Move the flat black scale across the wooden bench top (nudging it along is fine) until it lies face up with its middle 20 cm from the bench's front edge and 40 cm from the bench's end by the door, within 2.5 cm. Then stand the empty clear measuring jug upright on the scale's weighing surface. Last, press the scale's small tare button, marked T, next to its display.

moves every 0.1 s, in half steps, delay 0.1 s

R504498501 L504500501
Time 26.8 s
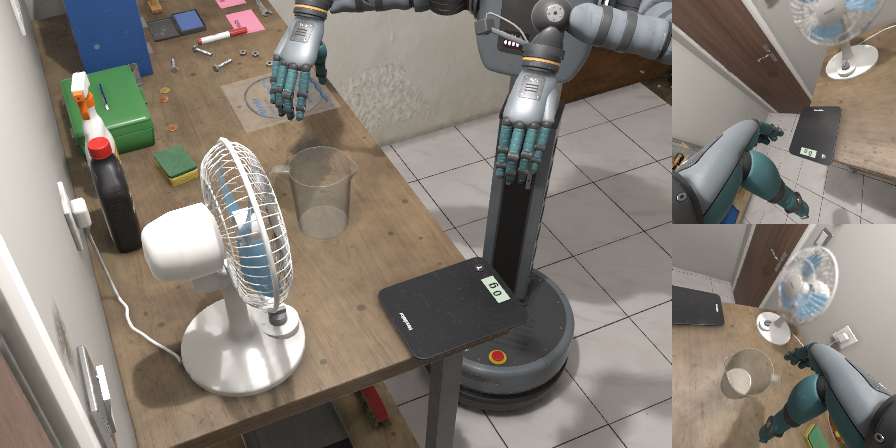C543 R481695544500600500462500408096t515488623i521606624m504606625r487607622l472604602e483685621 L566698503500600500538500593096t515512623i521394624m504394625r487393622l472396602e642661517

Lt507496501i500497499m500499500
Lt537474501i501491496m500491499r500496499
Lt558443487i503475486m500478495r499487495l497496497
Lt551418467i505469479m500461482r497472485l494491493
Lt512411453i505470475m500464479r496469480l490484486
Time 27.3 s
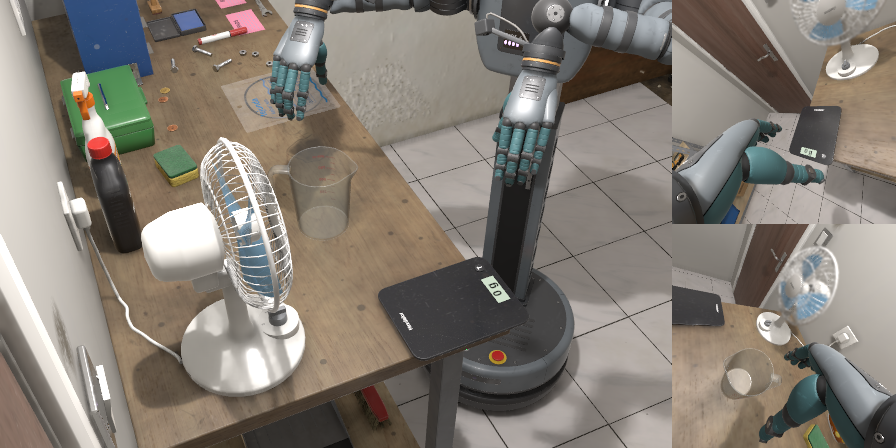C543 R481695544500600500462500408096t515488623i521606624m504606625r487607622l472604602e483685621 L566699503500600500538500593075t573462613i524373613m504371620r486379616l470394601e642661517

Lt487437463i503485485m501480487r496478484l491484485
Lt479467480i501496496m501493493r498491492l494492492
Lt488490495i499501502m500501500l497497497
Lt495505505i493524518m499526515r500512509l499501500
Lt492521511i490558527m499572516r502555520l502523512
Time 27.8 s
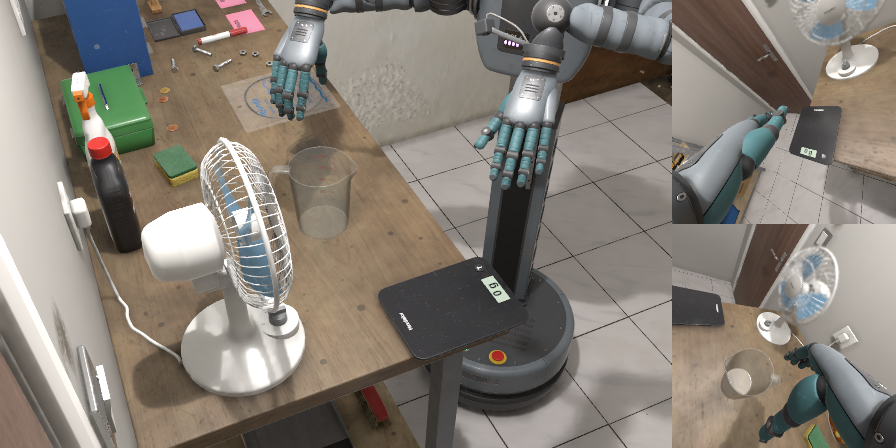C543 R481695544500600500462500408096t515488623i521606624m504606625r487607622l472604602e483685621 L566699503500600500538500593025t559400578i524365606m504356609r483360603l461382591e642661517

Lt483535511i492580521m501598482r506592495l510563506
Lt471544501i497566507m503577455r507584461l515575477
Lt472537495m502536455r504547448l513554458
Li501512498l508518463
Lm500501494l503501483
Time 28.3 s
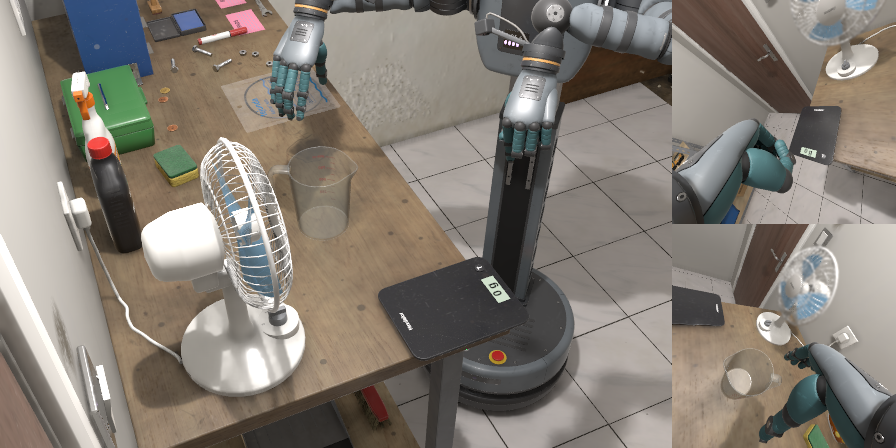C543 R481695544500600500462500408096t515488623i521606624m504606625r487607622l472604602e483685621 L566699503500600500538500593000t526452584i516447626m506456577r490459570l477462566e642661517

Lt496503496i500503499m500500498r500501496l501499494
R504504501498500501500t500502501i500499500m500499500r500497500l500498501 L501506494t498501498i500504499r500500498
R508510502495498503500t500509502i500496501m500497500r500494500l500496502 L500518482498502501500t499501498
R510512502493498502500t500504501i500495501m500495500r500495500l500497502 L498534465t499501499
R510512500493498502500t500504501i500496501m500499500r500496500l500498501 L498550448497504503500
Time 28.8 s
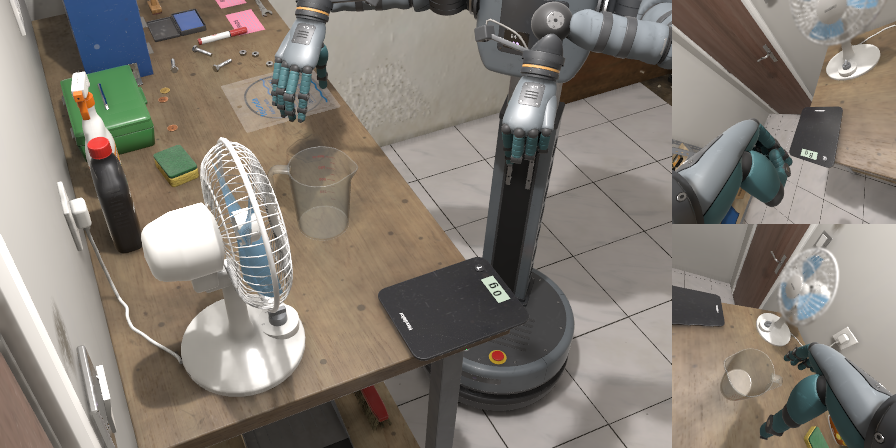C543 R482697544499600497463497407094t515494625i521602625m504604625r488602622l472601604e484685624 L565702498500600499539501592000t522456581i517452625m506456575r490460566l478461560e643664516

R510514500493498502500t500510502i500493502m500498501r500497500l500497502 L497562435495506503500
R510514500491498502500t500502500i500497500m500497500l500501500 L495566429493506502500
R510512500491498502500t500502500i500496500m500496500r500495500l500499500 L493568428493504502500
R510512500493498502500t500499499i500499499m500496500l501497501 L495568429493506504500
R510514500493498502500t500501499i500497499m500496500r500495500l500495502 L495568429493506504500e489538495
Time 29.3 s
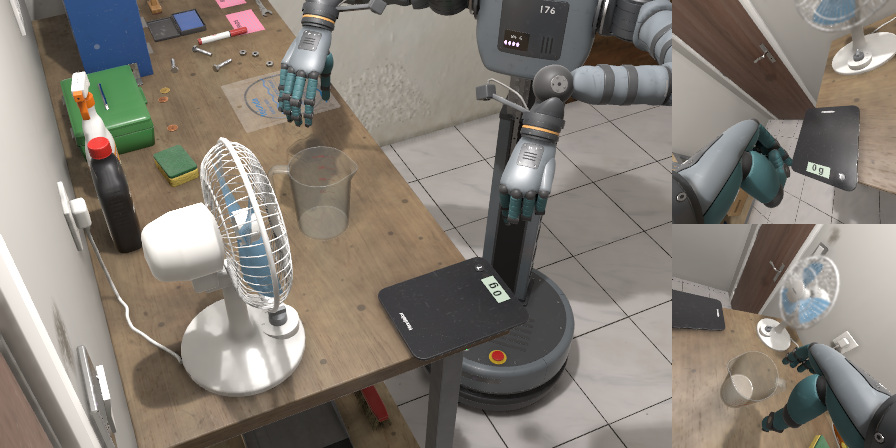C543 R484701543497599490465490407085t515498625i521596626m504599626r488596622l473597606e485683631 L563721479497600495544506590000t521456581i517452625m506456575r490460566l478461560e643676515

R510514500493498504500t500502500i500497500m500495500r500496500l500497502e505492520 L495568427495504503500e482534498
R510514502493498504500t500503500i500495500r500495500l499497501e504498517 L493568428495506505500e474536498
R510516502493498502500t500504500i500495500m500495500r500495500 L493570426493506504500
R510514500491498502500m500495500r500495500l500496501 L495564429493506504500
R510514500491498502500t500503500i500495500m500495500r500496500 L495560435493504502500
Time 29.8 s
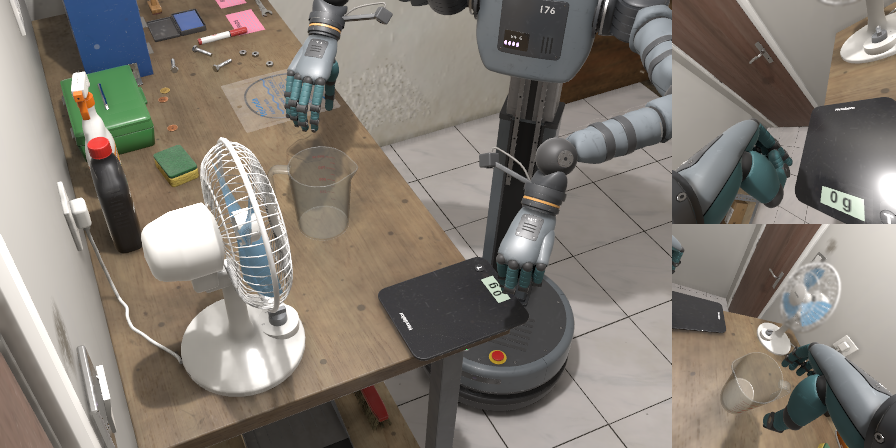C543 R486705543494598483467482407073t515503625i521589625m504592626r488589622l472590609e486679638 L561740458495599491548511587000t521456581i517452625m506456575r490460566l478461560e636686514

R510512500493498502500t500503500i500495500m500495500r500495500l500495501 L496548450495504503500
R508514502493498502500t500504500i500495500m500495500r500496500 L496532466
R510514502493498502500t500509500i500495500m500495500r500495500l500495500 L498516481497500503500
R510514502493498502500t500509500i500495500m500495500r500495500l500496500 L501504496498500501500
R510514500491498502500t500509500i500495500m500495500r500495500l500496500
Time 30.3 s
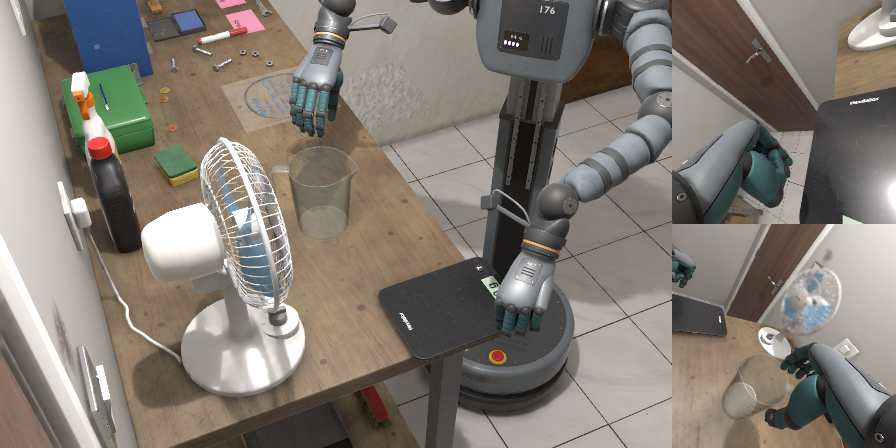C543 R488709542492597477469475408057t515511625i521582625m504585626r488582622l472583609e488676643 L560748450493599488550513586000t521456581i517452625m506456575r490460566l478461560e630691515

R510514500491498502500t500503500i500495500m500494500r500495500l500496500
R510514500493498504500t500503500i500495500m500495500r500495500l500496500
R510514500493498504500t500503500i500495500m500495500r500495500l500496500
R510514500493498502500t500504500i500495500m500495500r500495500l500496500
R508514500493498502500t500504500i500495500m500494500r500496500l500496500
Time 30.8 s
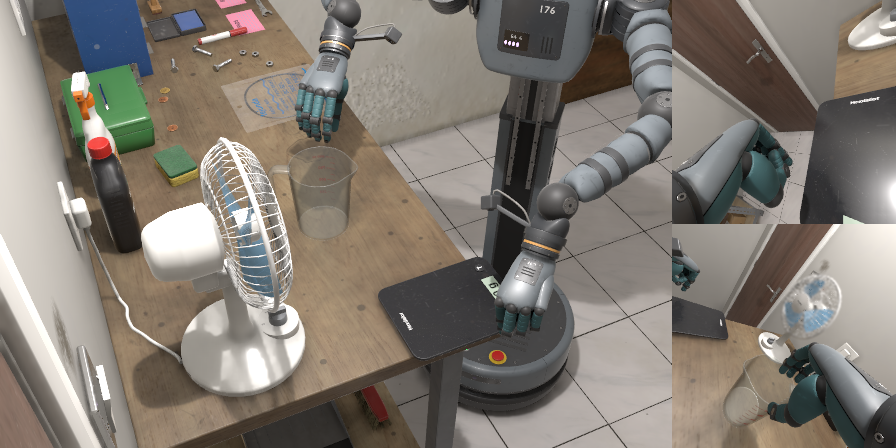C543 R490713542490595469472468410043t515517625i521574625m504577626r488574622l472577609e490673645 L560748450493599488550514586000t521456581i517452625m506456575r490460566l478461560e630691515

R510514500493498502500t500505500i500495500m500494500r500495500l500496500
R510512502493500502500t500505500m500494500l500496500
R508508502496500501500t500503500i500499500m500499500
Rt500508498i500496499m500498499
Rt500503500i500499500m500499500
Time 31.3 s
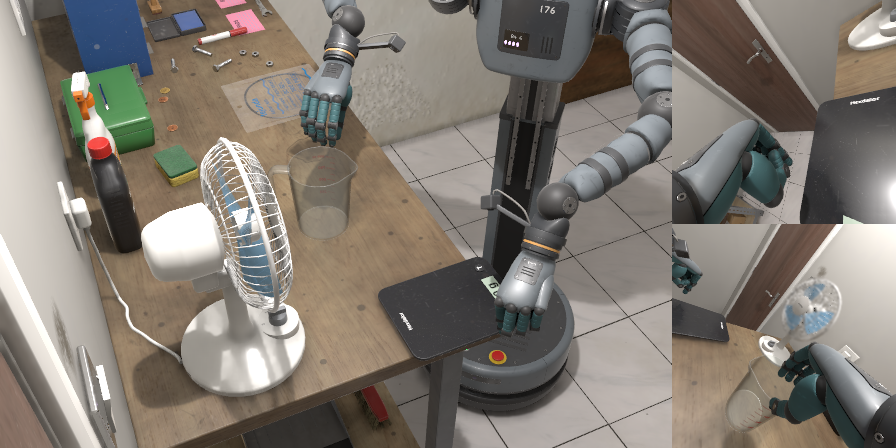C543 R491716541490593465473464411031t515523625i521569625m504571625r488569622l472572609e490672646 L560748450493599488550514586000t521456581i517452625m506456575r490460566l478461560e630691515

Rt500505499i500498500m500497500
Rt500507498i500496499m500497499
Rt500499500i500501500m499500500
Rm500501500
R505498503 L505498503
hold
R503498503
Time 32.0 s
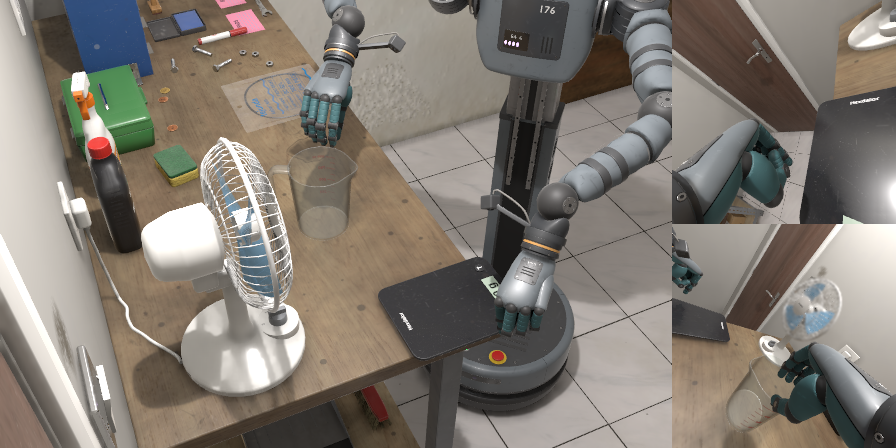C543 R491716541490593465473464411028t515526624i521569625m504569625r488569622l472572609e490672646 L560748450493599488550514586000t521456581i517452625m506456575r490460566l478461560e630691515

hold
Rt500499500
R501502502 L503504503
R504512501 L503518505
R504526501 L502532507
R506534501 L501538506
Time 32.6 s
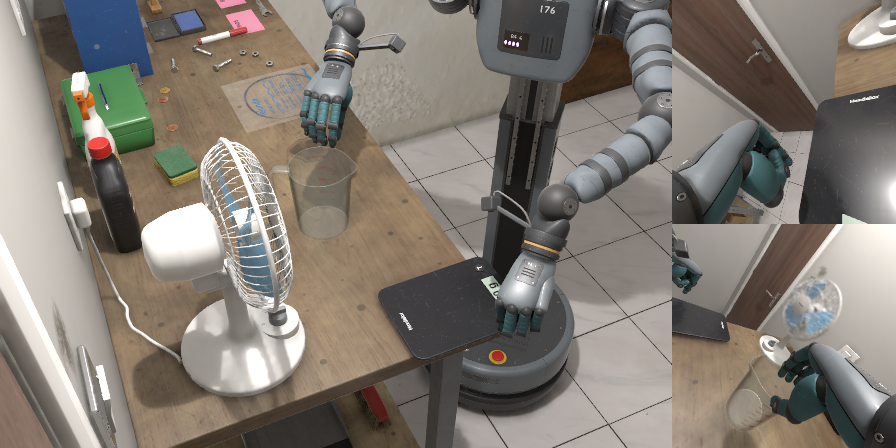C543 R491718541490593465473464411029t515525624i521569625m504569625r488569622l472572609e490673646 L560750450493599488550514586000t521456581i517452625m506456575r490460566l478461560e630693516

R503536503 L497536512500502502500
R503536503 L483518529500506502500
R503534503 L473504545498510500500
R504528501 L467498552498512501500i500501500e494496499
R503522503t500503500i500498500m500497500r500497500l500497500 L461500556500512502500
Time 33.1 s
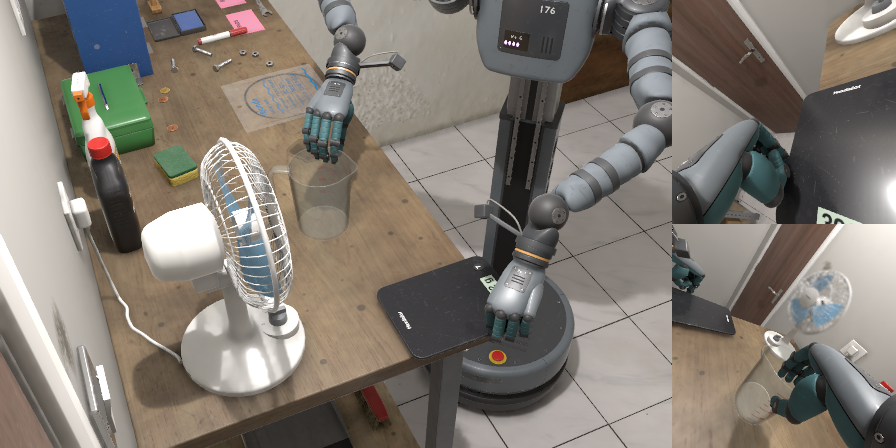C543 R492728541490593465473464411029t515525624i521569625m504569625r488569622l472572609e489675644 L556756456492599487554515583000t521456581i517450625m506456575r490460566l478461560e630695516

R501512504t500504500i500496500m500495500r500495500l500495500 L459498558500512502500i501504499
R501504502t500504500i500496500r500495500l500495500 L459500558500514502500
Rt500504500i500496500m500495500r500495500l500495500 L459498558500514502500
Rt500504500i500496500m500495500r500495500l500494500 L459498556500512502500i500502499
Ri500496500m500495500r500495500l500499500 L459498556501512502500
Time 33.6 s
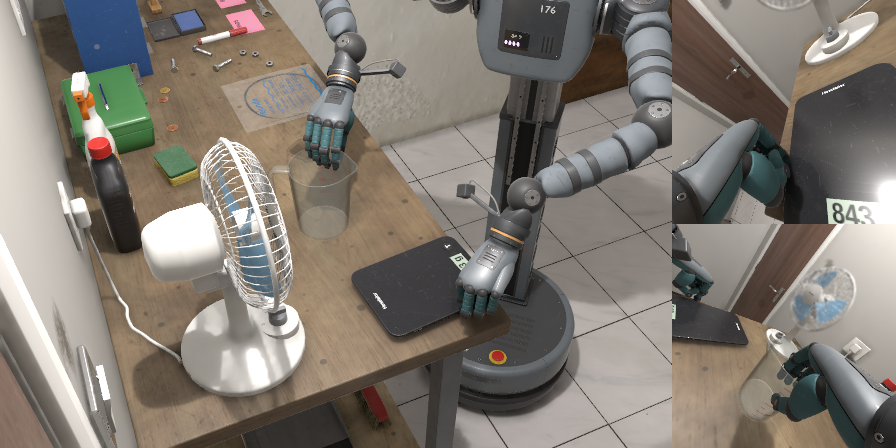C543 R492730541490593465473464411019t515530624i521564625m504563625r488563622l472566609e489676643 L545756470490599487563516576000t521456581i517452625m506456575r490460566l478461560e627696517

Rt500503500i500496500m500495500r500495500 L461498556501512502500
Rt500504500i500495500m500495500r500495500 L461498556500514502500i500501500
Ri500495500m500495500r500495500 L462498554500514502500i500500501e476500504
Rt499504500i500495500m500495500r500495500 L468498546500510500500i500501500e476498504
Rt499504500i500495500m500495500r500495500 L476498537500508500500i500503499e481500503
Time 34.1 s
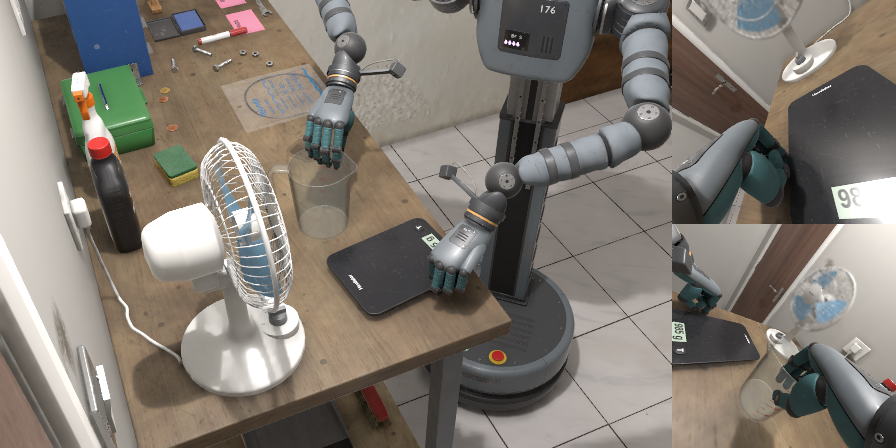C543 R492730541490593465473464411006t516535624i521557625m504555625r488555622l472566609e489676643 L535756483487599488571517569000t521456581i517451625m506456575r490460566l478461560e623697518

R501498502t500504500i500495500 L488498522
Rt501506498i500497498m500499499r500498499l500499500 Li500502499
Rt502516494i499492496m500498498r500496498l500498500 L501498504
R503500503t503526488i499487494m500495496r500495498
Rt503526488i499486494r501496498l501498500
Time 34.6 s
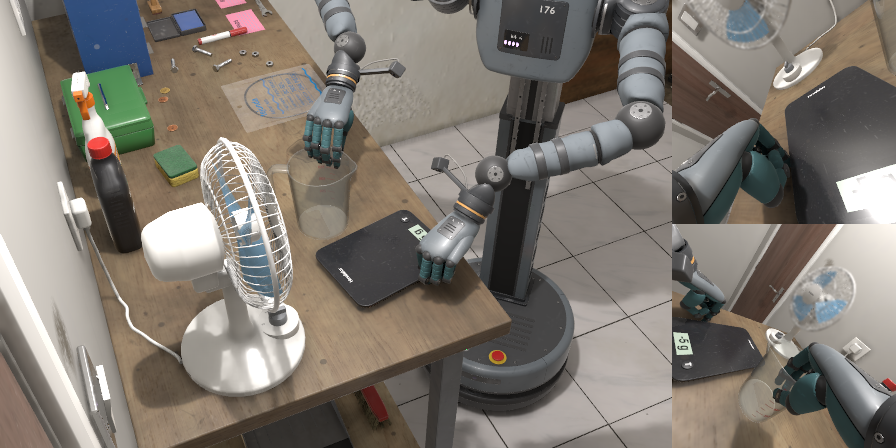C543 R491730541490593465473464411000t516538624i520555625m504552625r487553622l472564609e489676644 L532756486487599489572517567000t521456581i517454624m506456575r490460566l478461560e622697518

R503496503i499485494m500494497r501496498l501498499
R502484500t502524489i499484493r501496498 Li500499500
R502468500
R501454504t501524489i501483493m501494497 Li500498501
R495450511 Li500499501
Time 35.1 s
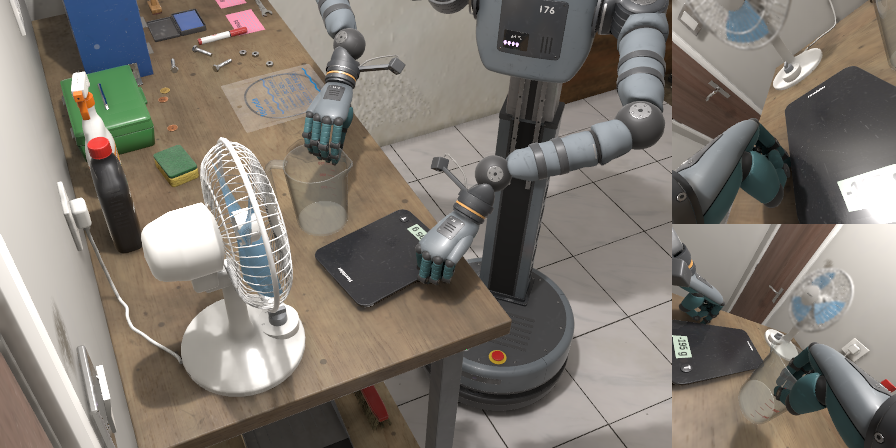C543 R491726541490593465473464411000t516540623i518555625m503551624r488551621l473562608e489674645 L532756486487599489572517567000t521456581i518453624m506456575r490460566l478461560e622697518

R484456525
R473466535498500501500
R475482533
R484494525
R493500513
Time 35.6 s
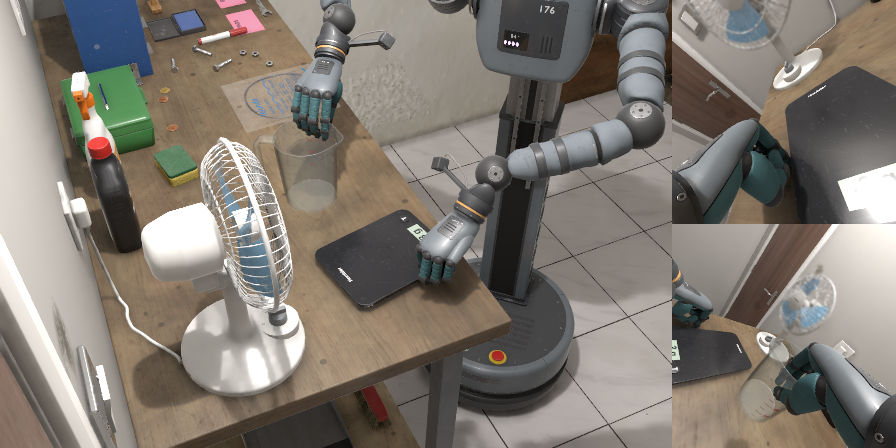C543 R486718548489593465473463411000t517539623i520555625m504551624r488552621l473562608e495664652 L532756486487599489572517567000t521456581i518452625m506456575r490460566l478461560e622697518

hold
hold
Rt499524489
L500498502
L491498502500502502500
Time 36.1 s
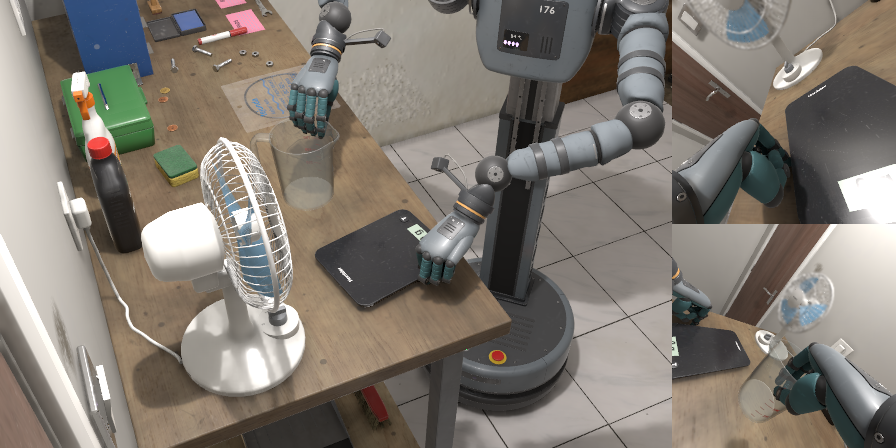C543 R485718549490593465473463411000t516539623i520555625m504551624r488552621l473562608e496664652 L532756486487599489572517567000t521456581i518452624m506456575r490460566l478461560e622697518

L482498506
L472500520500506500500
L462498536500510502500
L460498546500512502500i499499500
L459498548500512502500
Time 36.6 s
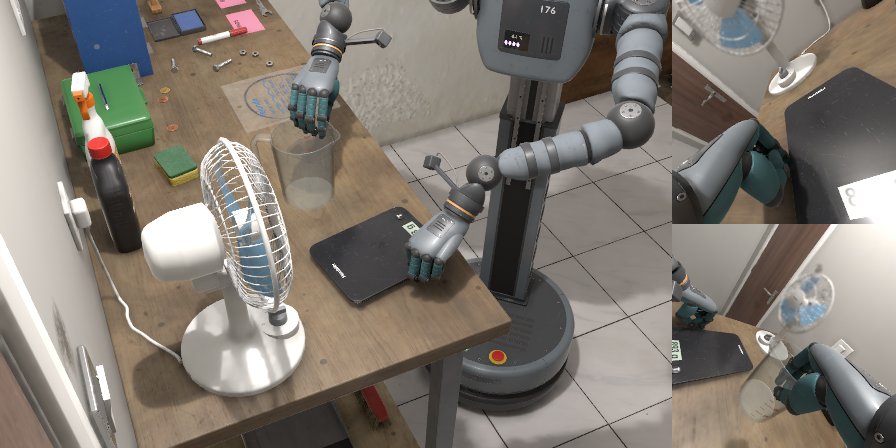C543 R485718549490593465473463411000t516539623i520555625m504551624r488552621l473562608e496664652 L526756490486598489575518563000t521456581i517452625m506456575r490460566l478461560e616698520

L459498548500512502500
R504496501 L462498546500512502500i499498501e466498512
L470500538500510502500
L478498530500508502500
L487498518i499498501
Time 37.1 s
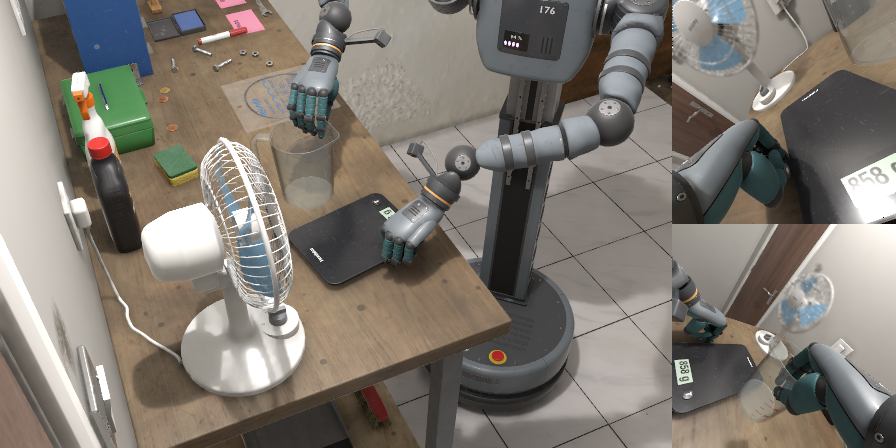C543 R485718549490593465473463411000t516539623i520555625m504551624r488552621l473562608e496664653 L516756499485598490581519556000t521456580i517452624m506456575r490460566l478461560e609698522

Rt498524490m501494498
hold
hold
hold
hold
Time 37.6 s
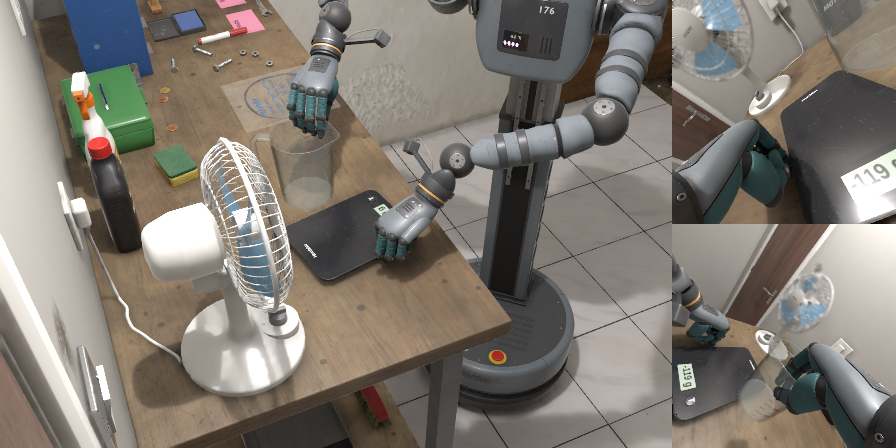C543 R485718549490593465473463411000t516539624i520555625m505551625r488552621l473562608e496664652 L515756501484598490582519555000t521456580i517452625m506456575r490460566l478461560e609698522

hold
hold
L503500503
L493500511500502500500
R503498503 L483498520500506500500
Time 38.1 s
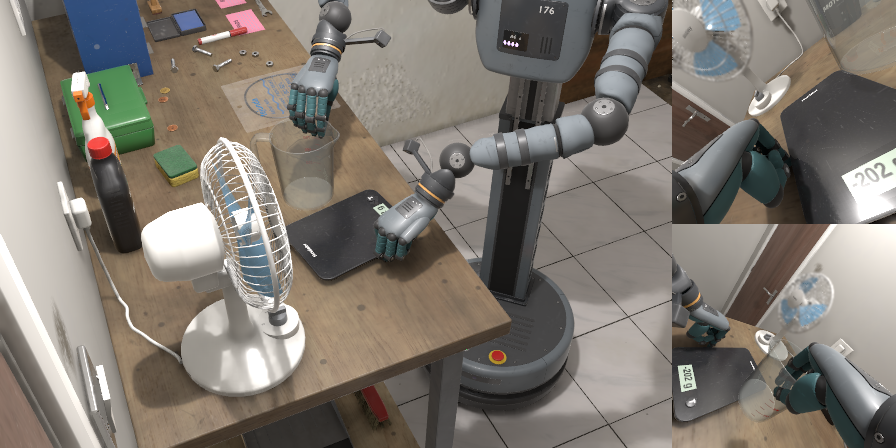C543 R485718549490593465473463411000t516539624i520555625m505551625r488552622l473562608e496664652 L514756501484598490582519555000t521456580i517452624m506456575r490460566l478461560e608699523

L474498537500510502500
Rt497524489 L471498553500510502500e477518519
R501498502 L469498558500512502500
L469498560500514502500
L469498558498512501500e473518524
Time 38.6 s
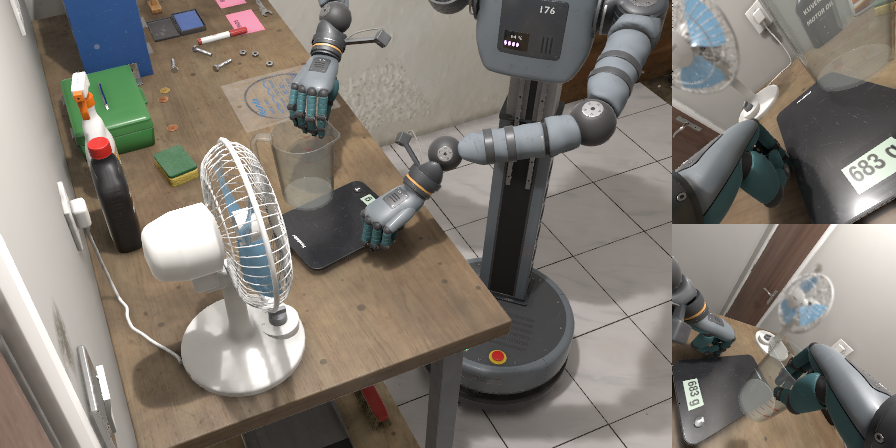C543 R485718549490593465473463411000t516539624i520555625m505551625r488552622l473562608e496664652 L507756511483598491586520547000t521456580i517453624m506456575r490460566l478461560e603701527

R503500503500498502500 L472500557500512502500e473524526
R501500502500494500500 L478498548500510502500
R500498502500488500500 L483496537500508502500i499497501
R498498500500482500500 L493484519
R496500499500480500500e503452472 L504468501
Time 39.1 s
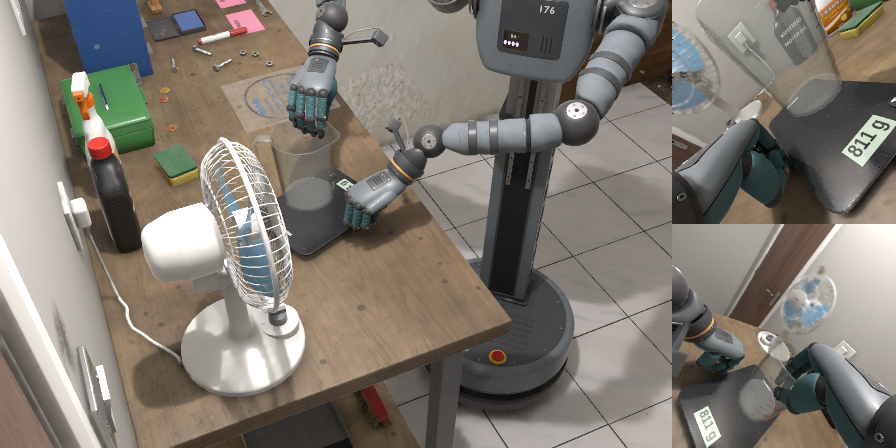C543 R484718549492593464479464409000t516539624i520555625m505551625r488552622l473562608e496659651 L500756522481598491590521539000t521456580i517452624m506456575r490460566l478461560e599704530

R494504499498484501500 L508442494
R497510497497490503500 L512422495i500501500
R500510500 L541428500
L579446505e564474456
L598460503i500501500e581480456
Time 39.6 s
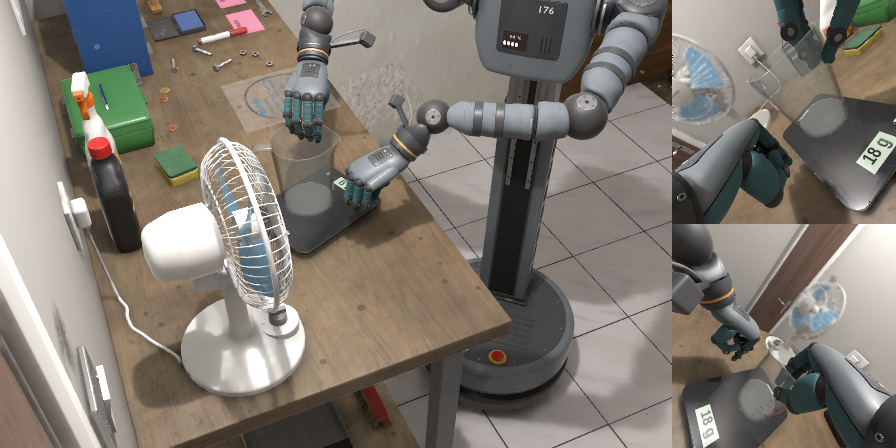C543 R482720548495593463489463408000t516539624i520555625m505551625r488552622l473562608e496653646 L506740522481598491590521539000t521456580i517451625m506456575r490460566l478461560e608696522

L599470506e580486466
L577480505
R504500501 L552488505
R502500500500498500500 L528494503
hold
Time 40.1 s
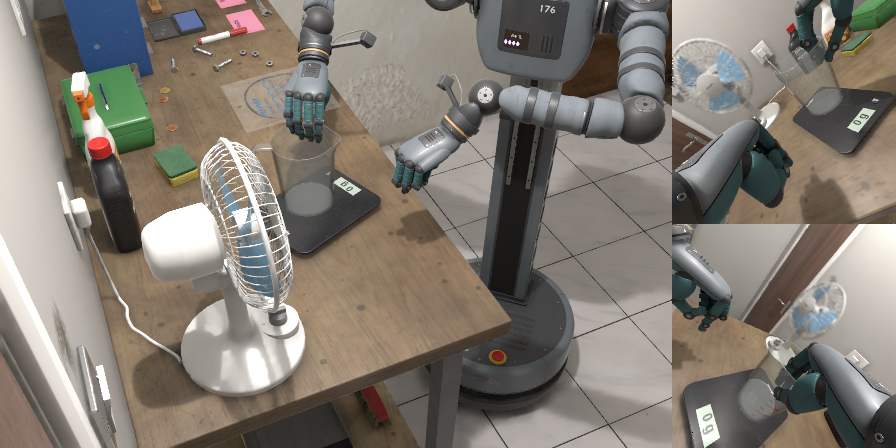C543 R483720548495593463489463408000t516539624i520555625m505551625r488552622l473562608e496653646 L526733523480598491589522539000t521456580i517453624m506456575r490460566l478461560e623694517

L504500501
L504500501
hold
hold
R503510497
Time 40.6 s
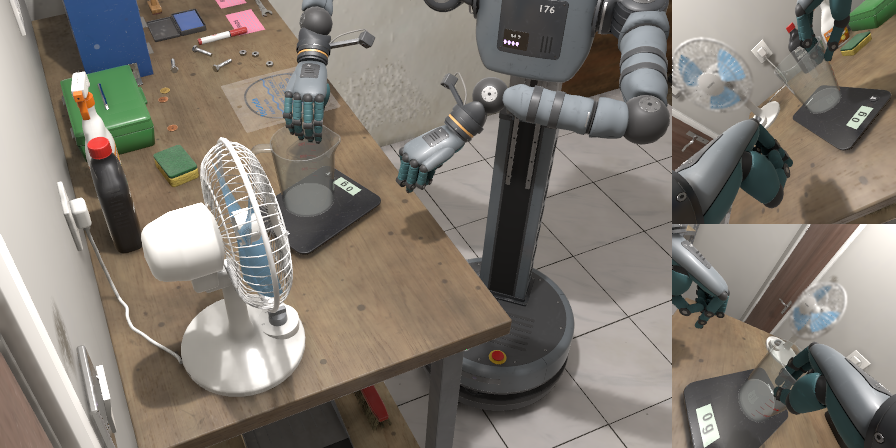C543 R483720548496593464489463408000t516539624i520555625m505551625r488552622l473562608e496652645 L526733523481598492590521539000t521456580i517453624m506456575r490460566l478461560e623694517

R500524492
R499526496
R500522500t497518492i500488495m500495497r501497499
R504512501t499506498i500496499m500498499r500499500
Rt500499500i500501500m500501500r500501500l500501500
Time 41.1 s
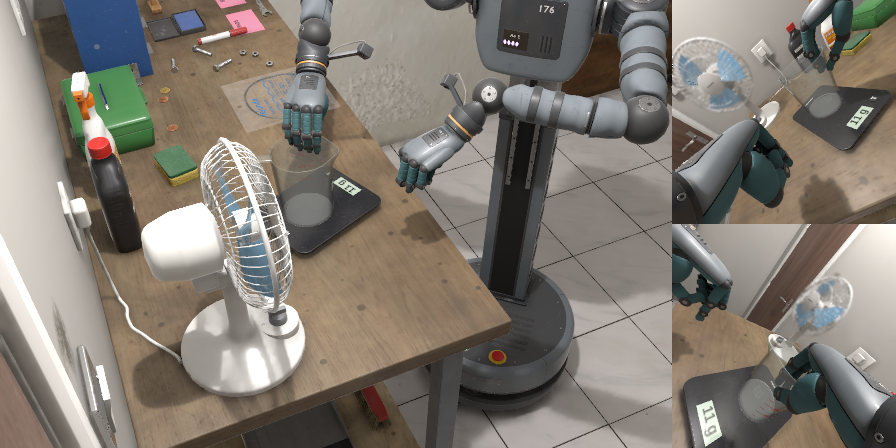C543 R482726547496593463489463408000t516538624i521555625m505551625r488552622l473562608e493662647 L526733523481598492590521539000t521456580i517453624m506456575r490460566l478461560e623694517

Rt500499500m500502500r500501500l500502500
Rt500499500i500502500m500502500r500502500l500503500
Rt500498500i500502500m500502500r500503500l500503500
Rt499494500i500505500m500507500r500505500l500506500
Rt499488500i500512499m500512500r500508499l500511501
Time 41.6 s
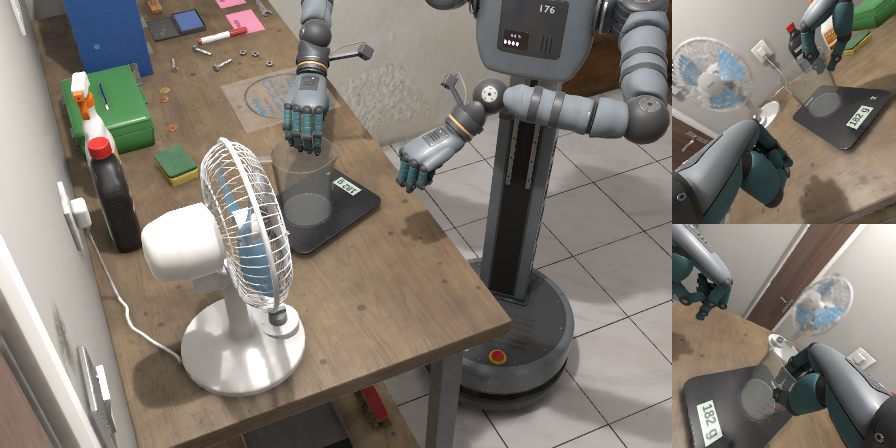C543 R482726547496593464489463408007t516535624i521558626m505555625r488556622l473567609e493662647 L526733523481598492590521539000t521456580i517453624m506456575r490460566l478461560e623694517

Rm500512500r500512500l500511501
Ri500507500m499510500r500511500l500506500
Rt500498500l500500499
Rl500497500
Rl500496500
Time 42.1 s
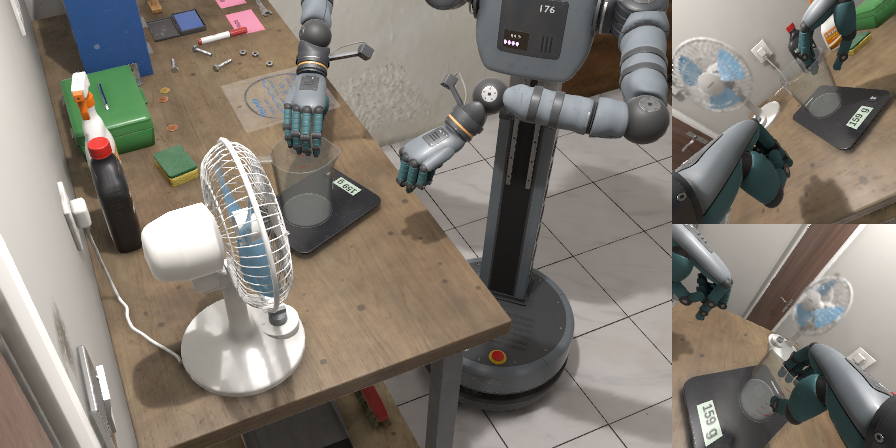C543 R482726547495593463489463408029t515525624i521569625m504569625r488569622l473575609e493662647 L526733523481598492590521539000t521456580i517453624m506456575r490460566l478461560e623694517

hold
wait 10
R506500501
hold
hold
hold
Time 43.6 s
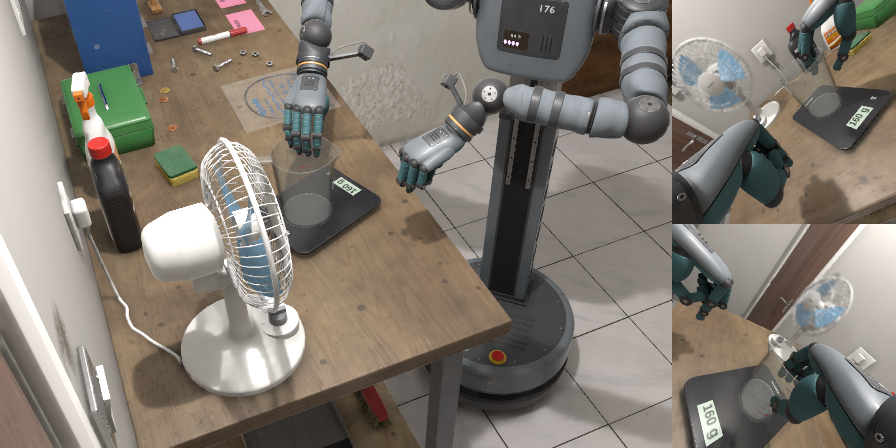C543 R482726547496593463489463408029t515525624i521569625m504569625r488570622l473572609e493662647 L526733523481598492590521539000t521456580i517453624m506456575r490460566l478461560e623694517

R504480501e505466487
R501458502t500499500i500501500m500501500
R498438508
R489424512t500497500i500503500m500503500r500503500l500502500e562366441
R470430521t500497500i500503500m500503500l500503500e562392439
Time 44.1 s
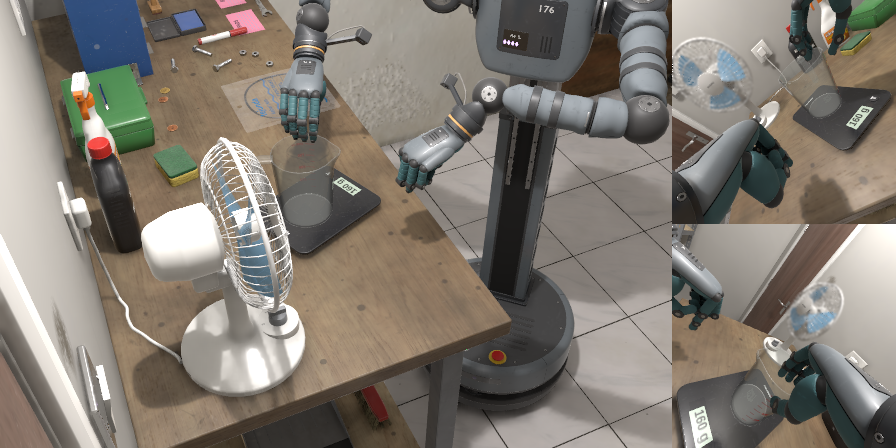C543 R480714548495593463489463408031t515524624i521570625m504570625r488570622l473572609e502640639 L526733523481598492590521539000t521456580i517453624m506456575r490460566l478461560e623694517

R450444535r500503500e545436458
R438460542t500495500i500504500m500504500r500504500l500505500e518476484
R437472546t500497500i500502500m500502500r500502500l500502500e500500498
R435476546t500494500i500506500m500506500r500506500l500506500e495504497
R438476544t500498500i500502500m500502500r500502500l500502500
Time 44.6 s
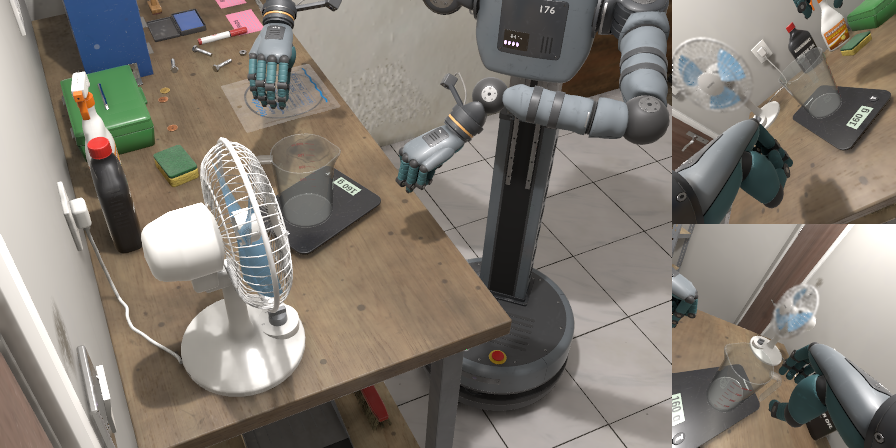C543 R463703559496593463489463408042t515518624i521575626m504575625r488575622l473578609e508631634 L526733523481598492590521539000t521456580i517453624m506456575r490460566l478461560e623694517

R438474542t500494500i500507500m500507500r500507500l500505500
R441476541t500498500i500502500m500502500r500502500l500501500
R455480534t500494500i500505500m500505500r500505500l500504500
R470486523t500496500m500503500l500504500
R487492511
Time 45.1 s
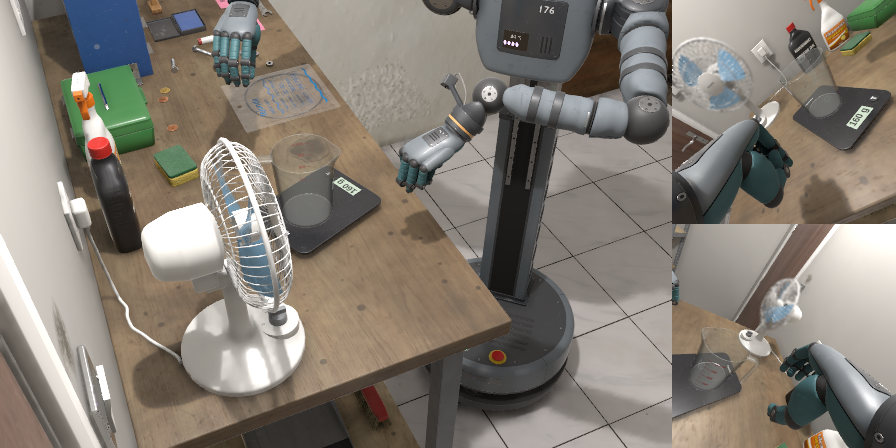C543 R449697568496593463489463408055t515512624i521581626m504582625r488582622l473584609e505634632 L526733523481598492590521539000t521456580i517453624m506456575r490460566l478461560e623694517

R499498504
hold
R504498501
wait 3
R502496500
hold
hold
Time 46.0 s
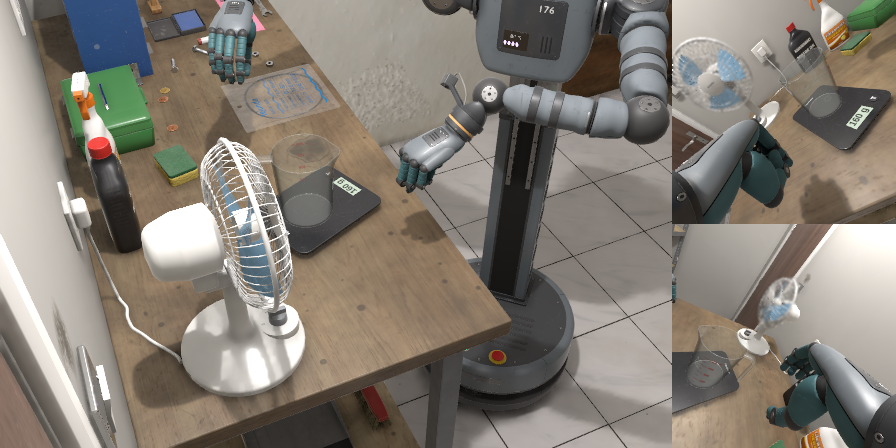C543 R448697568495593463489463408057t515511624i521582626m504583625r488583622l473585609e504634632 L526733523481598492590521539000t521456580i517453624m506456575r490460566l478461560e623694517

hold
Rt505502501i500504500m500501500
Rt529516499i501519498m500512502r500505500l500501500
Rt550540487i503538489m500537499r499517499l497508498
Rt550562469i505547479m500557486r497537494l492521491
Rt522571456i504536480m501551480r496551480l490529483
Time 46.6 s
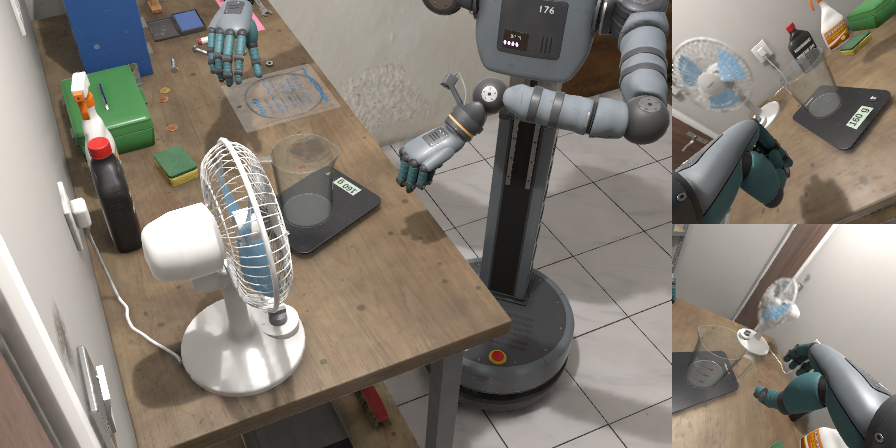C543 R448697568495593463489463408058t564545614i523618617m504618625r487601621l470594607e504634632 L526733523481598492590521539000t521456580i517453624m506456575r490460566l478461560e623694517

Rt491559461i503520486r496542478l491526481
Rt484534476i501511490m500512490
Rt494509493i500502498m500503498
Rt498494505i494480516m499478513r500493506l499501500
Rt493479512i491444528m499430516r502456521l502482512
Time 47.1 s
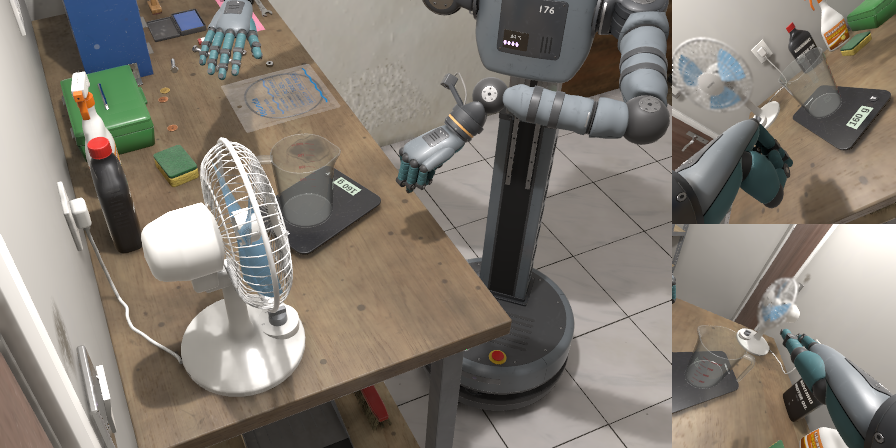C543 R448697568495593463489463408026t561599577i525636605m504645611r483641601l461620588e504634632 L526733523481598492590521539000t521456580i517453624m506456575r490460566l478461560e623694517

Rt481466512i492420522m501402482r505412504l510439512
Rt469456502i497432508m503422455r507411465l516422482
Rt470462494i500462498m503463454r506443449l513442461
Rt481476494i500488498l509477461
Rt491490497i500496499m500499492l504497482
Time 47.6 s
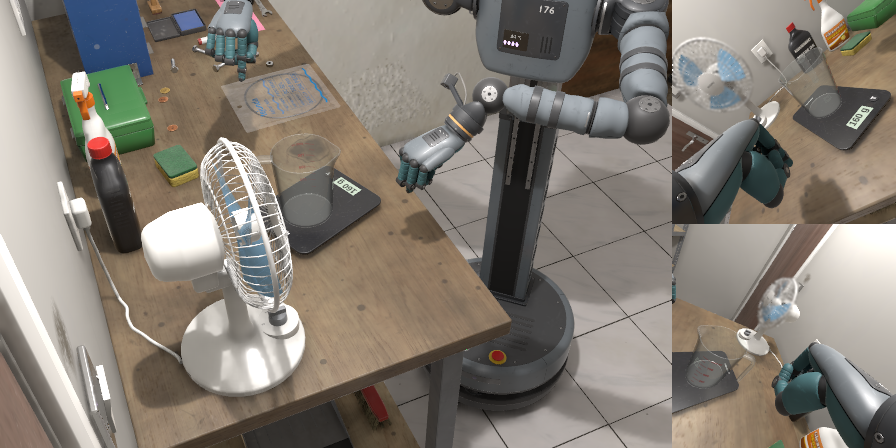C543 R448697568495593463489463408000t526547585i517553626m506544577r490540572l477539566e504634632 L526733523481598492590521539000t521456580i517453624m506456575r490460566l478461560e623694517

Rt497498498i500496499m500500497r500500494l501500493
R510506500t497498497i500495499
R520518501504500499500t498498499i500497499
R533536498506500499500t499499499
R548554495508498500500t499500499
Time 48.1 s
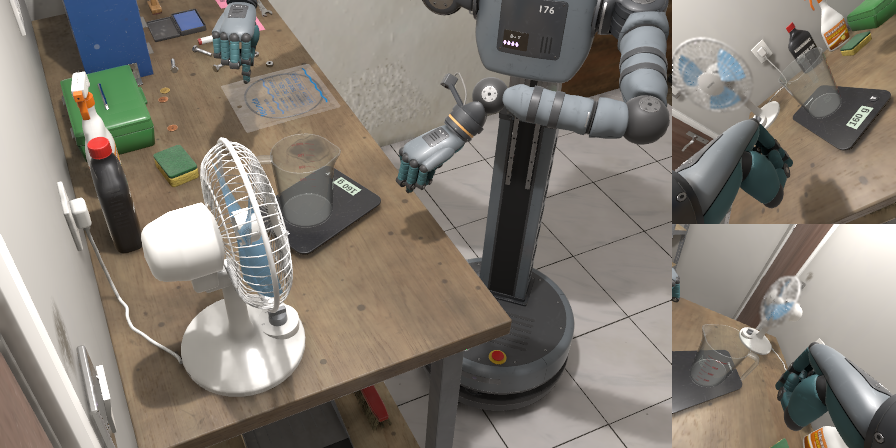C543 R452702568496594466489466407000t522544581i517548625m506544574r490540566l478539559e505633632 L526733523481598492590521539000t521456580i517453624m506456575r490460566l478461560e623694517

R559566496511498499500t499500499
R565574495513496499500
R567574494513496499500
R567574494513498499500
R565576493513498499500
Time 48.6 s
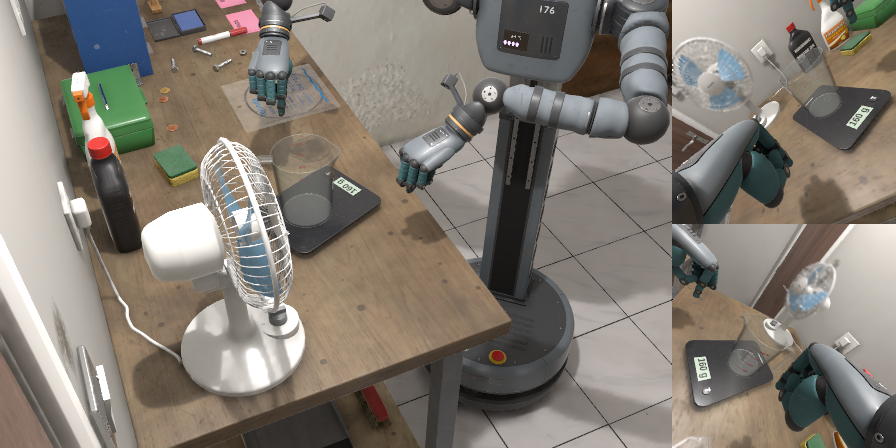C543 R468722567498597477491476403000t521544580i517549625m506544574r490540566l478539559e503636635 L526733523481598492590521539000t521456580i517453624m506456575r490460566l478461560e623694517

R567576494513496499500
R565574495513496499500
R561568494513498499500
R550556496510498500500
R535538498506498499500
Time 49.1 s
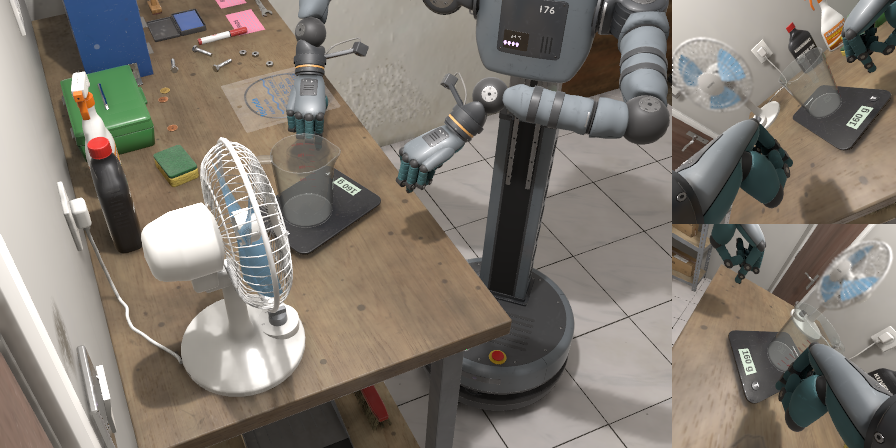C543 R484741565499599488494488401000t521544580i517549625m506544574r490540566l478539559e495649639 L526733523481598492590521539000t521456580i517453624m506456575r490460566l478461560e623694517

R520522501
R510508500502500500500
hold
R503498503
hold
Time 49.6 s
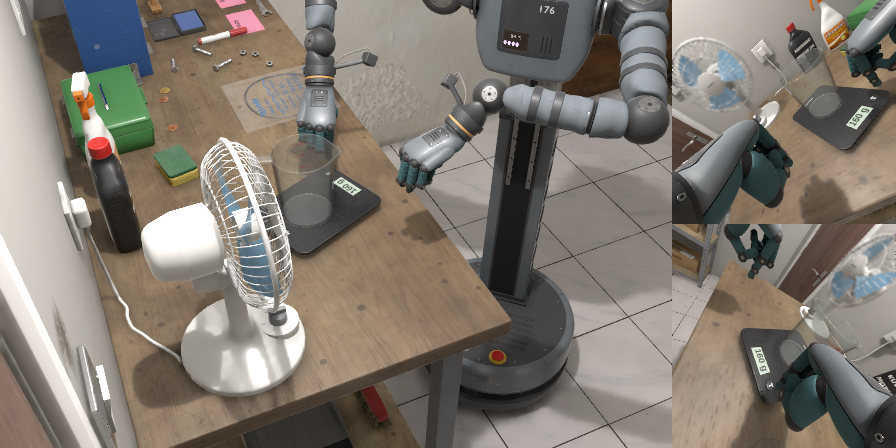C543 R487744565499599490494490401000t521544580i517549625m506544574r490540566l478539559e494652640 L526733523481598492590521539000t521456580i517453624m506456575r490460566l478461560e623694517

hold
hold
hold
R503500503
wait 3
R502514492
R500526484
R498532483
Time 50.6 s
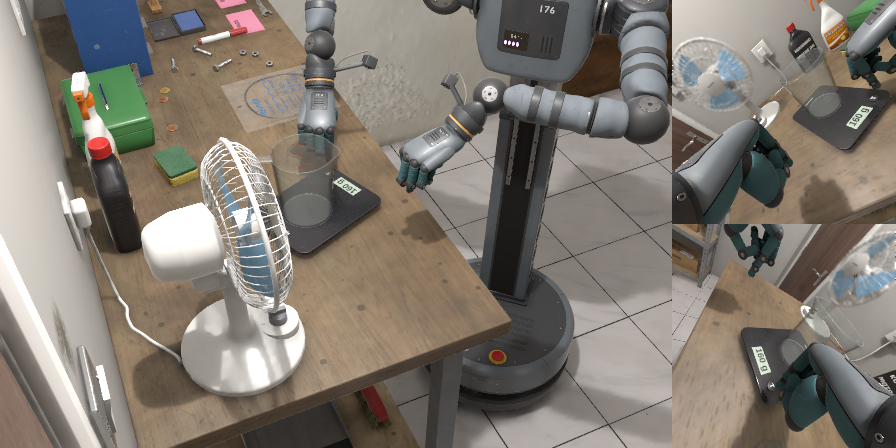C543 R486747563499599490494490401000t521544580i517548625m506544574r490540566l478539559e492656639 L526733523481598492590521539000t521456580i517453624m506456575r490460566l478461560e623694517

R501534488
R503530495
R504522501
R505516505i500499500
Ri500501500
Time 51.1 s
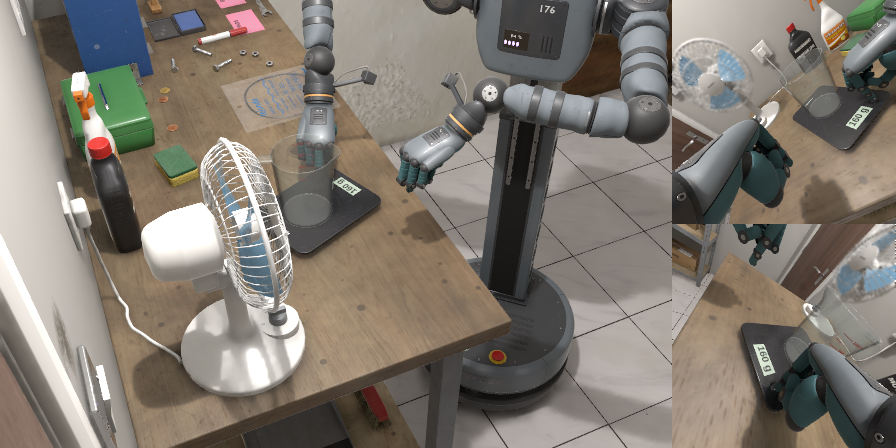C543 R486752561499599489494488401000t521544580i518546624m506544574r490540566l478539559e489663639 L527733523481598491590521539000t521456580i517453624m506456575r490460566l478461560e623694517

Ri500502501
hold
R504512507
R504500507
R504484509i499504501
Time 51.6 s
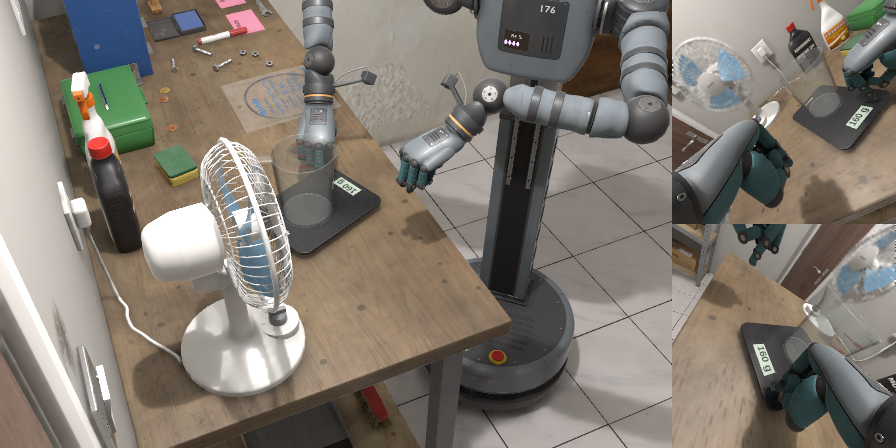C543 R486752561499599489494489401000t521544580i518547624m506544574r490540566l478539559e489662639 L526733523481598492590521539000t521456580i517453624m506456575r490460566l478461560e623694517

R505458514i499504501
R507438522i499502501
R507434537
R506438551i500501500
R504450559
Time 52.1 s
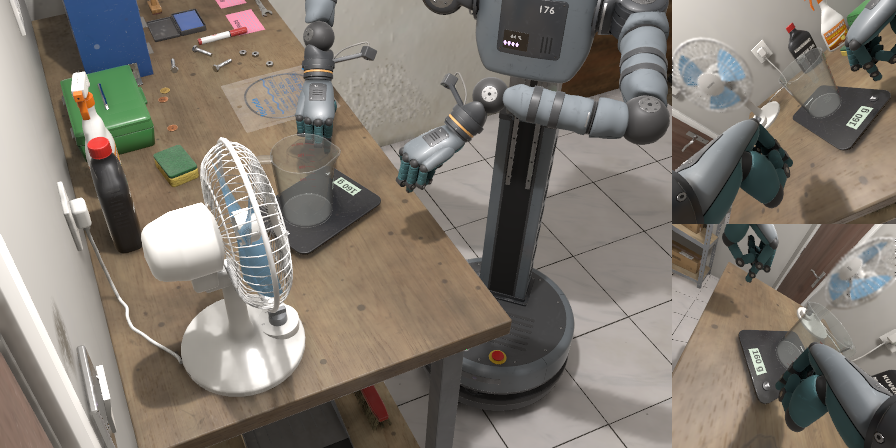C543 R486738569499599489494489401000t521544580i517548625m506544574r490540566l478539559e499643640 L526733523481598492590521539000t521456580i517453624m506456575r490460566l478461560e623694517

R504464561
R503476548i500498500
R503484532
R504492516
Ri500501500
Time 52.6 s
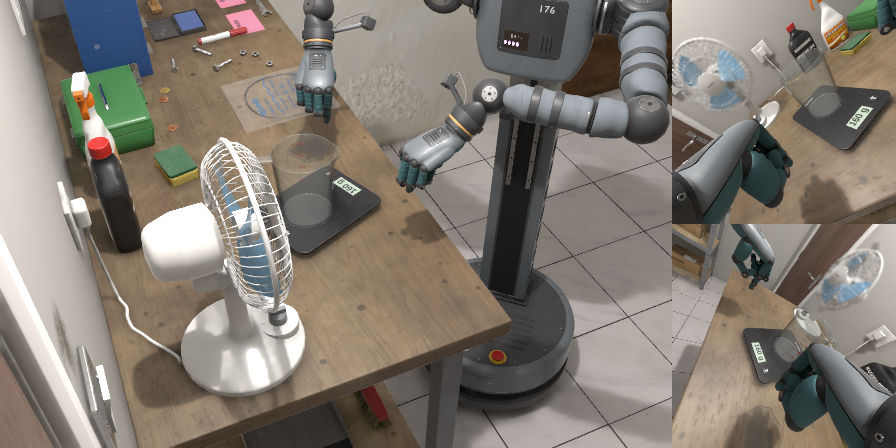C543 R486732579499599489494489401000t521544580i517547624m506544574r490540566l478539559e508634642 L526733523481598492590521539000t521456580i517453624m506456575r490460566l478461560e623694517

hold
R501500502
hold
hold
hold
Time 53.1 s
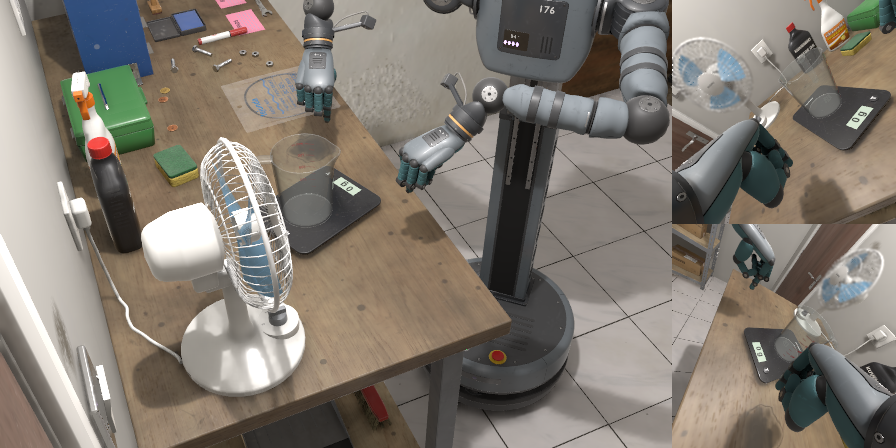C543 R486732579499599490494490401000t521544580i517548624m506544574r490540566l478539559e508634642 L526733523481598492590521539000t521456580i517453624m506456575r490460566l478461560e623694517

hold
hold
hold
hold
hold
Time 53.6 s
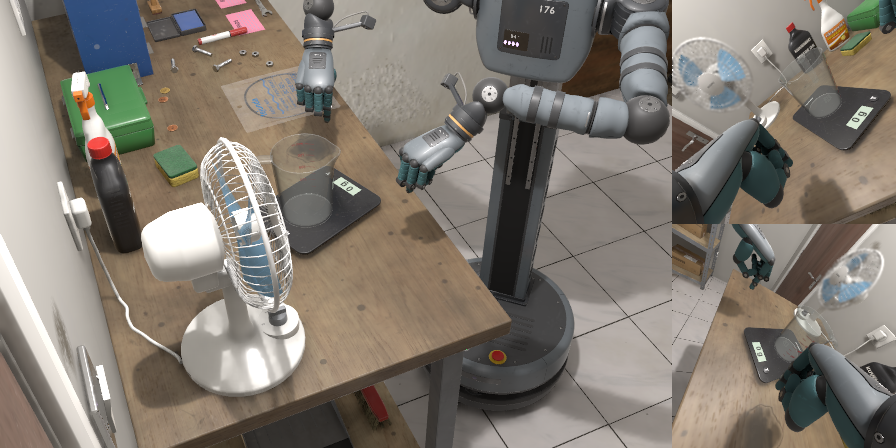C543 R486732579499599490494490401000t521544580i517548624m506544574r490540566l478539559e508634642 L526733523481598492590521539000t521456580i517453624m506456575r490460566l478461560e623694517

done
